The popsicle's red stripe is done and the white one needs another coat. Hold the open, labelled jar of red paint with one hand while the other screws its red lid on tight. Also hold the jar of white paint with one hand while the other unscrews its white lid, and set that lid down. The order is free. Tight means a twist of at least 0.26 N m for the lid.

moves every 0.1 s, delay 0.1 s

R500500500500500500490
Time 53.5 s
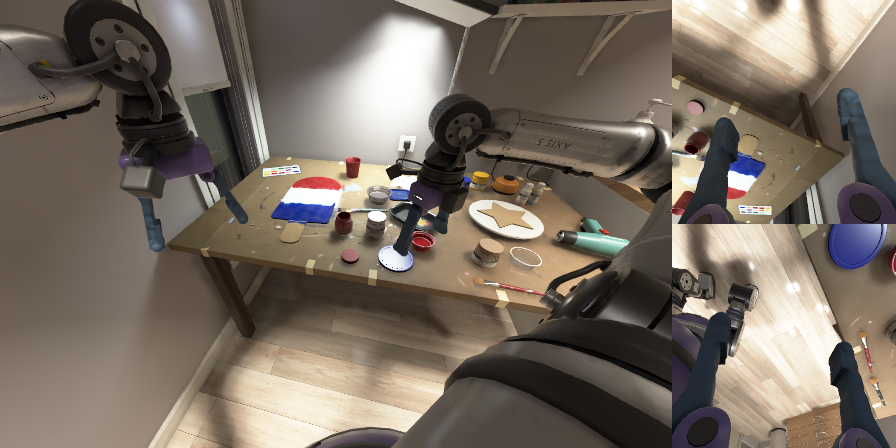C538 R543575332500600500585500553100e620530312 L450555315500600500416500446100e396516258

R506505506500502500500 L503503504501498494500
R515512514500504500500 L508507511502495486500
R523520523500507500500e498579498 L514511519503491477500
R529526530500510500500e497573489 L517513524504487469500
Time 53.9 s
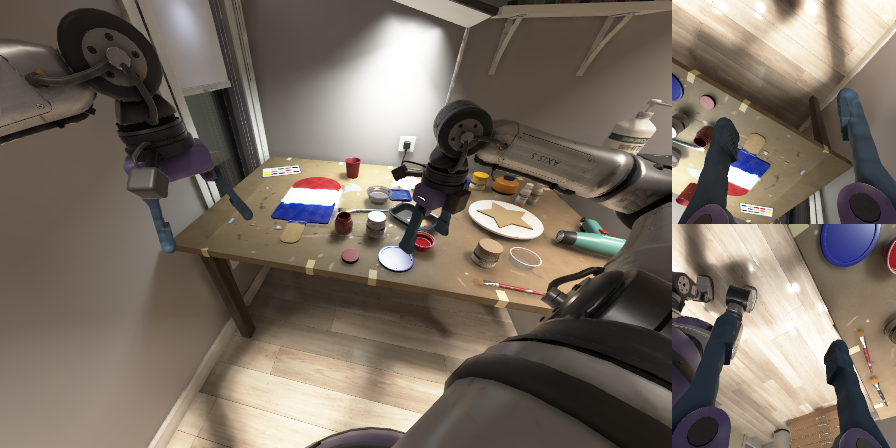C538 R548580338499600500588500548090e620552312 L453558320520598503422518440100e393523258

R527529536500512499500e498544488 L517514526504484465500
R517529543500513499500e500509497 L517516527503483464500
R504523541501511499500e499483508 L515516524502485468500
R494513530501508499500e496477514 L511514517501489477500
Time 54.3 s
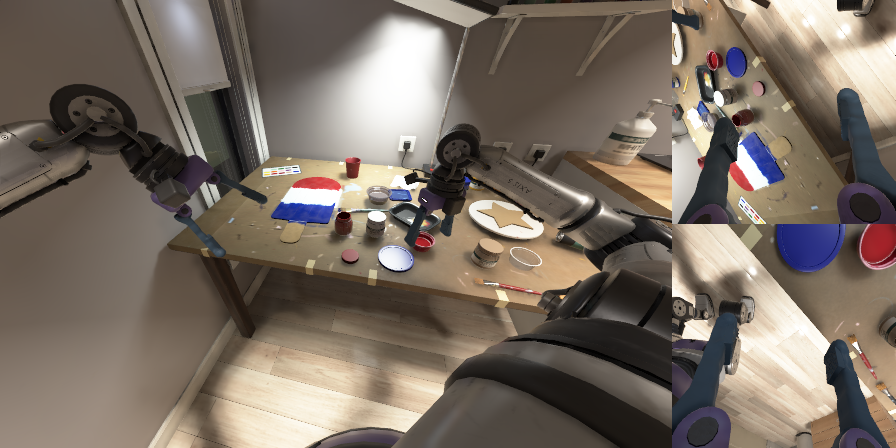C538 R556592355499600499595501532090e619560311 L461564331563576517456552427100e387543255

R489507522501506500500e489494516 L508511511500491483500
R487505521501505500500e482515517 L508510510500491484500
R484506523501505500500e475525519 L508512512500490483500
R475509531501506500500e466526524 L511520516499486477500
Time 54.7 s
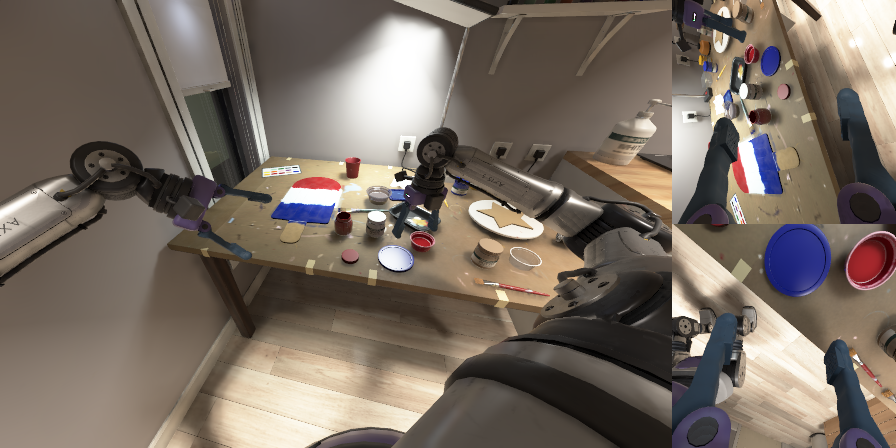C538 R550595364500600499597500524090e611563319 L464569336577558526482560422100e386555252

R467510539501508500500e456521530 L514527521497480470500
R463510544501510500500 L514532524496476468500
R462510544501510500500 L513533524495474470500
R462511544501509500500 L512535524493472472500
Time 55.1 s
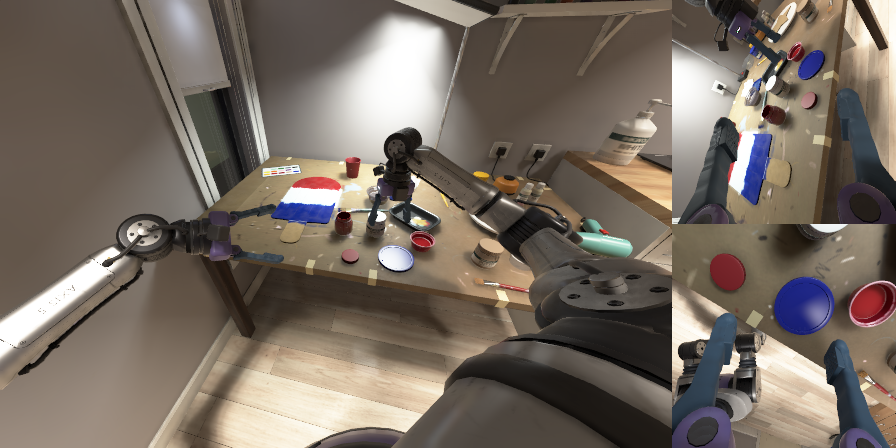C538 R535599383500600499599500511090e590572332 L470582346582524552535551421100e391579246

R464511543501509500500 L511536525491472474500
R470509537501508500500 L509532521491476480500
R475507530502507500500 L508525515492480486500
R478507527502506501500 L506520512494483488500e493463524
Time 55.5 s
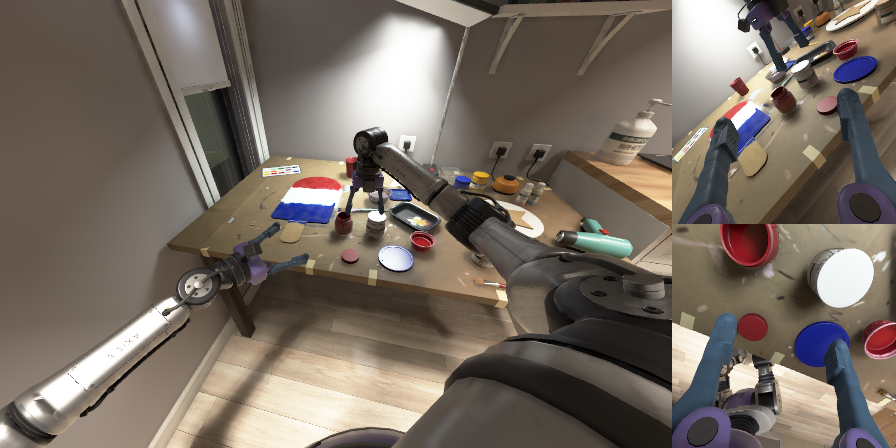C538 R521603399501600499600499499090e569570340 L475596355563510577573524436100e395584246

R477508528501506501500 L503523511493483488500e502468525
R475509530501507500500 L502528511490481490500e512480523
R478507528501506500500 L501525509491483493500e515490517
R483506522501505501500 L502520504492487494500
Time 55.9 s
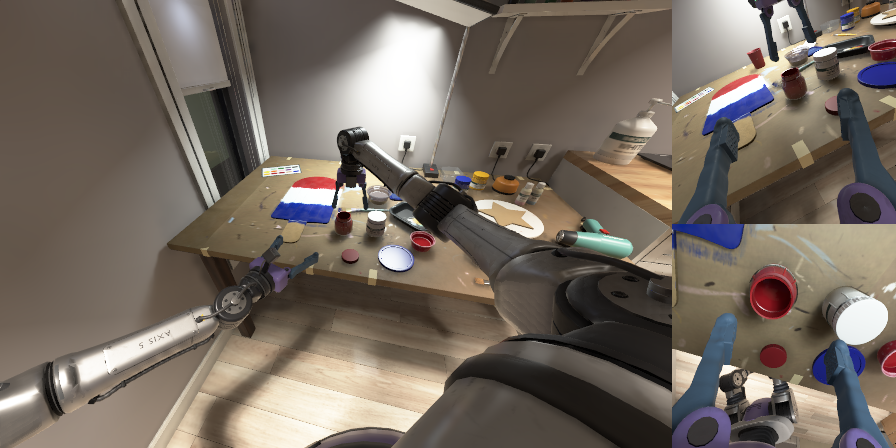C538 R511606411500600499599500490090e551563344 L476607359543511589590505456100e399575255

R490504513 L502512502495493497500
R497502505501501500500
R501502502501501500500
L500499500500500500500
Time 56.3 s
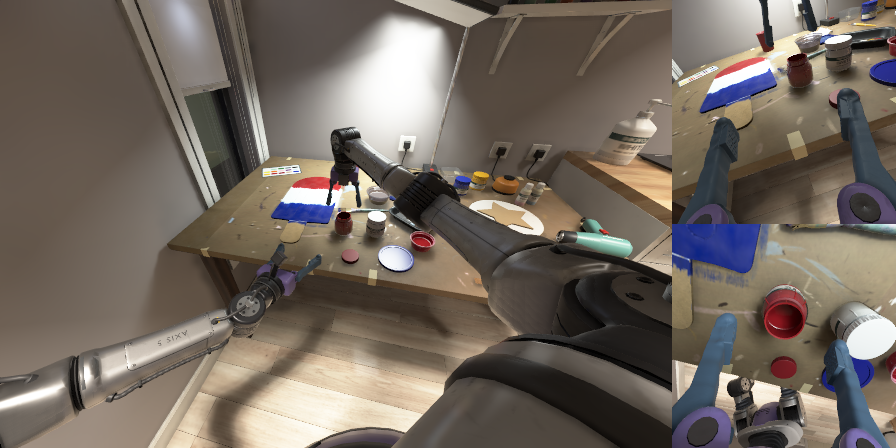C538 R508607415500600500599500487090e545560344 L476610360538514591592500462100e401575257

hold
R500508499
R500517499
R500522499
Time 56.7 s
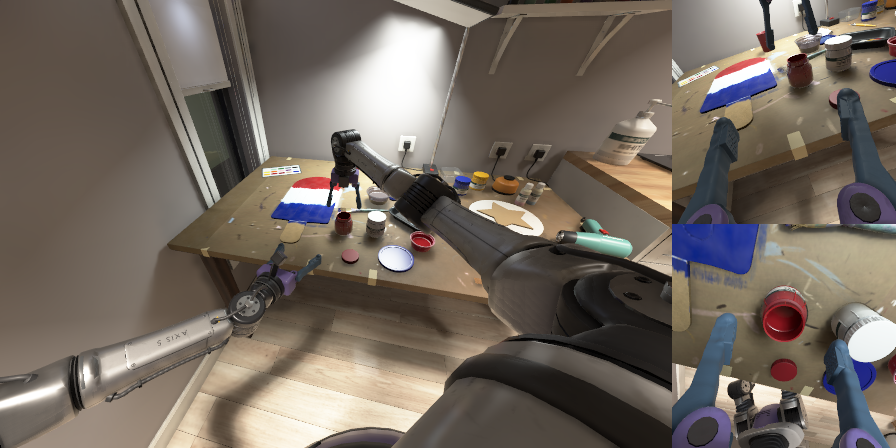C538 R508610415500600500599500487090e546562344 L476610360538514591592500462100e401575257

R500522499
R500519499
R501514500
R501508500
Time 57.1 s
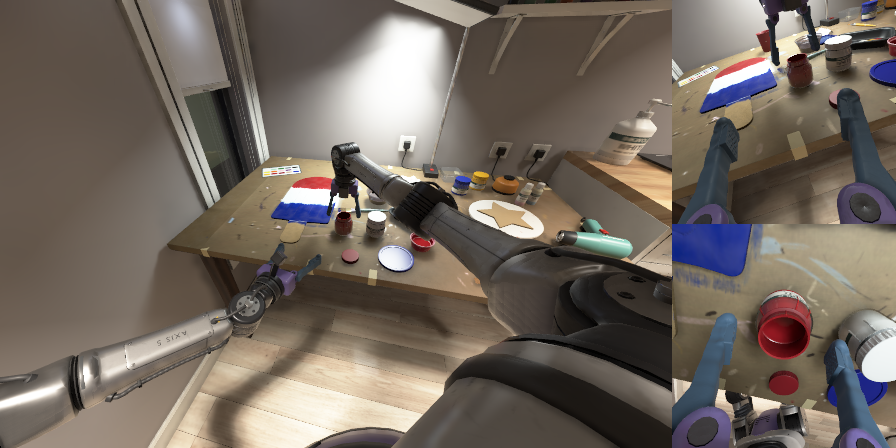C538 R508619414500600500599500487090e545565343 L476610360538514591592500462100e401575257

hold
hold
R500500500500500500460
R500500500500500500460
R500500500500500500460
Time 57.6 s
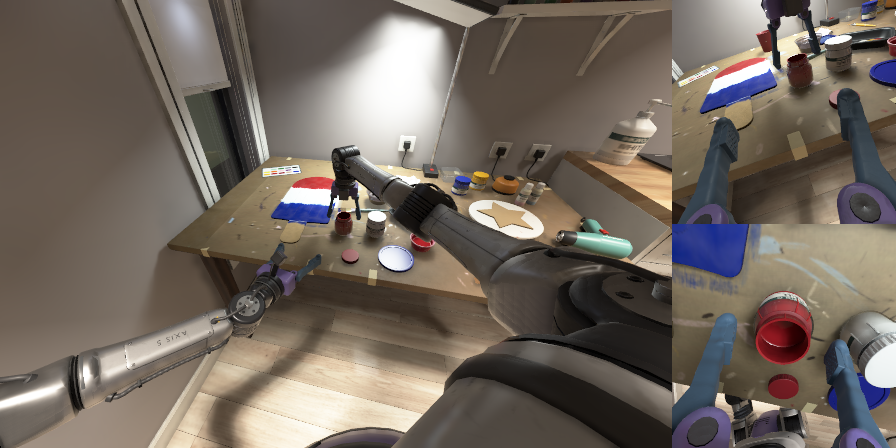C538 R508619414500600500599500487090e545565343 L476610360538514591592500462100e401575257

R500500500500500500460
R500500500500500500460
R500500500500500500490
R500500500500500500490
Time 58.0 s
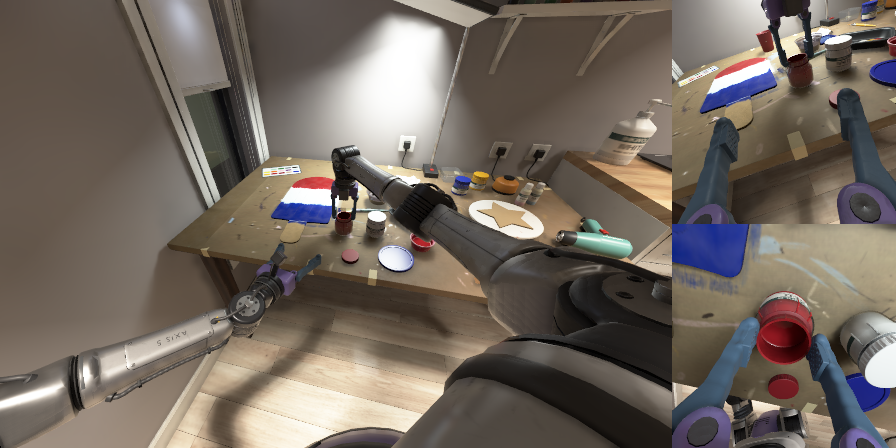C538 R508619414500600500599500487050e545565343 L476610360538514591592500462100e401575257

R500500500500500500490
hold
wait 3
R498489497
R494479492
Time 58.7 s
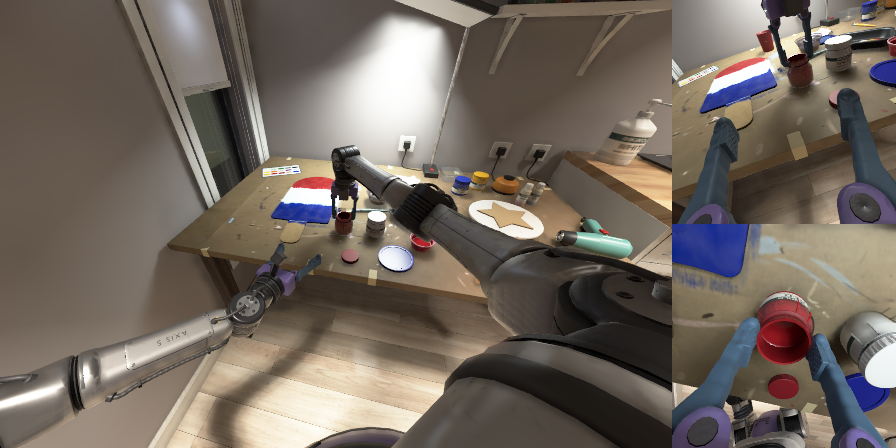C538 R508619414500600500599500487049e546565343 L476610360538514591592500462100e401575257

R487477481
R479481469 L501500501
R476485464 L504501510
R475487462 L508502520
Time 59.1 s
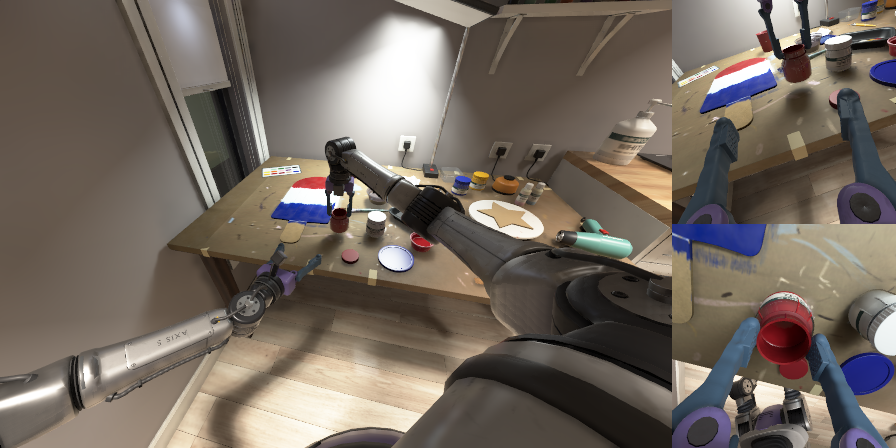C538 R501610404500600501599500487049e551569342 L477610361538514591592500462100e403576258

R475488462 L512503528
R475488462e504497501 L513504531
R476489465e505489504 L512504528
R479490470e503487505 L510503523
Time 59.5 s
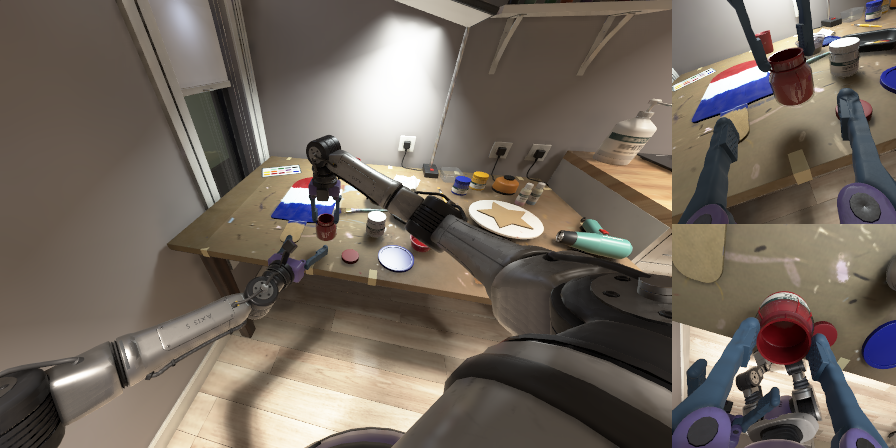C538 R490605388500600501599500487049e553569342 L482611373538514591592500461100e416579263

R484492476e501489504 L507503518
R488494482e500490503 L505502514
R493497490e500494502 L503501508
R498499497500500500500
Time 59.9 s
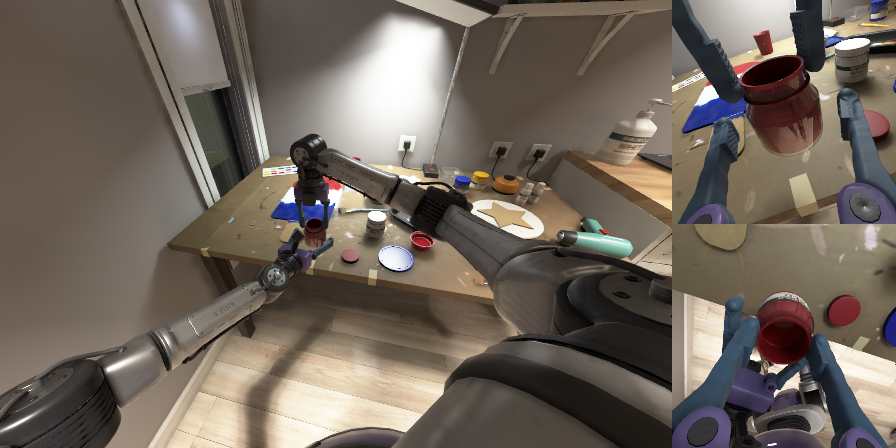C538 R484602378500600500599500487049e554565343 L485612380538514591592500462100e424581265

hold
hold
L500500499500500500460
L500500500500500500460
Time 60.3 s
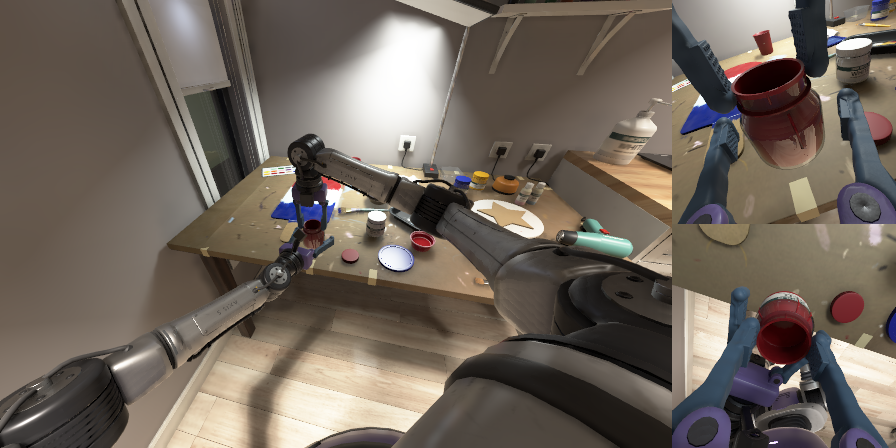C538 R484602378500600500599500487049e554565343 L485612381538514591592500462100e424580265

L500500500500500500460
L501500500500500500460
L500500500500500500490
L500500500500500500490
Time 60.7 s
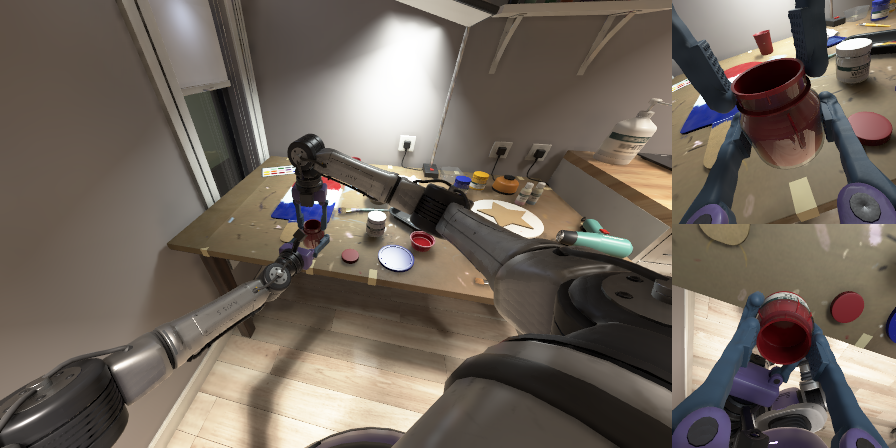C538 R484602378500600500599500487049e554565343 L485612381538514591592500462066e424580265

L500500500500500500490
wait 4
R499500500500500500532
hold
hold
hold
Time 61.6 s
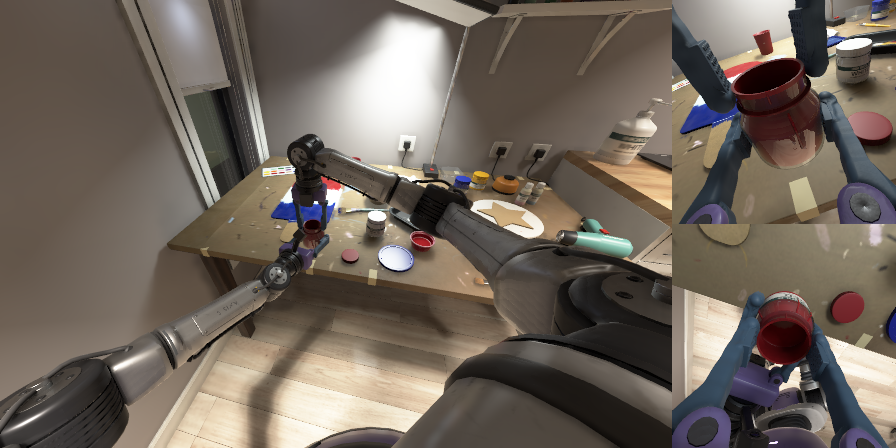C538 R484602378500600500599500487066e554565343 L485612381538514591592500462065e424580265

L500499500
hold
hold
hold
R502492500500501500500e503492502
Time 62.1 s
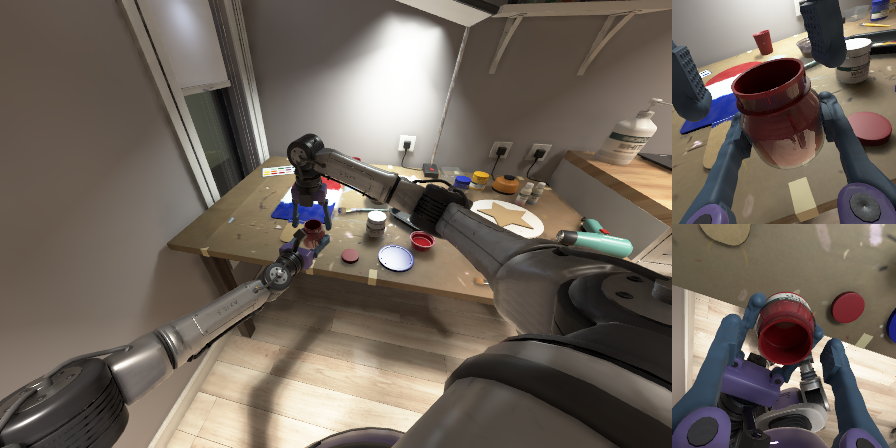C538 R484602378500600500599500487082e553565343 L485612381538514591592500462065e424580265

R505477500500502500500e506480505
R518472501500507500500e520472506
R539480502500516500500e541475502
R554493504499522500500e551486496
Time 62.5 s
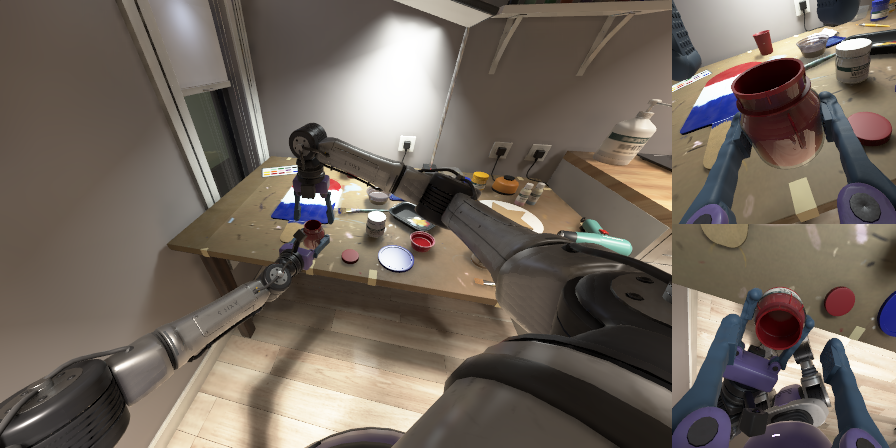C538 R489593378500600501598500479082e563555345 L485612381538514591592500462065e425581265

R558503504499524500500e552497490
R547519503499520500500
R526539501500512500500
R510550501
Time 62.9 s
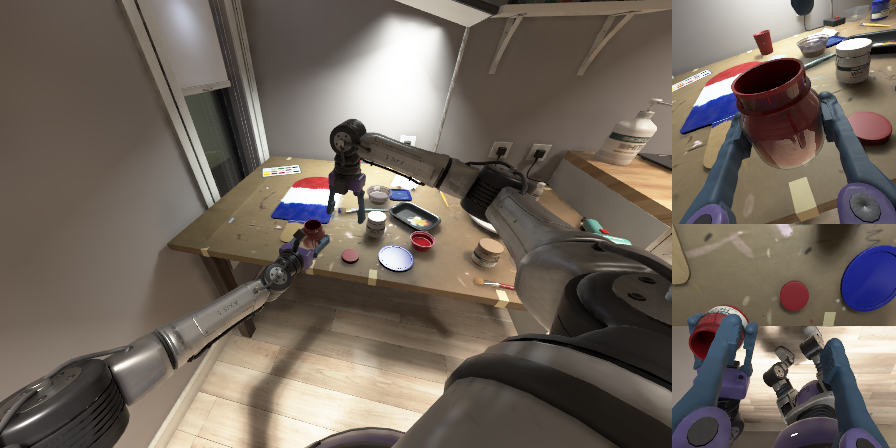C538 R511598380500600500586501449082e581557341 L485612381538514591592500462065e424581265

R503548501
R501541500500500500500
R500532499
R499521499500500500500
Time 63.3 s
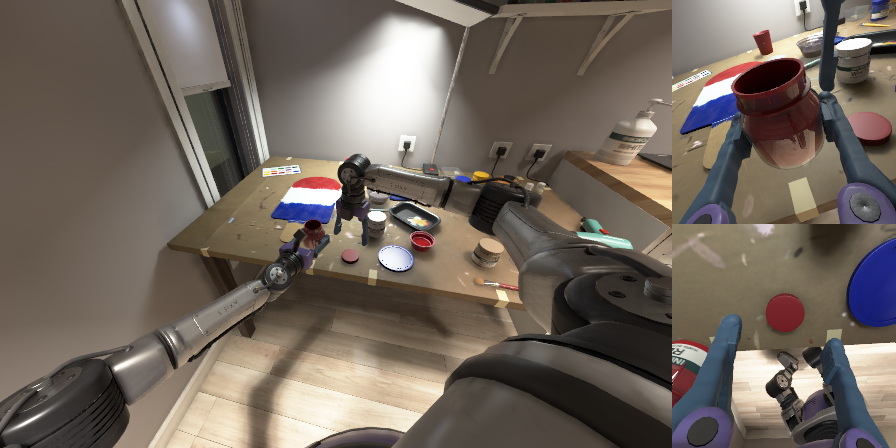C538 R512618379500600500585500448082e582563339 L485612381538514591592500462065e425580265

R500509500
hold
hold
hold
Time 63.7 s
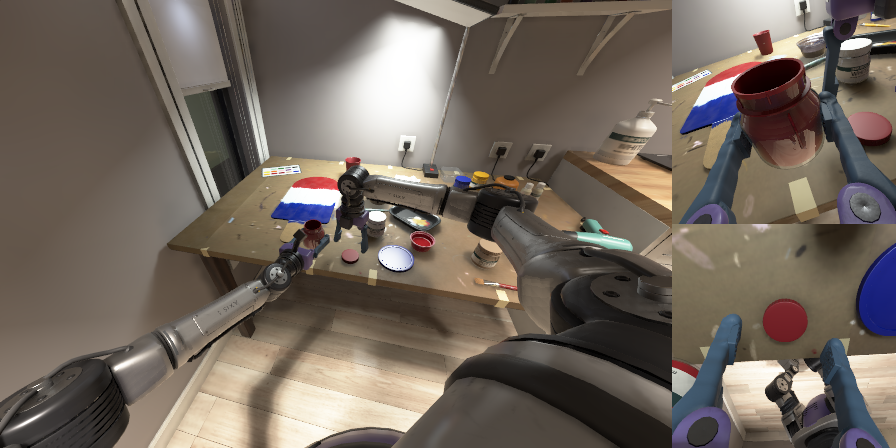C538 R512622379500600500585500448082e581564339 L485612381538514591592500462065e424580265

hold
R500510499
R500521498
R500525498
R500522499
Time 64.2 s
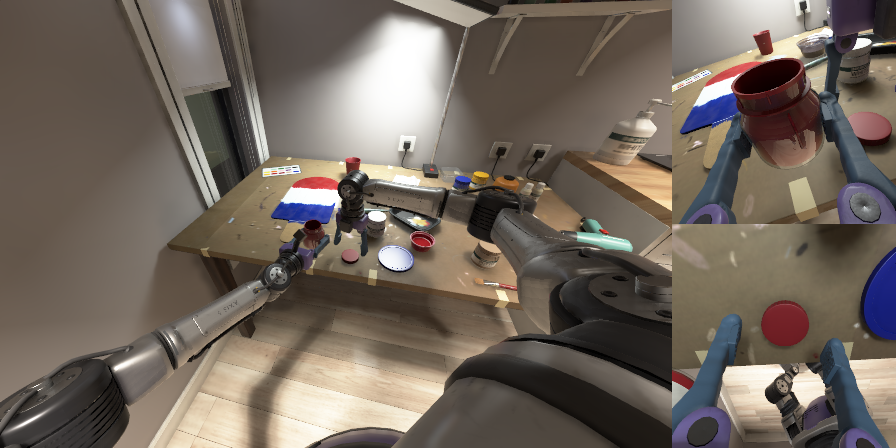C538 R512628379500600500585500448082e581566338 L485612381538514591592500462065e424580265

R501517500
R500512500
R500506500
hold
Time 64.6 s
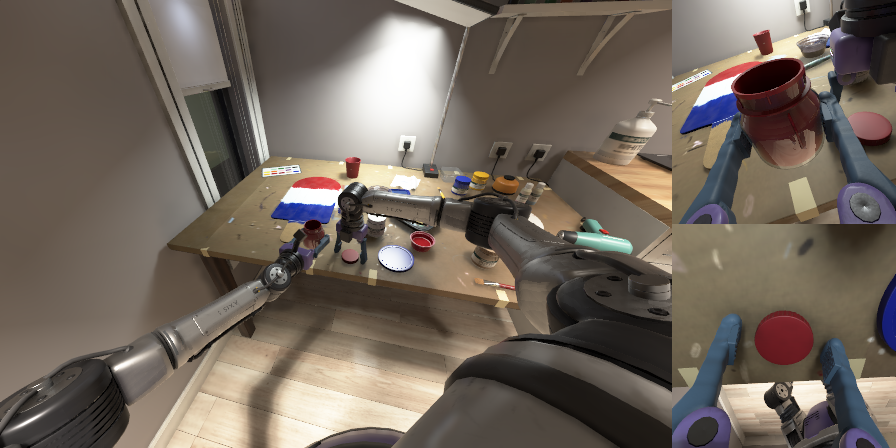C538 R512634379500600500585500448082e580568337 L485612381538514591592500462065e424580265

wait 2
R500500500500500500460
R500500500500500500460
R500500500500500500460
hold
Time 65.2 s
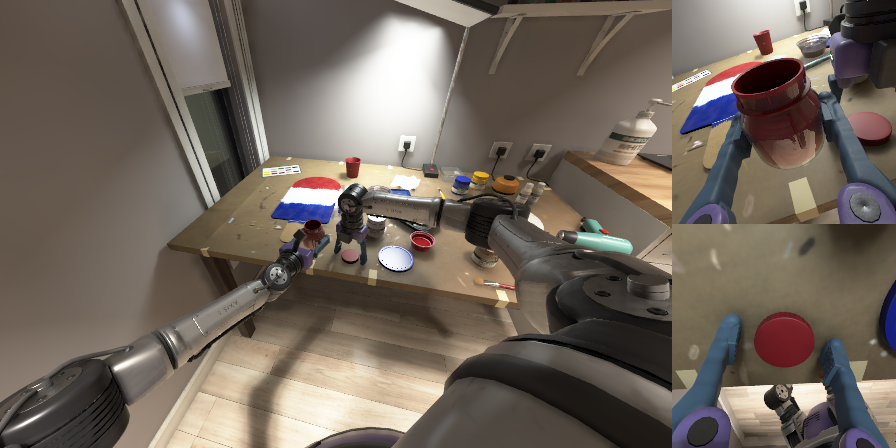C538 R513634379500600500585500448077e580568337 L485612381538514591592500462065e425580265

R500500500500500500460
R499500500500500500490
R500500500500500500490
R500500500500500500490
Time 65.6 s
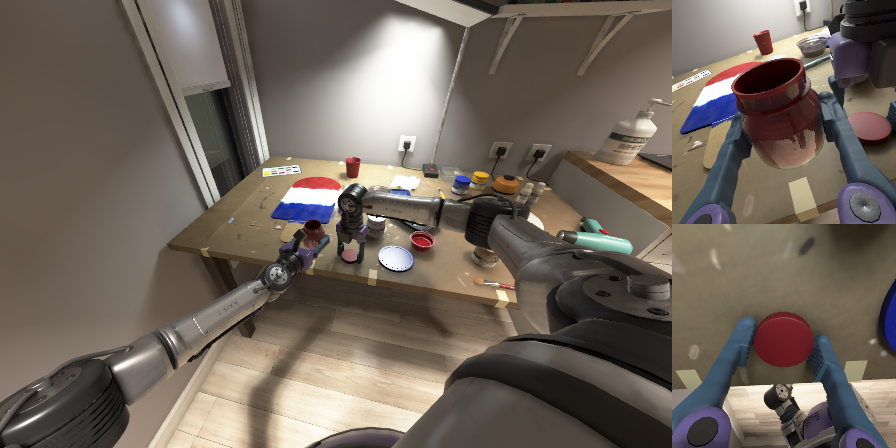C538 R512634379500600500585500448055e580568338 L485612381538514591592500462065e425581265

hold
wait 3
R500484500
R500467500
R500454500
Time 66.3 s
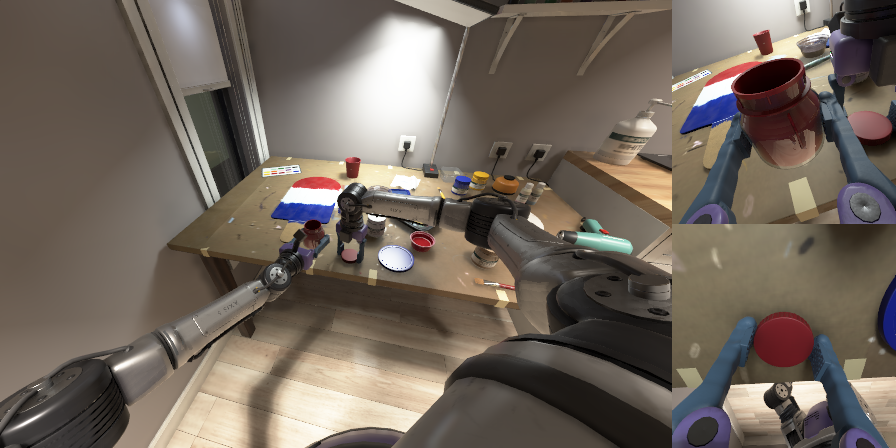C538 R513630379500600500585500448055e581566338 L485612381538514591592500462065e425580264

R501448500
R500444500
R499444499500499500500
R495446499500493500500
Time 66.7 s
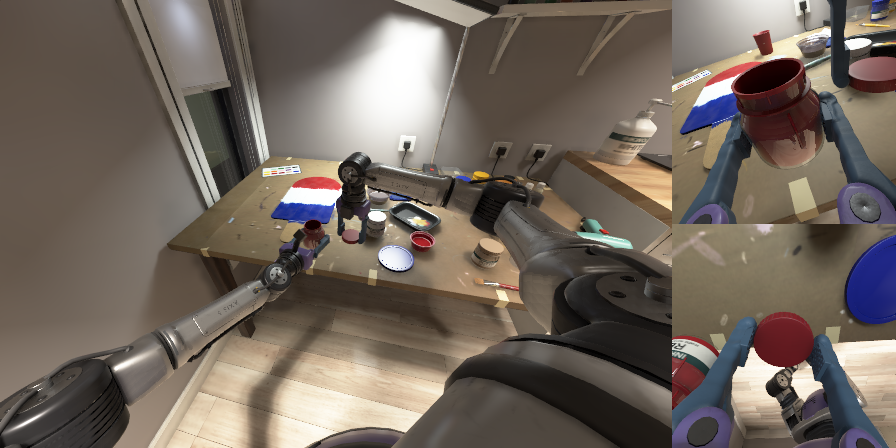C538 R512606379500600500585500448055e582558340 L485612381538514591592500462065e424581265

R488452499499485500500
R475469499499472499500
R465487499500459499500
R461497499501454500500
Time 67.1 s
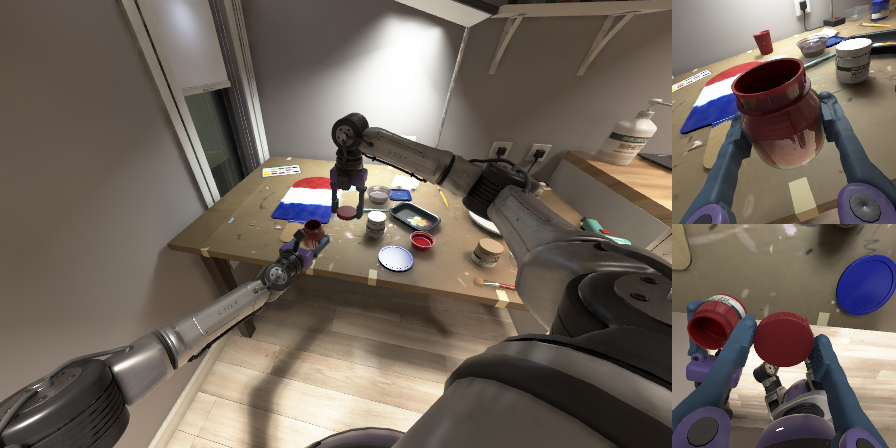C538 R504589378500600499598500478055e572553344 L485612381538514591592500462065e424581265

R463500498501456501500
R468500498500461500500
R473500499500467500500
R478500499501474501500
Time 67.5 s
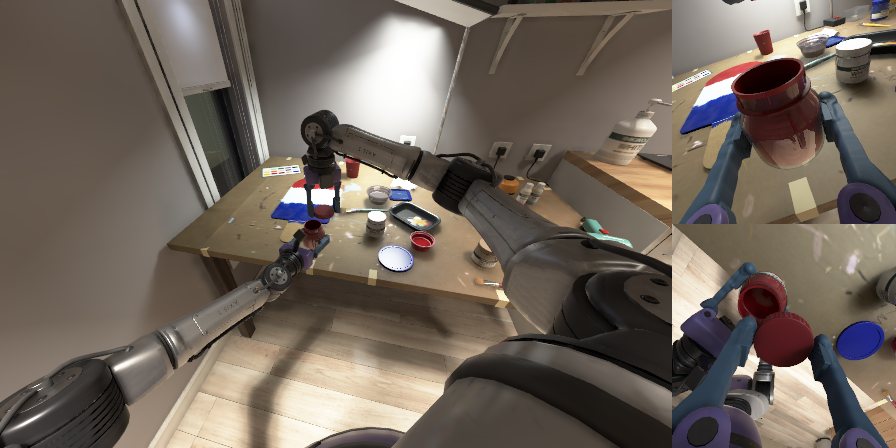C538 R489589378501600499592500540055e559551346 L485612381538514591592500462065e425580265

R485500499501481501500
R492500500500490500500
R497500500500497500500
hold
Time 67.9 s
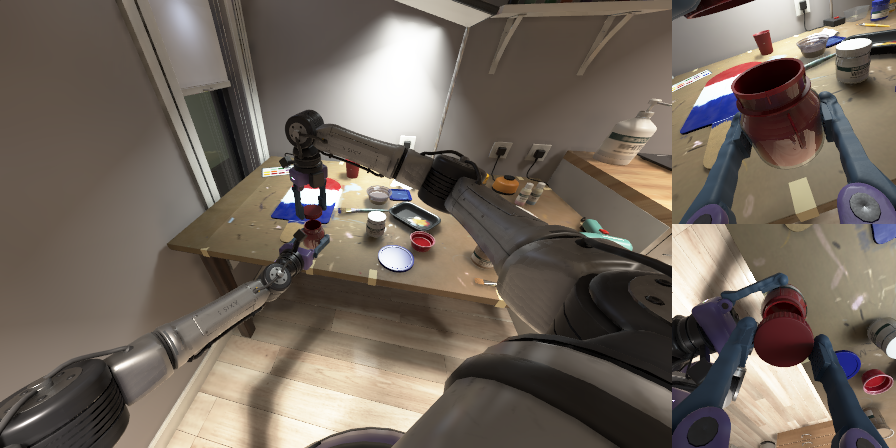C538 R484589378500600500579500561055e555551346 L485612381538514591592500462065e425580265

hold
hold
R500511500
R500521500
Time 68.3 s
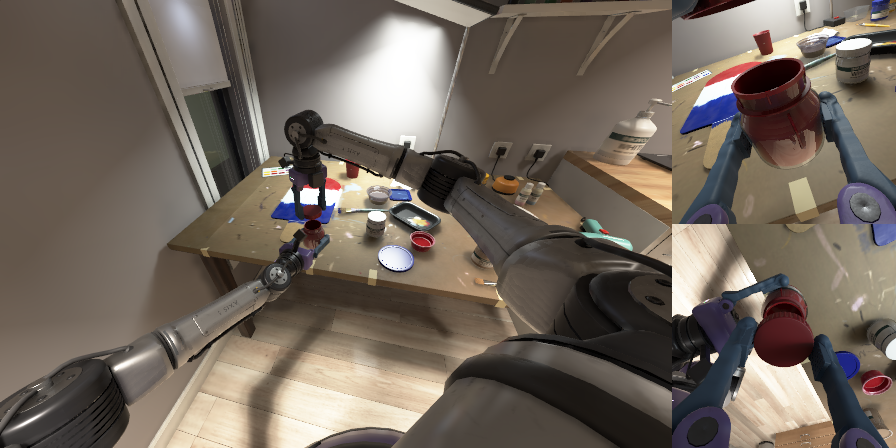C538 R484589378500600500580500561055e556552346 L485612381538514591592500462065e425581265

R500523501
R500519501
R500514500
R500510500
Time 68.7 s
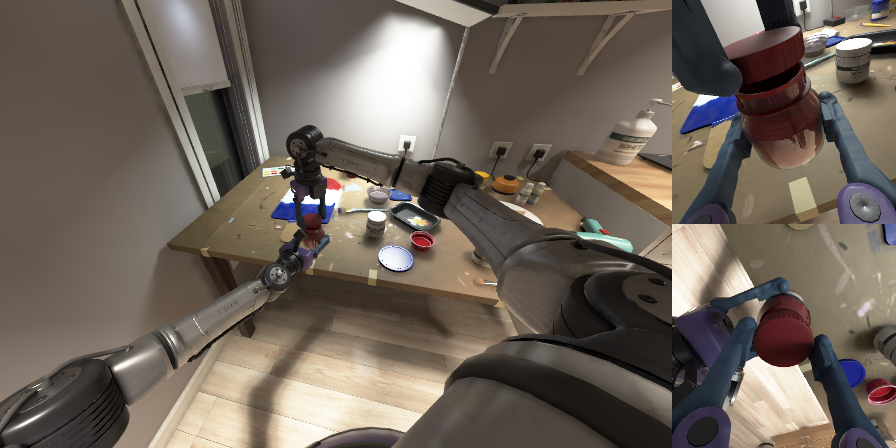C538 R484599378500600500580500561055e556555346 L485612381538514591592500462065e425580265

R500505500
hold
hold
R500500500500502500500
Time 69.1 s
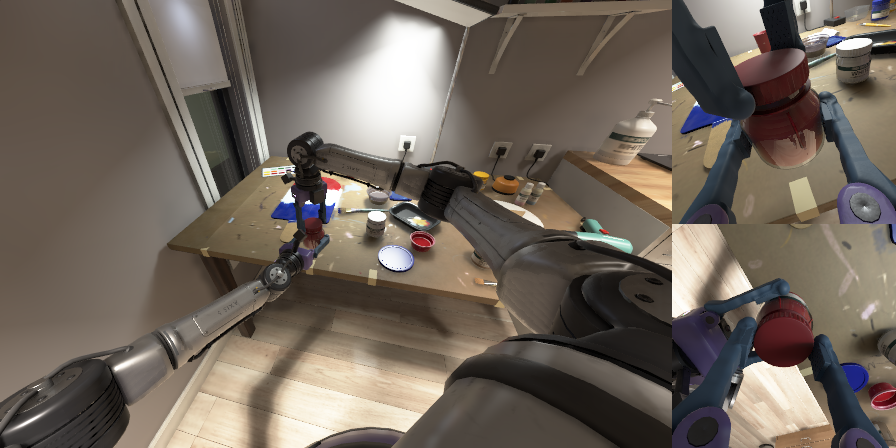C538 R484601378500600500580500560055e556556346 L485612381538514591592500462065e425581265

R500501500500514500500
R500502500500527500500
R500502500500537500500
R500502500500544500500
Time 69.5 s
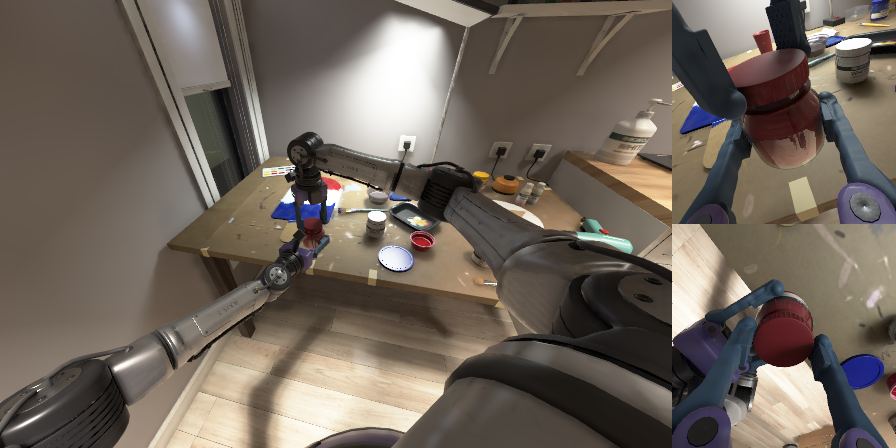C538 R484601378500600500593500536055e556556345 L485612381538514591592500462065e424581265

R500502500500547501500
R499502500500547501500
R499502500500547500500
R499502500500547500500
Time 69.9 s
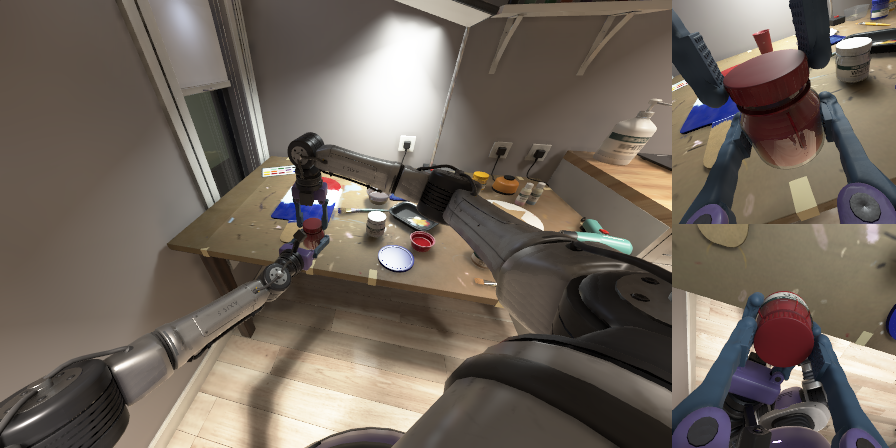C538 R484601378500600500594500467055e555558345 L485612381538514591592500462065e424581265

R499502500500547501500
R500502500500547501500
R499502500500547501500
R499502500501547501500
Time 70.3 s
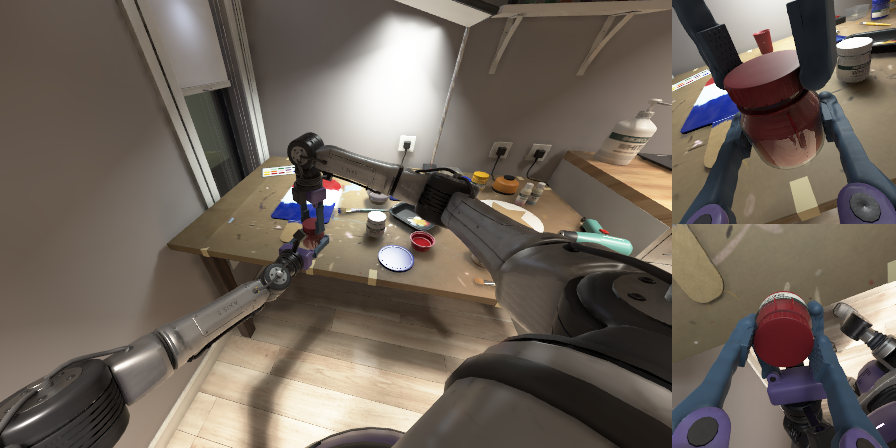C538 R484601378500600499550499413055e555560345 L485612381538514591592500462065e425580265

R499501500501547501500
R499501500500548500500
R499502500500548500500
R499502500501547501500
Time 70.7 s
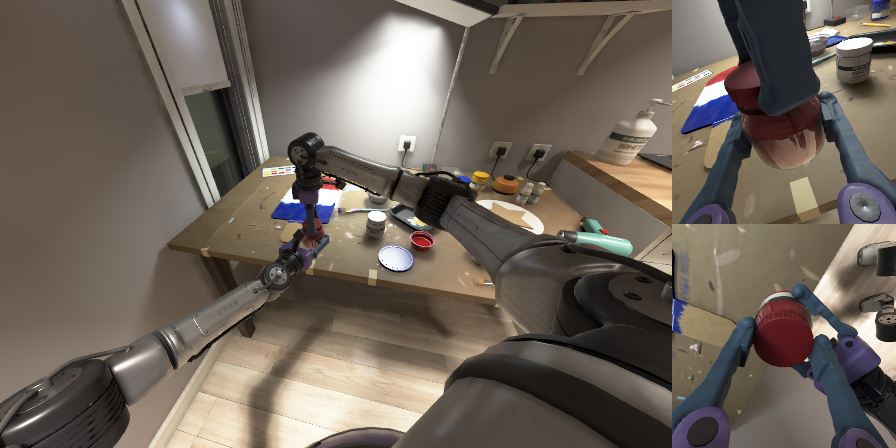C538 R484601378500600499481499402055e555561344 L485612381538514591592500462065e425581265

R499502501501547501500
R499502501500547500500
R499502501500547500500
R500501500501547500500
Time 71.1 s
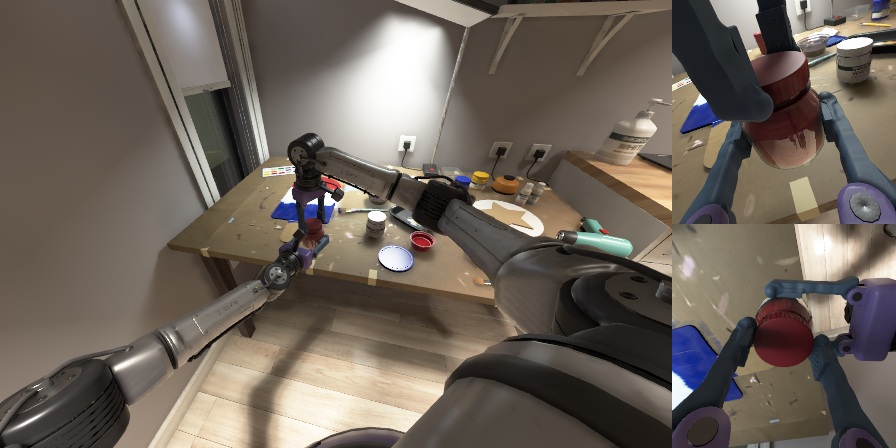C538 R484601378500600499422500438055e554563344 L485612381538515591592499462065e425580265

R500501500501547500500
R499502501500547501500
R499503501500546501500
R499502501500542500500
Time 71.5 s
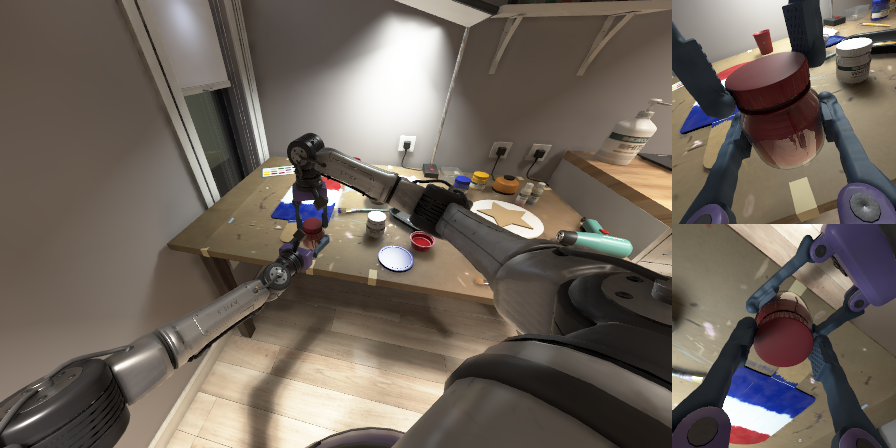C538 R484601378500600500400500504055e553566343 L485612381538515591592500462065e425580265

R500501501500537500500
R500501501501531501500
R500502501501527501500
R499502501500524500500
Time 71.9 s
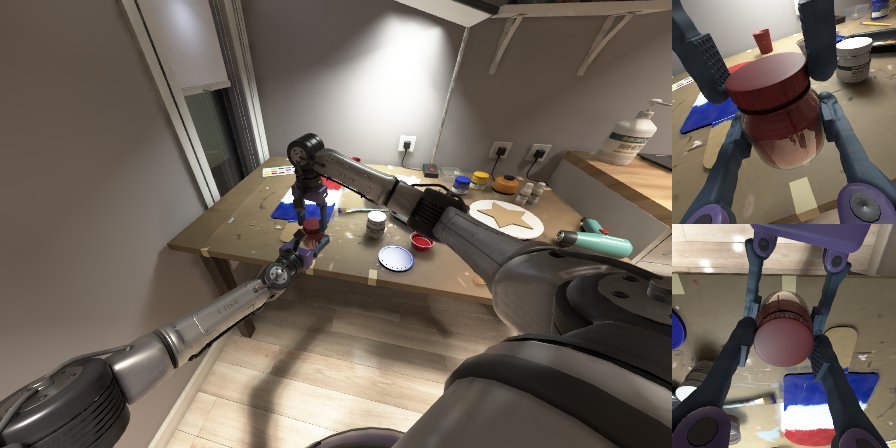C538 R484601378500600500415500553055e552567343 L485612381538515591592500461065e425580265

R499502501500523500500
R500501501501522501500
R500501501501520501500
R500502501501515501500
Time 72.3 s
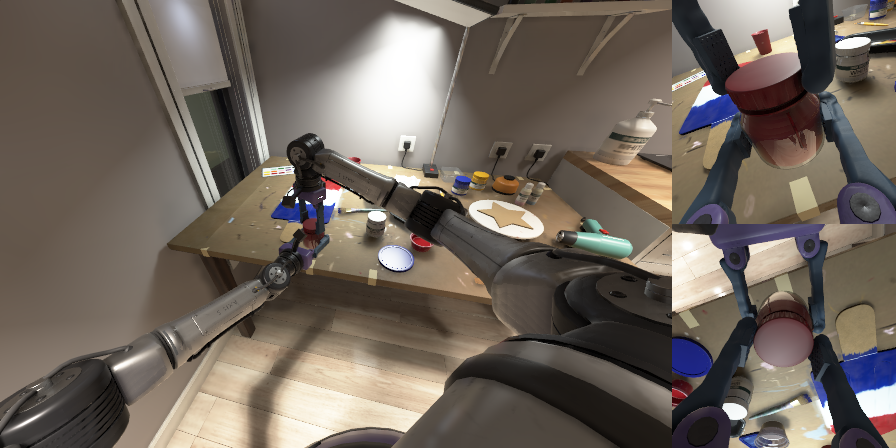C538 R484601378500600500436500577055e552569342 L485612381539515591592500461065e424581265

R499502501501511501500
R500500500500500500500 L500500500500500500500
hold
hold
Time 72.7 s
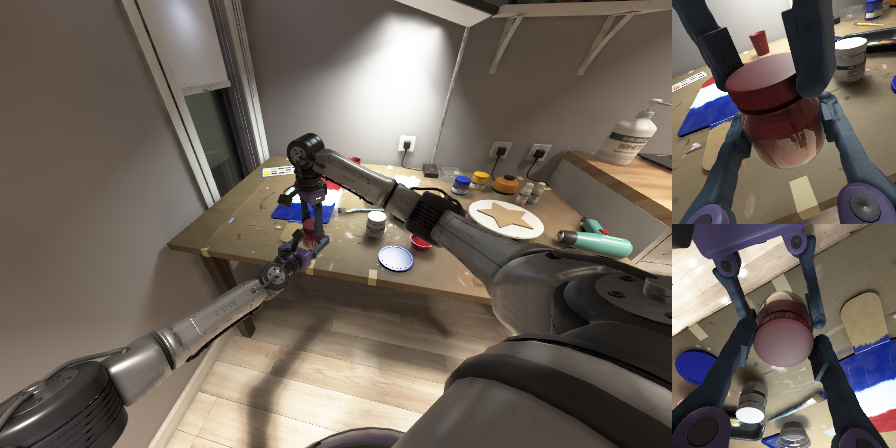C538 R484601378501600499442501581055e552569342 L485612381539514591592500460065e424581264

hold
hold
L500500500500500500535
hold
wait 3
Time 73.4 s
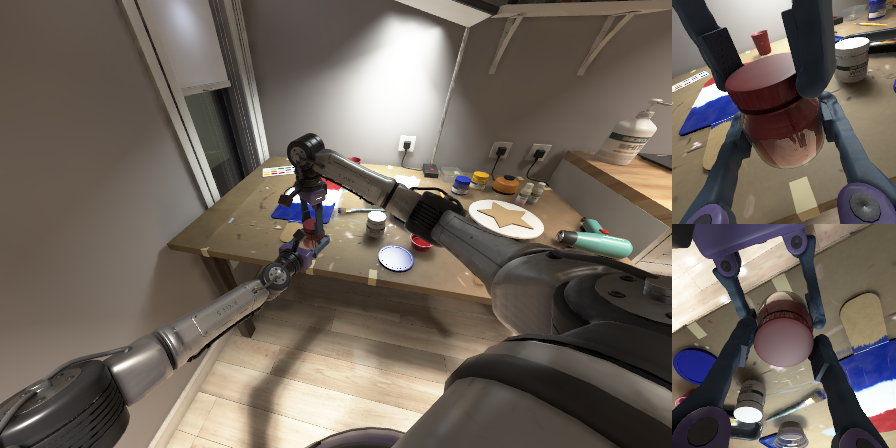C538 R484601378500600500442501581055e552569342 L485612381539514591592500460066e424581264

hold
hold
hold
hold
R504501506 L496498492
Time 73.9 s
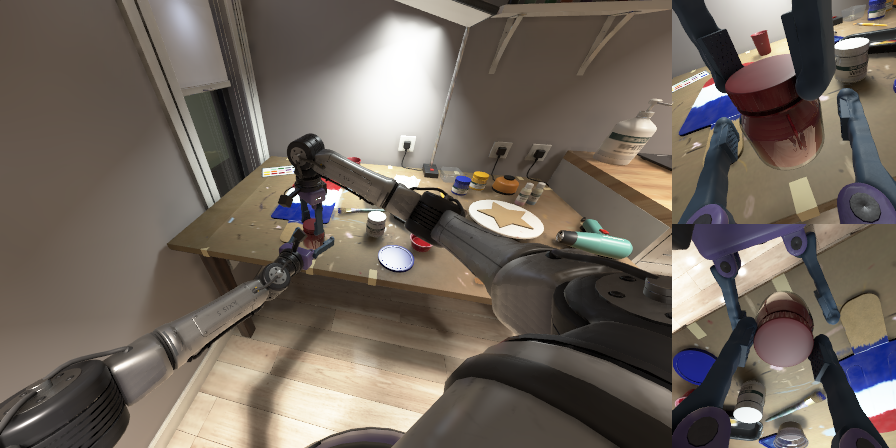C538 R484601378500600500442501581055e552569342 L485612381539514591592500460100e424581264

R511504515e509491503 L490496478
R518508525e511489504 L486496468
R524510534 L485496463
R527511539 L486496466
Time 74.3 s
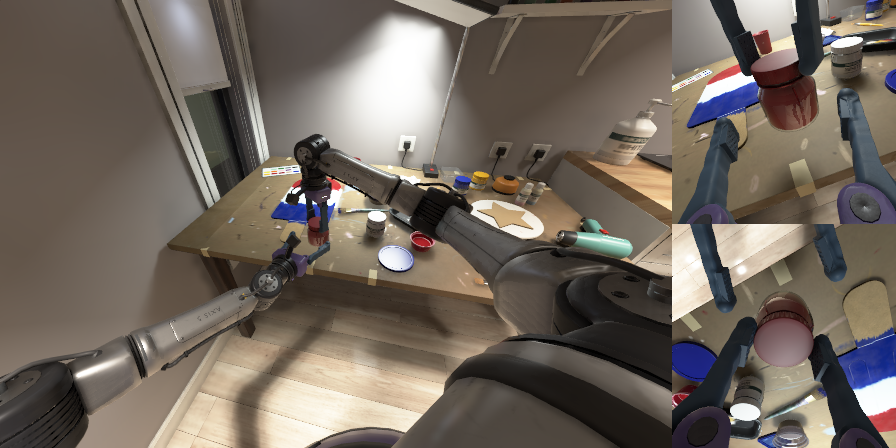C538 R490604386500600499441501581055e555565343 L481611370539515591592500461100e408576261

R529512540 L488496472
R528512540 L493497482
R527512539
R523514533502500500500
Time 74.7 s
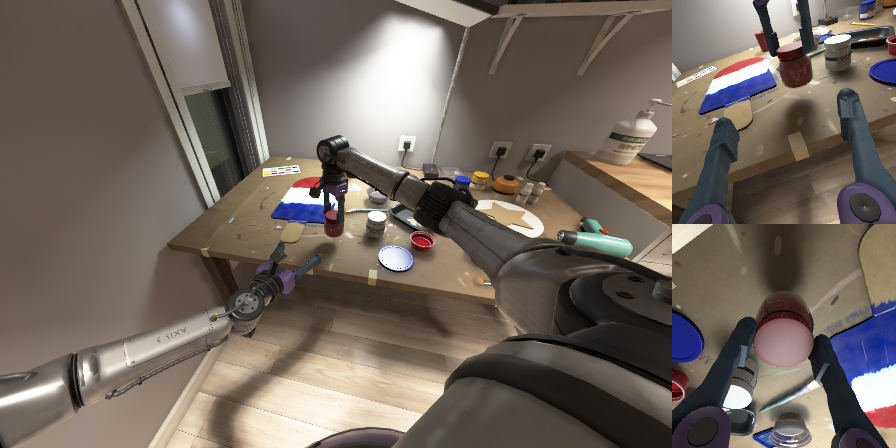C538 R502610403500600499442501581055e554562344 L476609360539515591592500460100e401575257

R518516525 L500500500
R510517515
R504516507
R501511502
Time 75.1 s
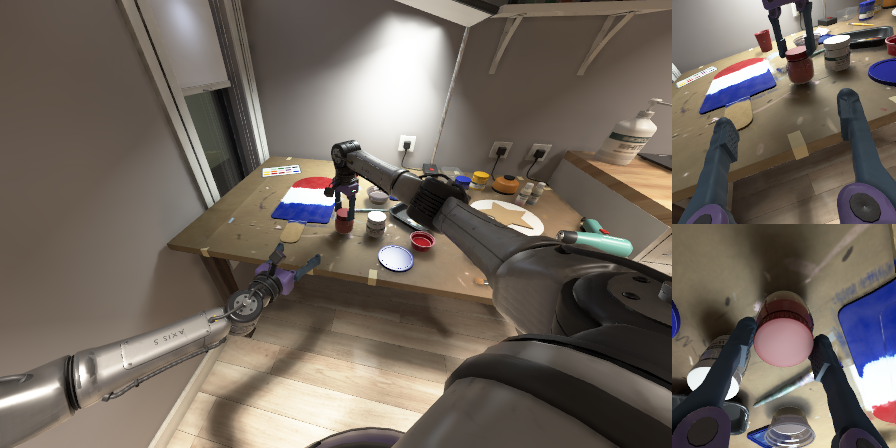C538 R509617412500600500442500581055e551562344 L476609360539515591592500460100e401575256

hold
hold
hold
hold
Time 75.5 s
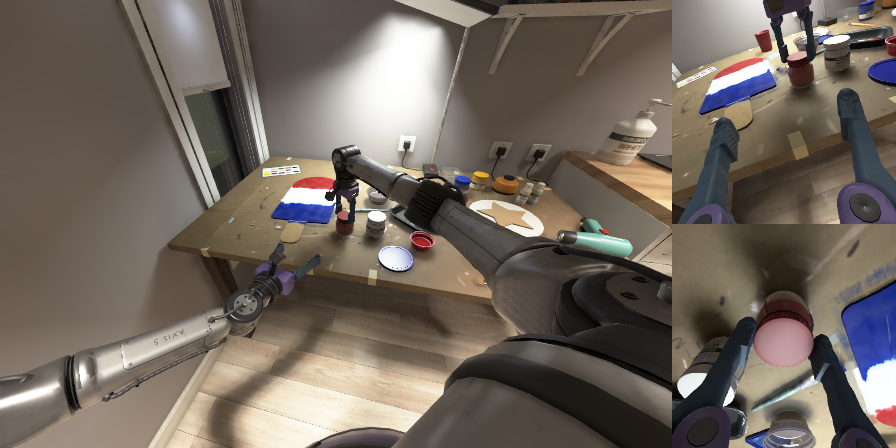C538 R509619413500600500442500581055e550563344 L476609360539515591592500460100e401575257

R499501500500500500535
hold
hold
hold
hold
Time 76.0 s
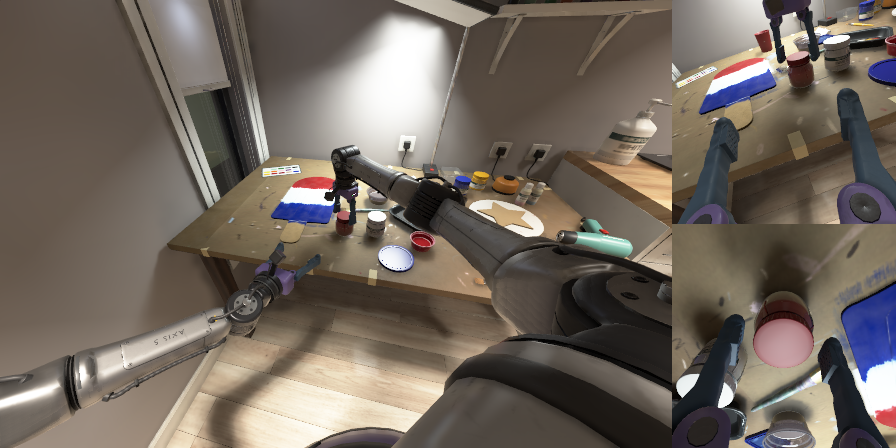C538 R509619413500600500442500581090e550563344 L476609360539515591592500460100e401575256

hold
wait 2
R502497500
R506485500500503500500
R514475500500508501500
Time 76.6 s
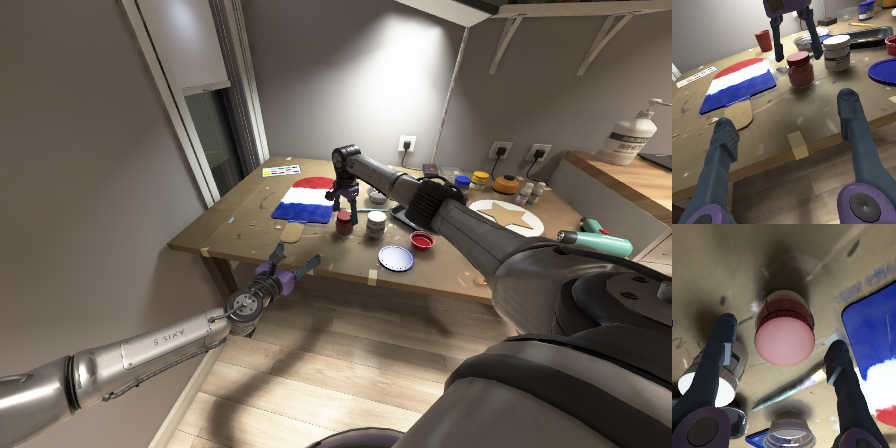C538 R510616413500600500443500582090e552562344 L476609360539515591592500460100e401575256

R531477499500518500500
R545484499499526500500
R547489499499527500500
R542492499499524500500
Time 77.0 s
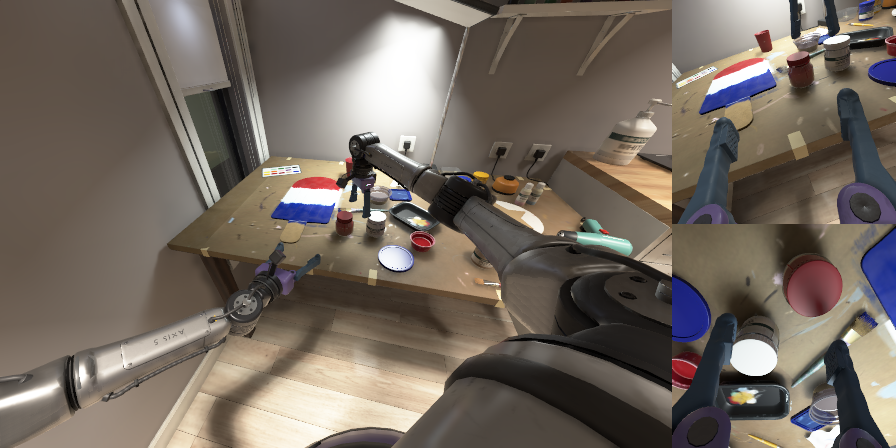C538 R527608412500600500473500596090e567561343 L476609360539515591592500460100e400575256

R534494499500520500500
R525496500500515500500
R513498500
R503500500499502500500
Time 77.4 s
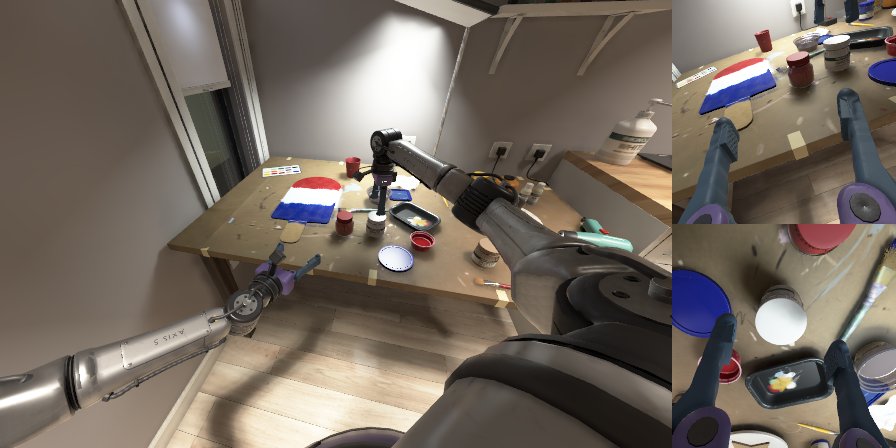C538 R538606412500600500495500600090e575561342 L476609360539515591592500460100e400575257

R500500500
hold
R500502500
R500510500
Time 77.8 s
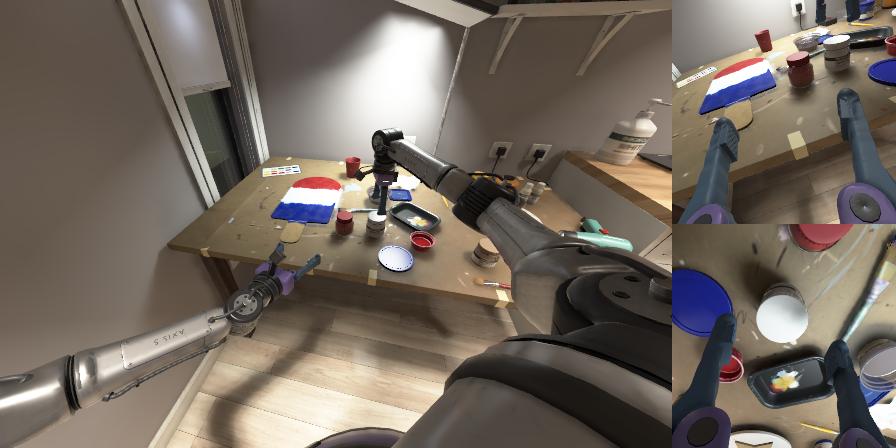C538 R538607412500600500496500600090e575561342 L476609360539514591592500460100e401575257

R499519499
R499522499
R499520499
R500517499
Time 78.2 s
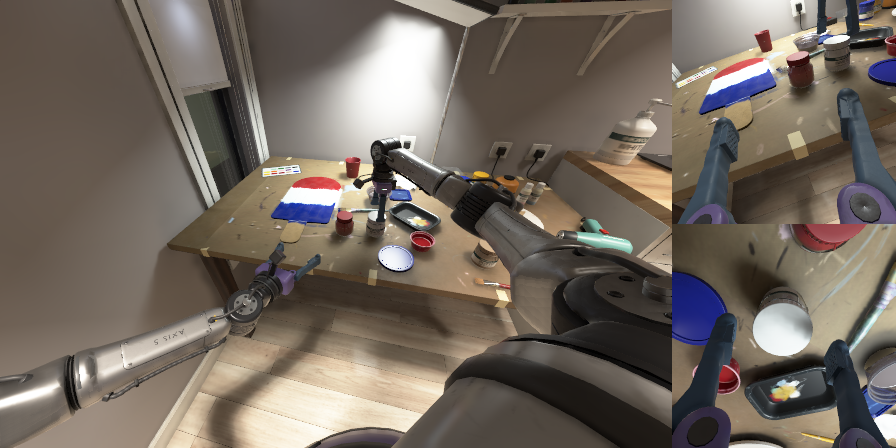C538 R538615412500600500496500600090e574564341 L476609360539515591592500460100e401575257

R500512499
R500507499
R500502500
hold
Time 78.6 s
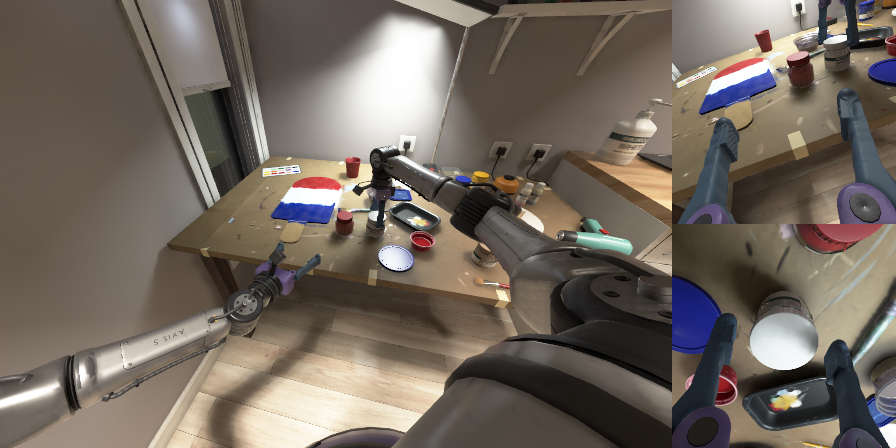C538 R538619411500600500496500600090e575565340 L476609360539515591592500460100e401575257

hold
R500500500500500500460
R500500500500500500460
R500500500500500500460
R500500500500500500460
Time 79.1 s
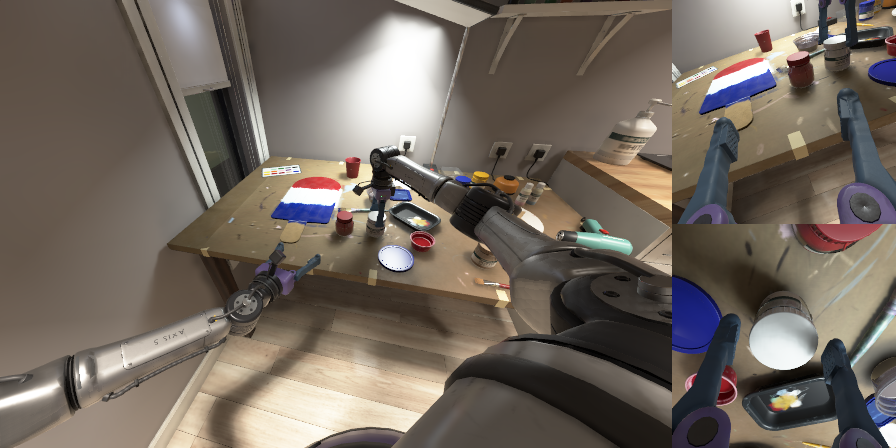C538 R538619411500600500496500600065e574565340 L476609360539515591592500460100e401575257

R500500500500500500460
R500500500500500500490
R500500500500500500490
R500500500500500500490
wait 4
R500488500
R499475499
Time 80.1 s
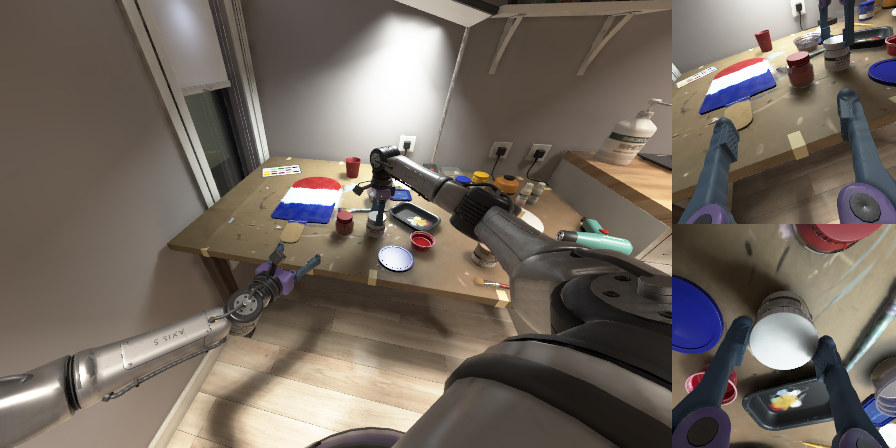C538 R538617411500600500496500600064e575564340 L476609360539515591592500460100e401575256

R496462495
R491458488
R480469476
R468486465
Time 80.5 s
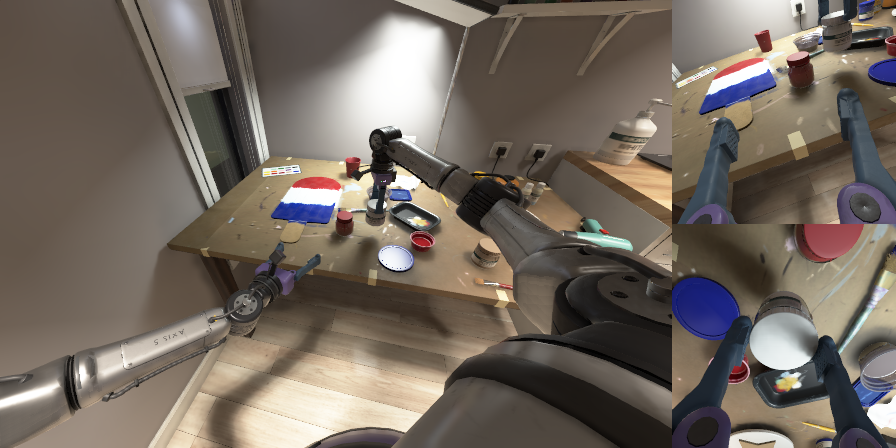C538 R533602406500600500496500600064e578561341 L476609360539514591592500460100e401575256

R459497464
R455500467 L501500502
R451500472 L504501511
R450500476 L509503520
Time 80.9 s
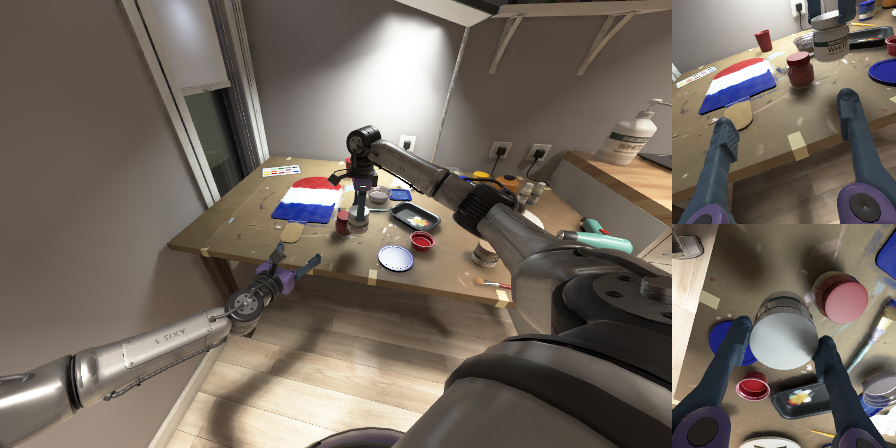C538 R513601391500600500496500600064e573564341 L477610362539514591592500460100e402575258

R450500478 L512504527
R452499479 L513504530
R458499481 L512504528
R465499483 L510503524
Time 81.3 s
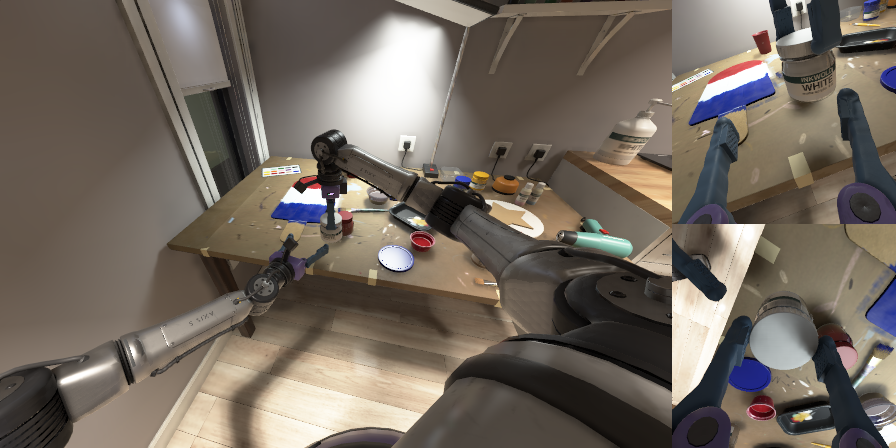C538 R493601382500600500496500600064e559566343 L482611374539514591592500460100e416579263

R473499486 L508503518
R480499490 L506502513
R490500494 L503502507
R497500498
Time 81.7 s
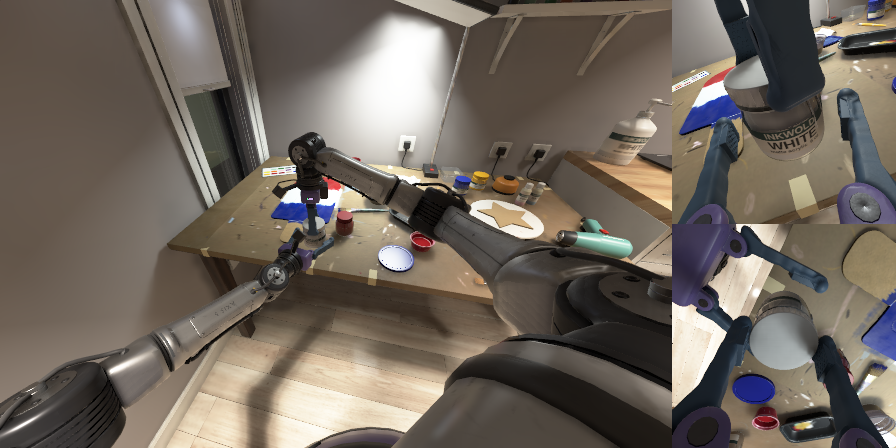C538 R484601378500600500496500600064e553567343 L485612380539515591592500460100e424581264

L500500500
hold
L499500500500500500460
L499500500500500500460
L500500500500500500460
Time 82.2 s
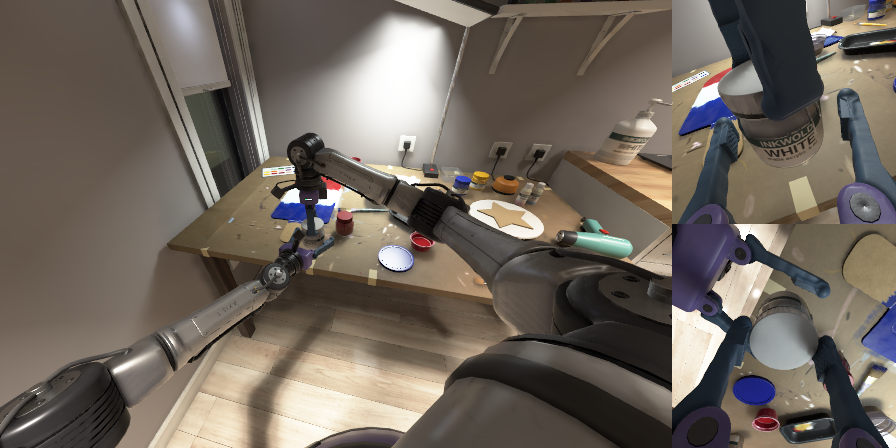C538 R484601378500600500496500600064e553567343 L485612381539515591592500460097e424582264

L500500500500500500460
L500500500500500500460
L500500500500500500490
L500500500500500500490
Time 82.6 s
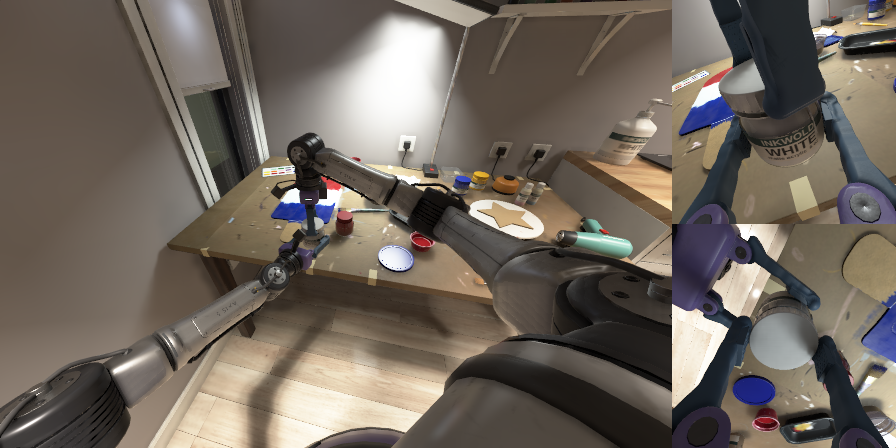C538 R484601378500600500496500600064e553567343 L485612381539515591592500460066e424582264

L500500500500500500490
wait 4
R500499500500492500500
R500499500500483500500
R500499499500472500500
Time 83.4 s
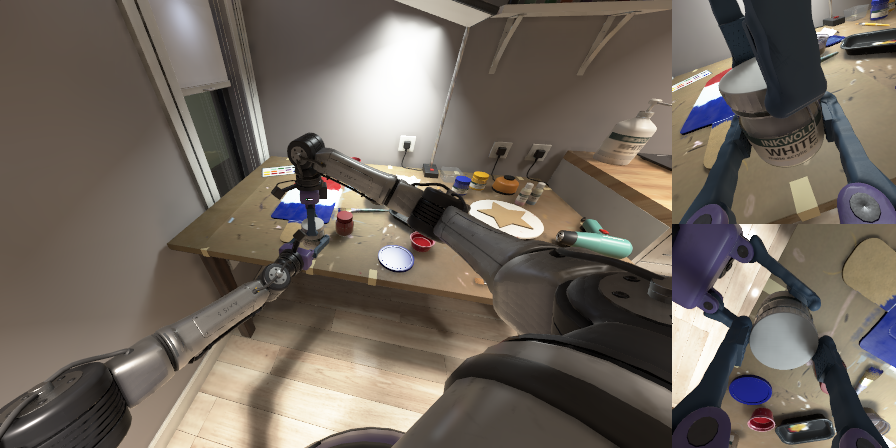C538 R484601378500600500486500599064e553566343 L485613381537514592593500462066e425581264

R500498499500463500500e505489503
R500498499500454500500
R500498499500448500500
R500499499501446500500
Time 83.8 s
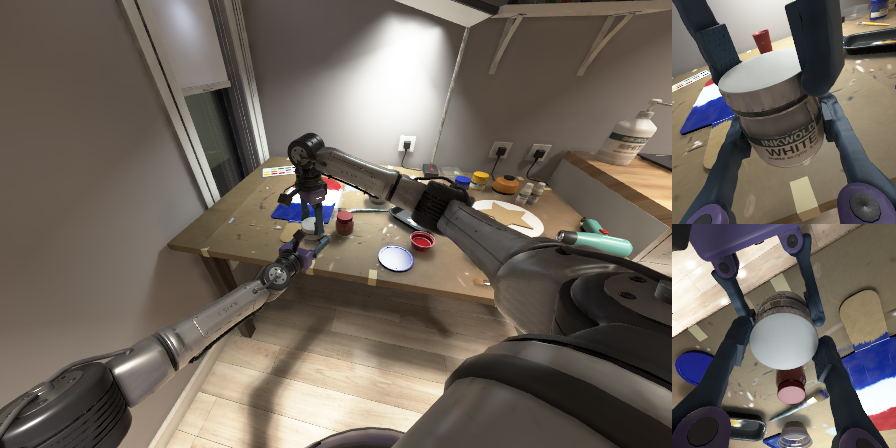C538 R484601378500600500428500570064e554563344 L485613381539515591592500460065e425582264

R500498500501446500500
R500499500500446500500
R500499501500446500500
R500499500501446500500
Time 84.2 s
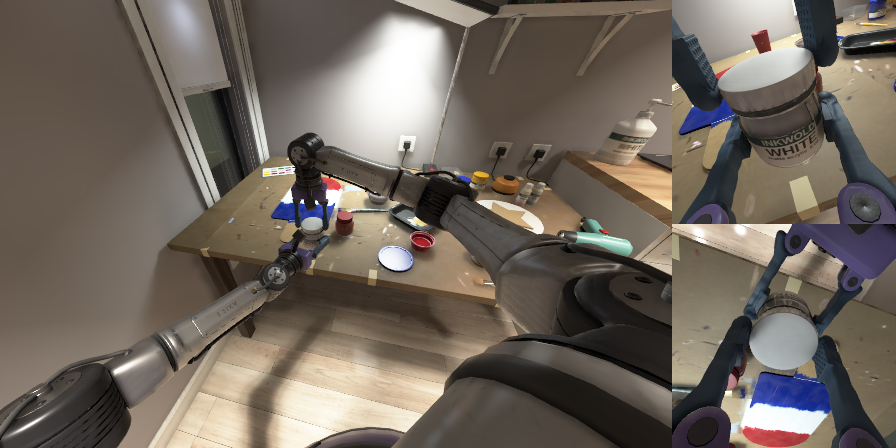C538 R484601378500600500400500495064e555560345 L485613381539515591592500460065e425582264

R500498500501446500500
R500499500500446500500
R499499500500446500500
R499499500500447500500
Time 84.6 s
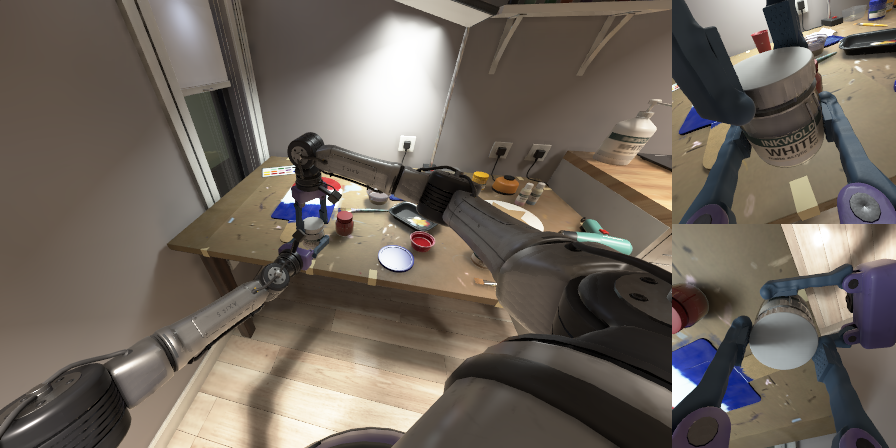C538 R484601378500600500436500423064e556557345 L485613381539515591592500460065e425582264

R499499500500447500500
R500498500500446500500
R500498500500446500500
R499499500500446500500
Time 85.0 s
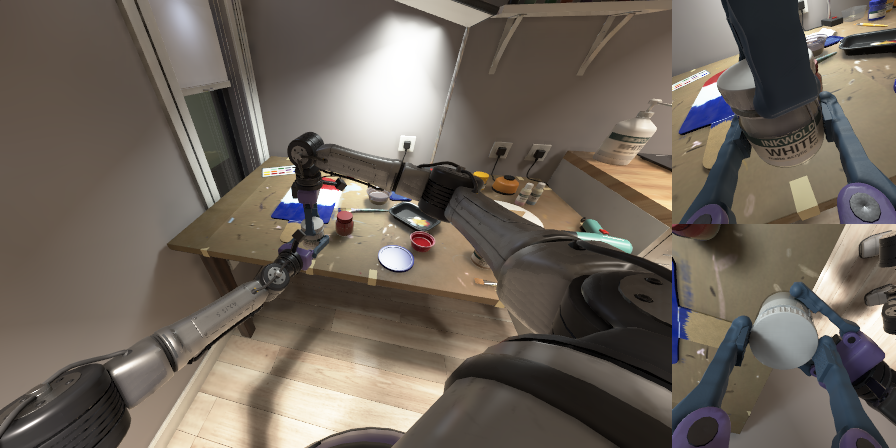C538 R484601378500600500511500401064e556555346 L485612381539514591592500460065e424582264

R499499500500446500500
R499499499500446500500
R499498499500446500500
R499499499500446500500
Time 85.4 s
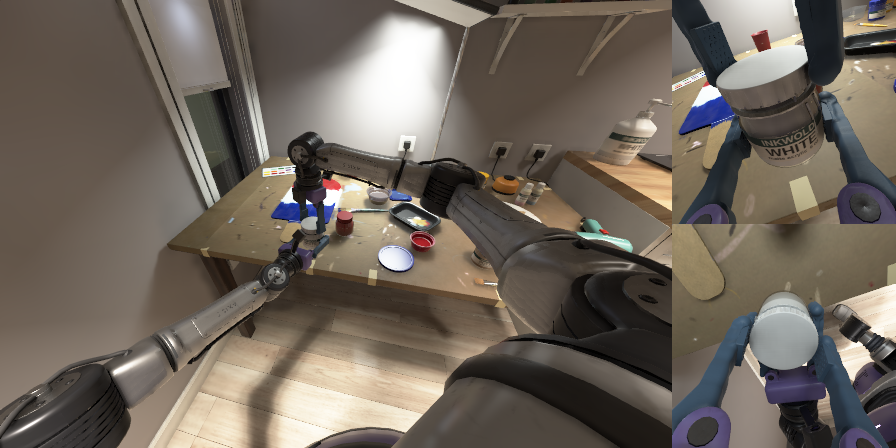C538 R484600378500600500581500441064e557554346 L485612380539514591592500460065e424582264

R499499500500446500500
R500498500500446500500
R500498499500448500500
R499497499500459500500
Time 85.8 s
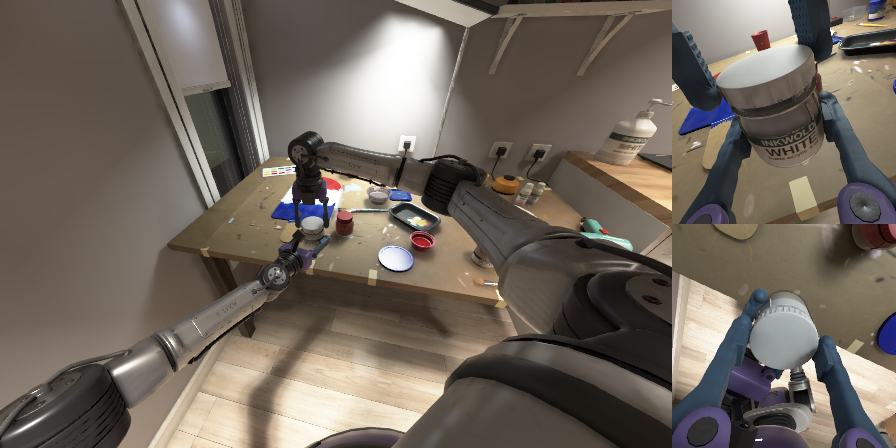C538 R484600378500600500598500517064e557552346 L485613380539514591592500460065e424582264

R499498500500473500500
R500499500500487500500
R501500500500496500500
hold
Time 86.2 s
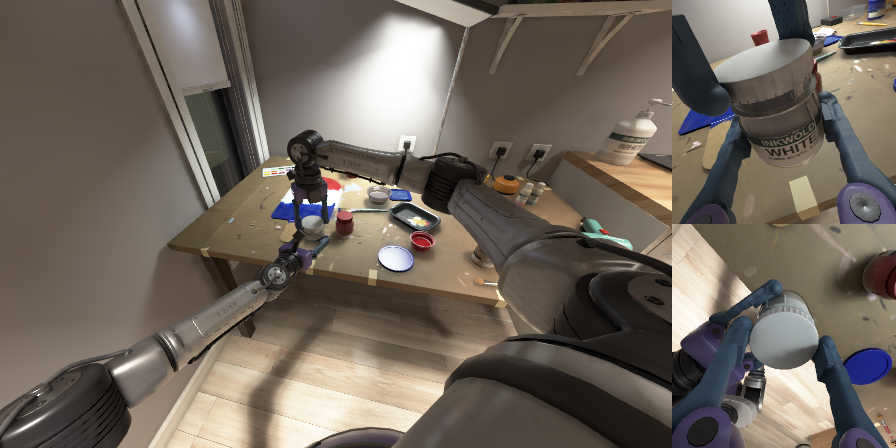C538 R484599378500600500591500542064e557551346 L485613381539515591592500460065e425582264

R500500500
R500499500
R500491500
R501482500
R504472500500504500500
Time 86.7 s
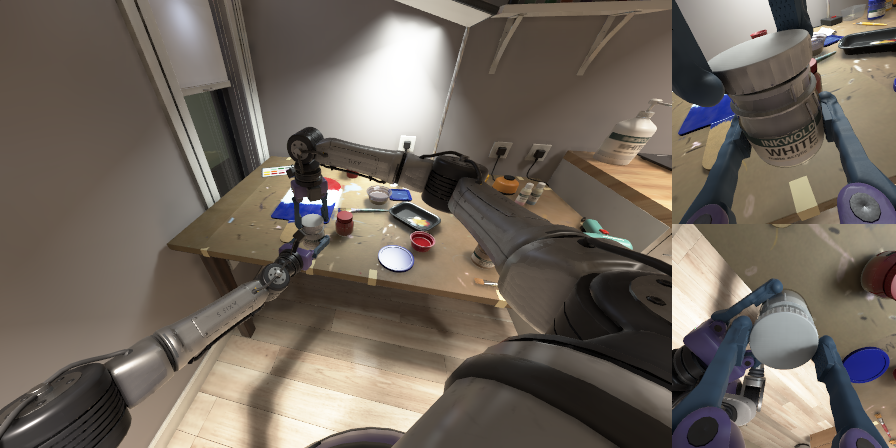C538 R484595378500600500591501542064e557550346 L485613381539515591592500460065e425582264

R511468500500509499500
R524478501500519500500
R536493502500530500500
R542500503500535500500
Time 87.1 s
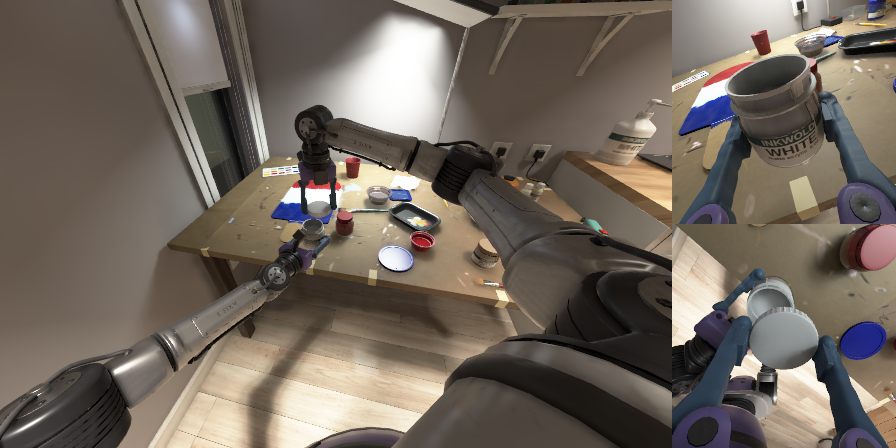C538 R494586378500600501599500514064e566547346 L485613381539515591592500460065e425582264

R541503503499534500500
R534516502499528500500
R525531502499520499500
R513542502500511499500
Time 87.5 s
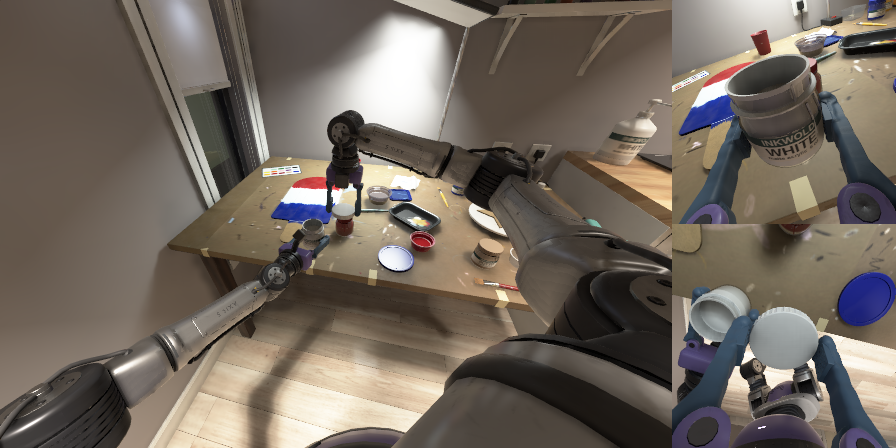C538 R509593379500600500596500472064e579550343 L485613381539515591592500460065e424582264

R504546501
R500547499
R499547499
R499545500
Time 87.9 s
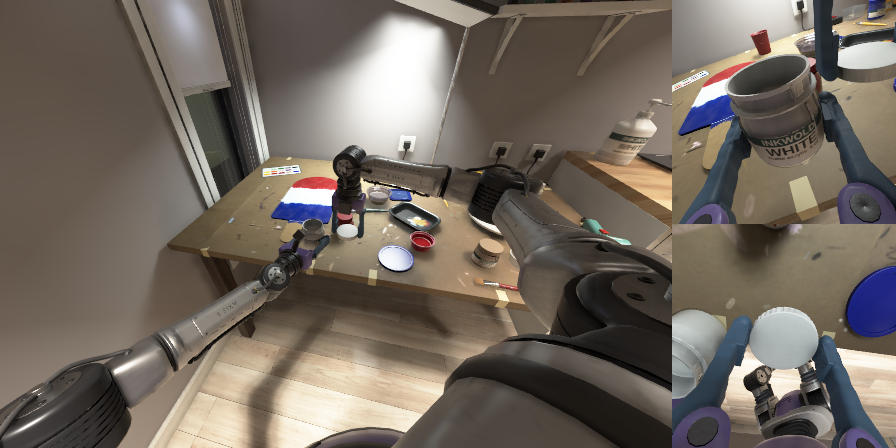C538 R510614379500600500595500469064e580557341 L485613381539515591592500460065e425582264

R500541500
R501535500
R500529500
R500521500
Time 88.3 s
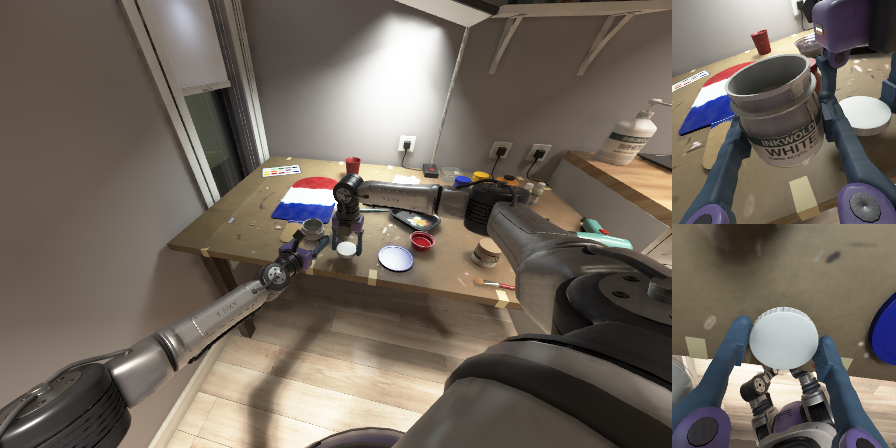C538 R509630379500600500595500469064e578563340 L485613381539515591592500460065e425582264

R500514500
R500507500
hold
hold
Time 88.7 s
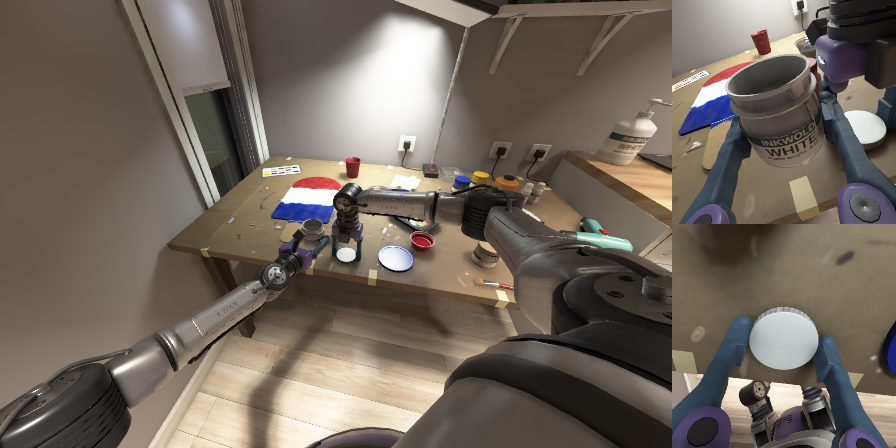C538 R510634379500600500595500469064e578564340 L485613381539515591592500460065e425582264

R500500500500500500522
hold
hold
hold
hold
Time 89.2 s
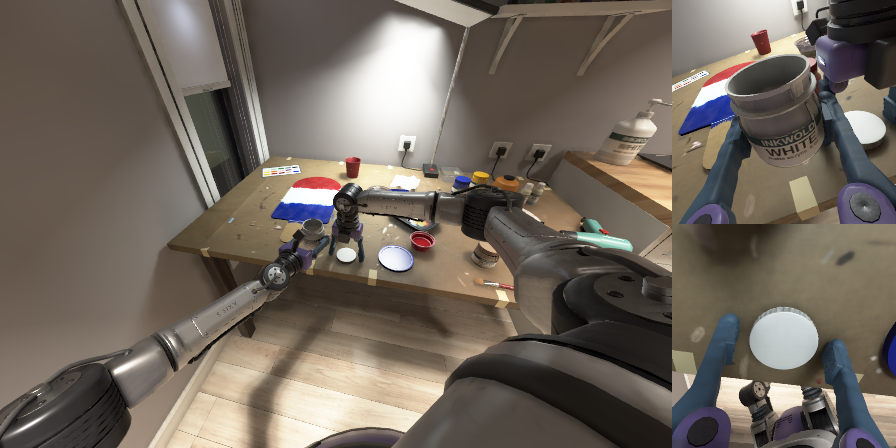C538 R510634379500600500595500469086e578564340 L485613381539515591592500460065e425582264

hold
R500497500
R500485500
R500471500
R500458499
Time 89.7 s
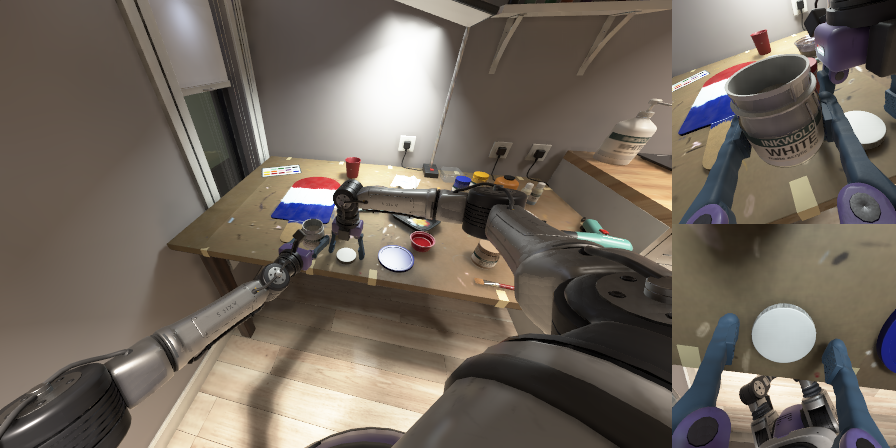C538 R510628379500600500595500469086e579562340 L485613381539515591592500460065e425582264

R500450499
R500446500
R499444500
R496445499
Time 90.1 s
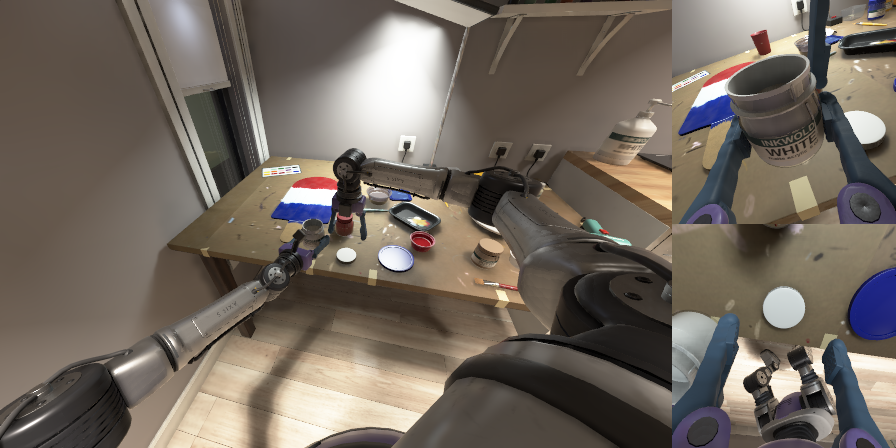C538 R509604379500600501595500469086e580554341 L485613381539515591592500460065e425582264

R488450499
R470470498
R453490497
R449502497500499500500
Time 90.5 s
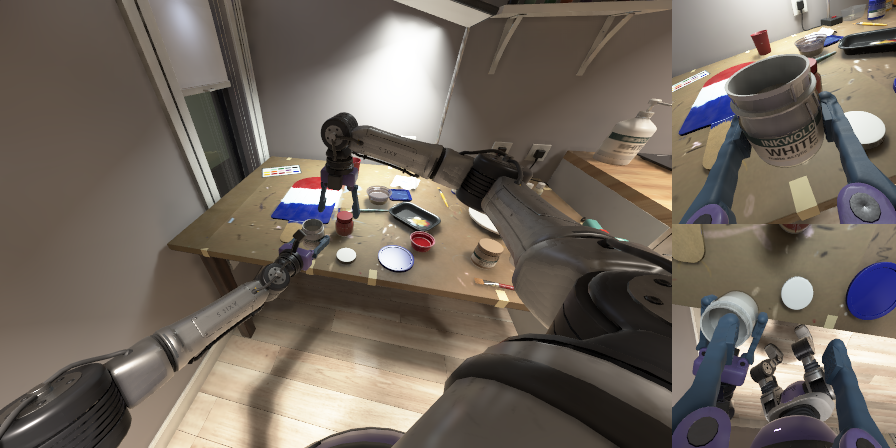C538 R497590379500600500595500469086e568549345 L485613381539515591592500460065e425582264

R456506497500499500500
R472515498
R487524499
R497525500
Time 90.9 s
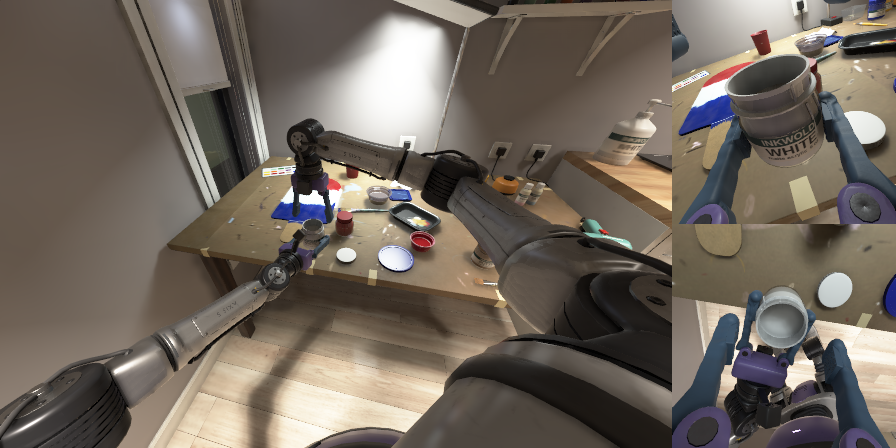C538 R484597378501600500595499470086e556552346 L485613381539515591592500460065e425582264

R500518500
R500509500
hold
hold
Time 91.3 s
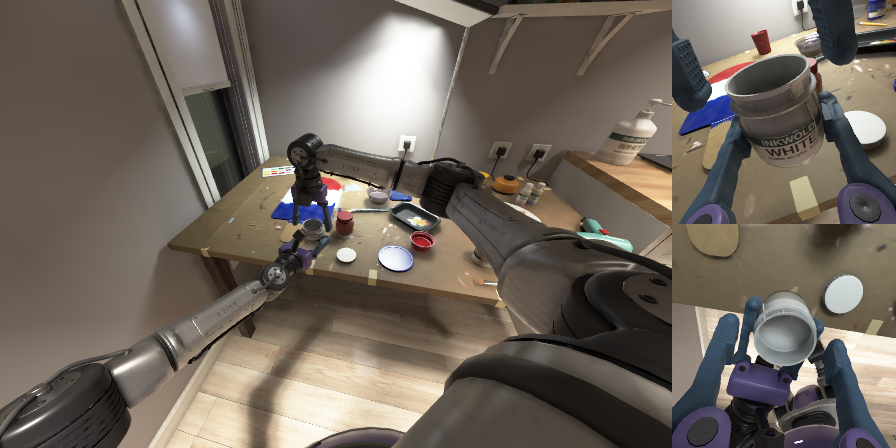C538 R484601378500600500595500470086e557554346 L485613381539515591592500460065e425582264

hold
R500500500500500500460
R500500500500500500460
R500500499500500500460
R500500499500500500460
R500499500500500500490
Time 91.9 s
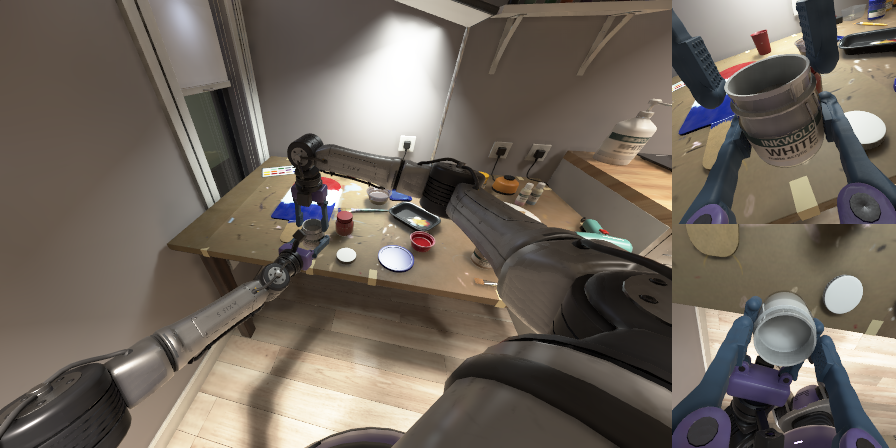C538 R484602378500600500595500470058e557554346 L485613381539515591592500460065e425582264

R500499500500500500490
R499500500500500500490
hold
hold
hold
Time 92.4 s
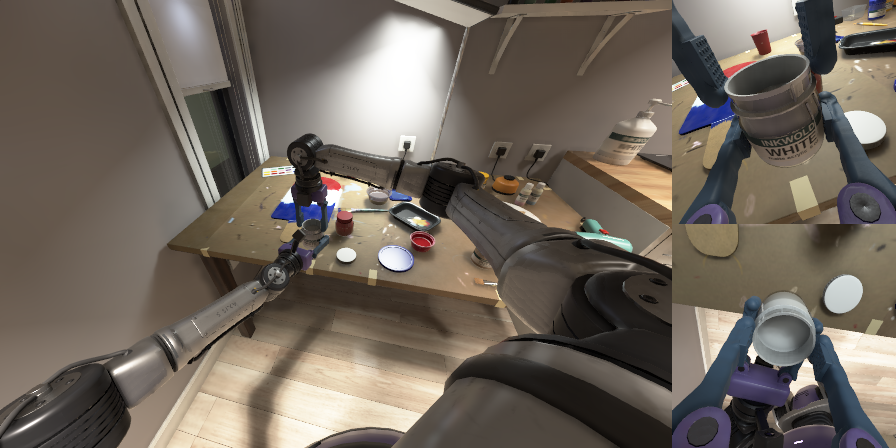C538 R484601378501600500595499470058e556554346 L485613381539515591592500460065e425582264

hold
hold
L501499500500500500535
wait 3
R501499500
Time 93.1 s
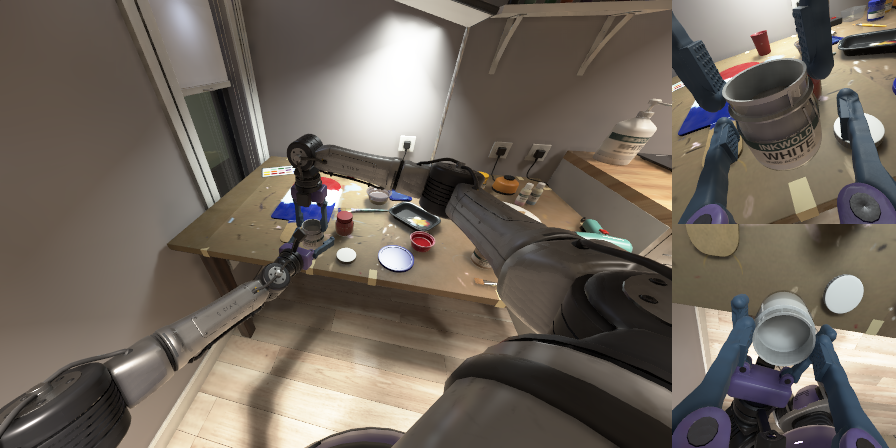C538 R483602378500600500595500470058e556554346 L485612381539514591592500460100e425582264

hold
hold
hold
R506499503 L497499493
R516499509 L491497480
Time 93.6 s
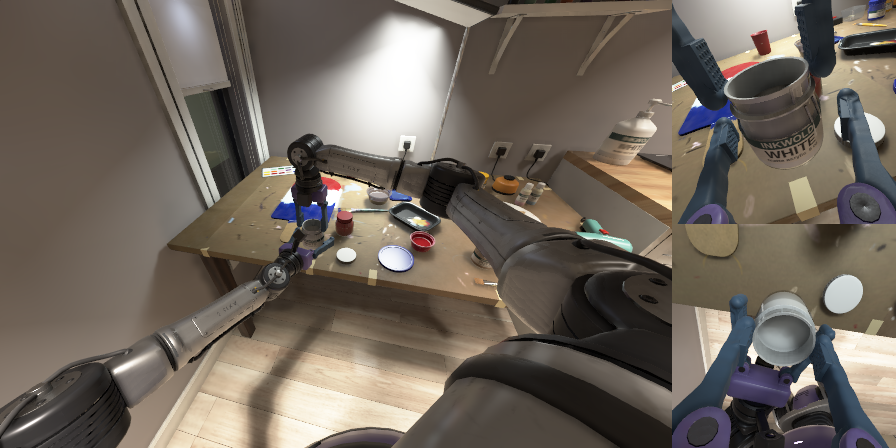C538 R484602378500600500595500470058e557554346 L485612380539515591592500460100e423581264

R528499515 L486496469
R537499518 L484496463
R542499519 L486495465
R544499518 L489496471e472491488
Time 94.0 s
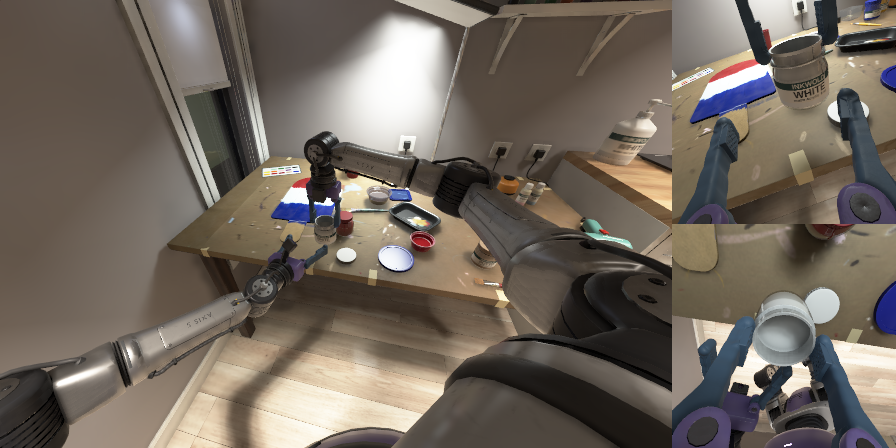C538 R497602385500600500595500470058e568553345 L479611366539515591592500461100e405577258

R544500518 L493497481
R544500520 L497498492
R543499522
R541499524500500500500
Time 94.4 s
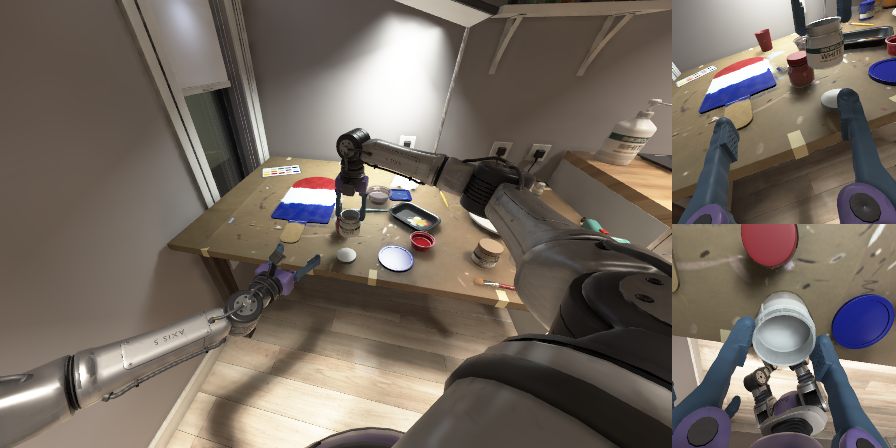C538 R517602393500600500595500470058e579552342 L476610360539515591592500460100e400575256

R538499528
R534499532
R528507531
R520520525
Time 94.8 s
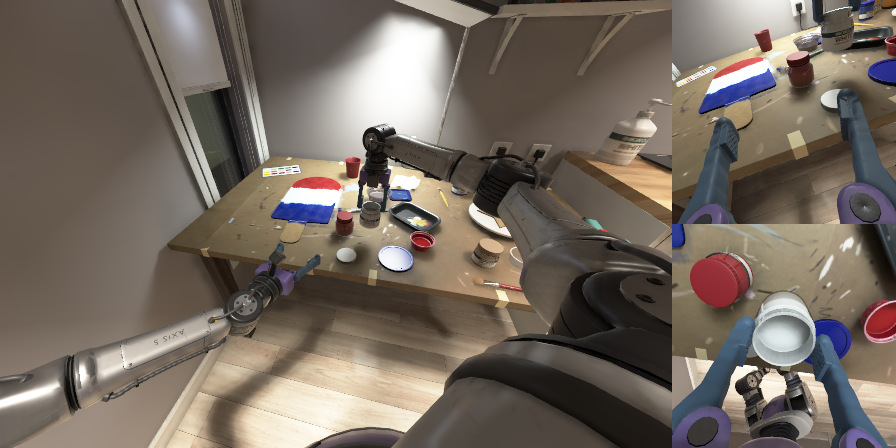C538 R533602406500600499595500470058e580551342 L476610360539515591592500460100e401575256

R512529516
R504532507
R500529501
R499522499
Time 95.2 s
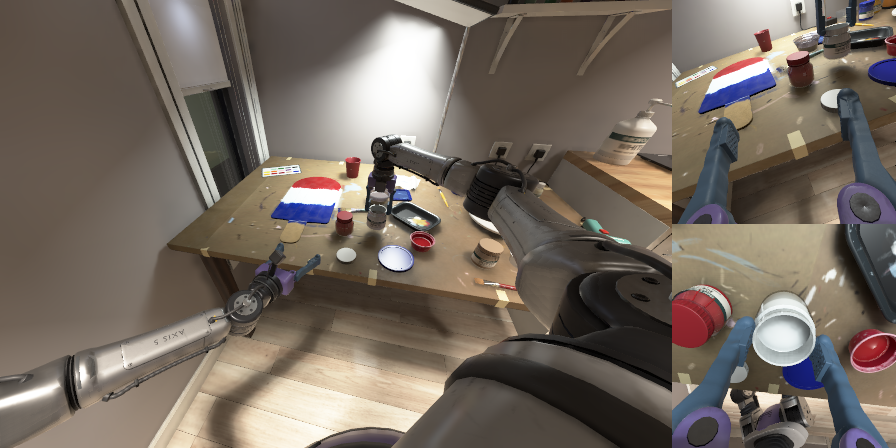C538 R538615411500600500595500470058e577556342 L476610360539515591592500460100e401575256

R500513499
hold
R500501500
hold
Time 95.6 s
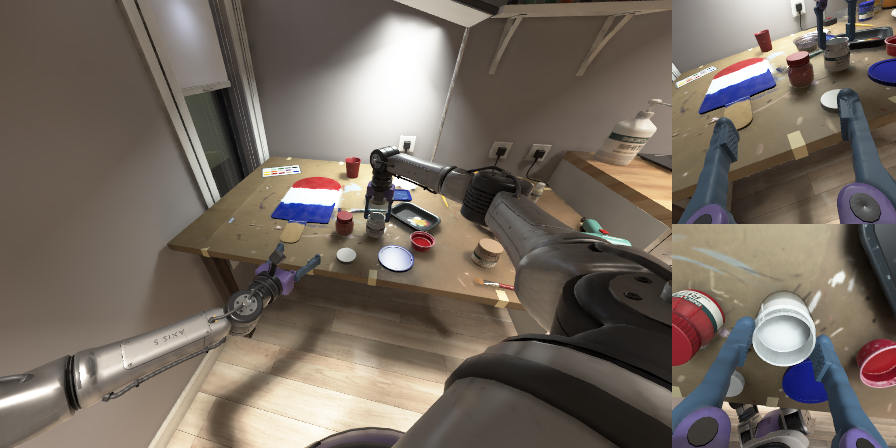C538 R538619411500600500595500470058e577557342 L476610360539515591592500460100e401575257

hold
R500501500500500500532
hold
hold
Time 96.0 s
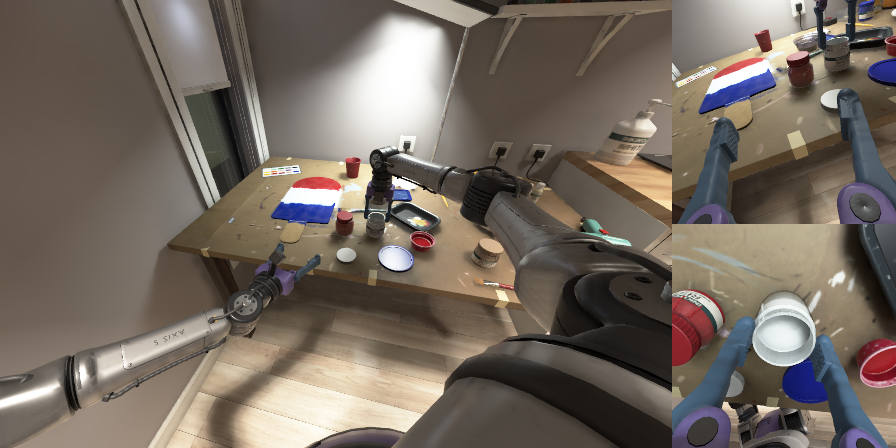C538 R538619411500600500595499470066e577557342 L476610360539515591592500460100e401575257

hold
hold
hold
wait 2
R500493500
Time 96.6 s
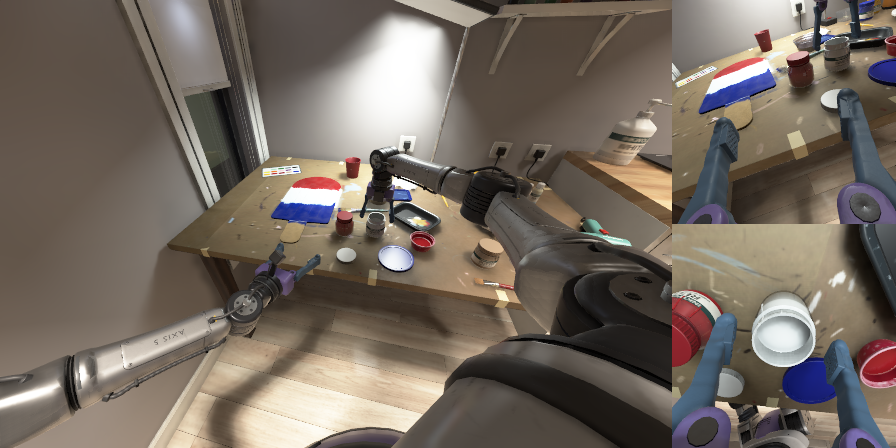C538 R538619411500600500595500470090e577557342 L476610360539515591592500460100e401575257

R500482499
R501471496
R501464490
R501464486
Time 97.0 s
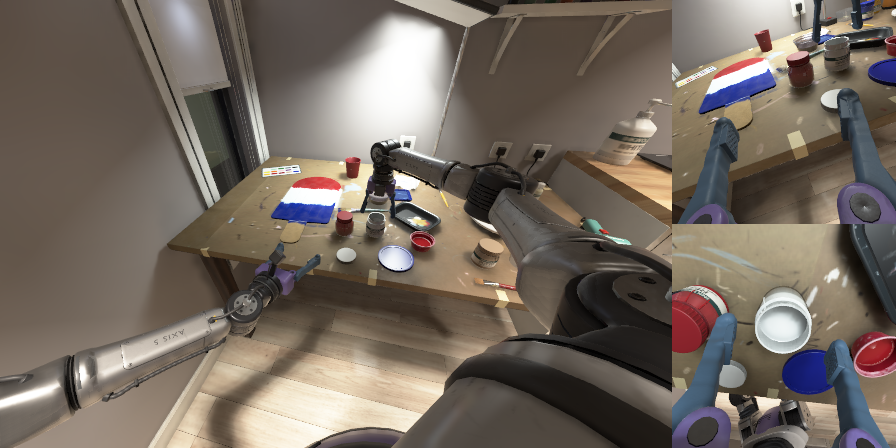C538 R538610410500600500595500470090e581553341 L476610360539515591592500460100e401575256

R502468484
R502474484
R502479486
R501487490
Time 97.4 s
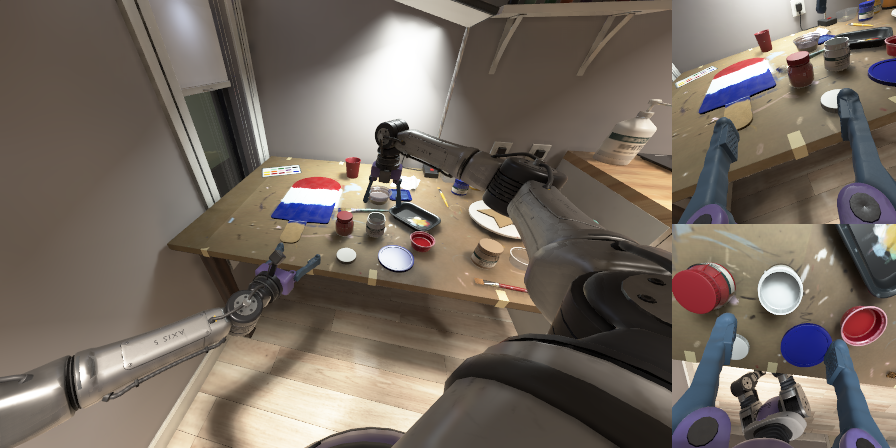C538 R539597403500600500595500470090e587549339 L476610360539515591592500460100e401575257

R500494496
hold
hold
hold
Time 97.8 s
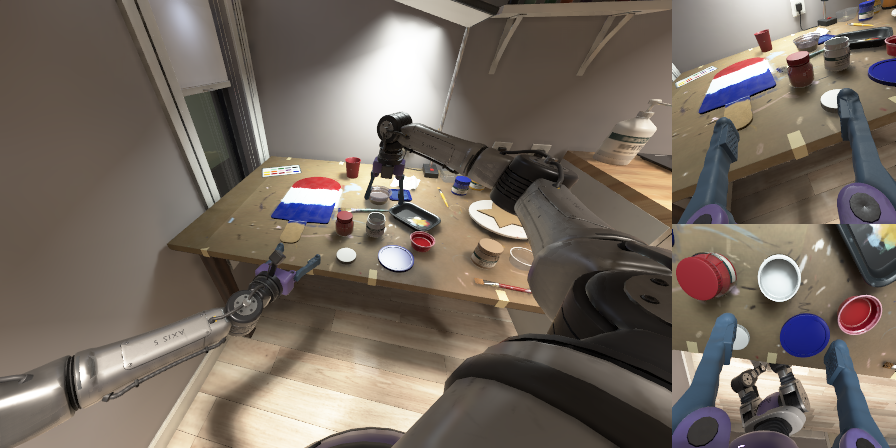C538 R539594401500600500595500470090e588548339 L476610360539515591592500460100e401575257

hold
hold
hold
hold
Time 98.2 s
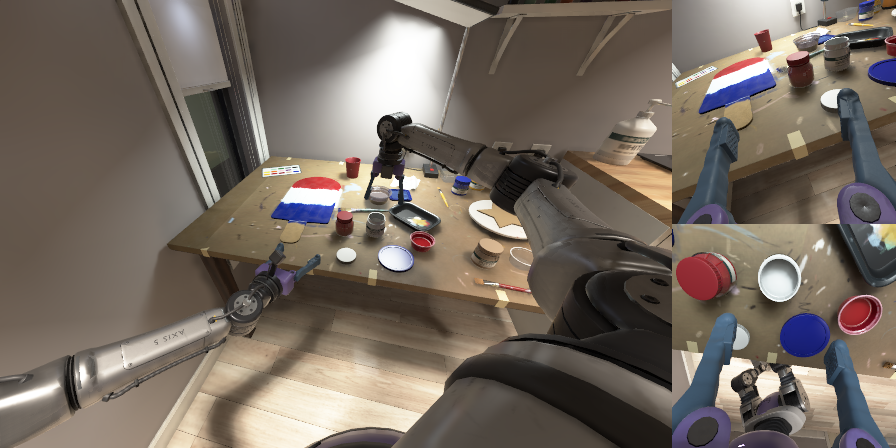C538 R539594401500600500595500470090e588548339 L476610360539515591592500460100e401575257

hold
hold
hold
hold
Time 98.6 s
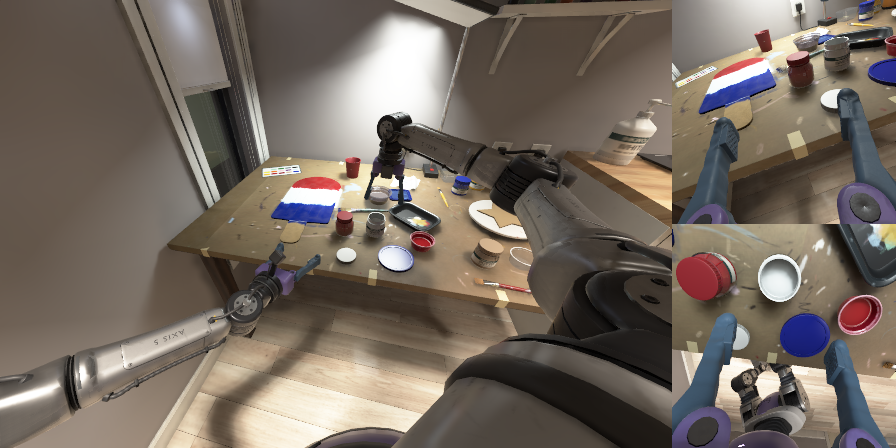C538 R539594401500600500595500470090e588548339 L476610360539515591592500460100e401575257

done
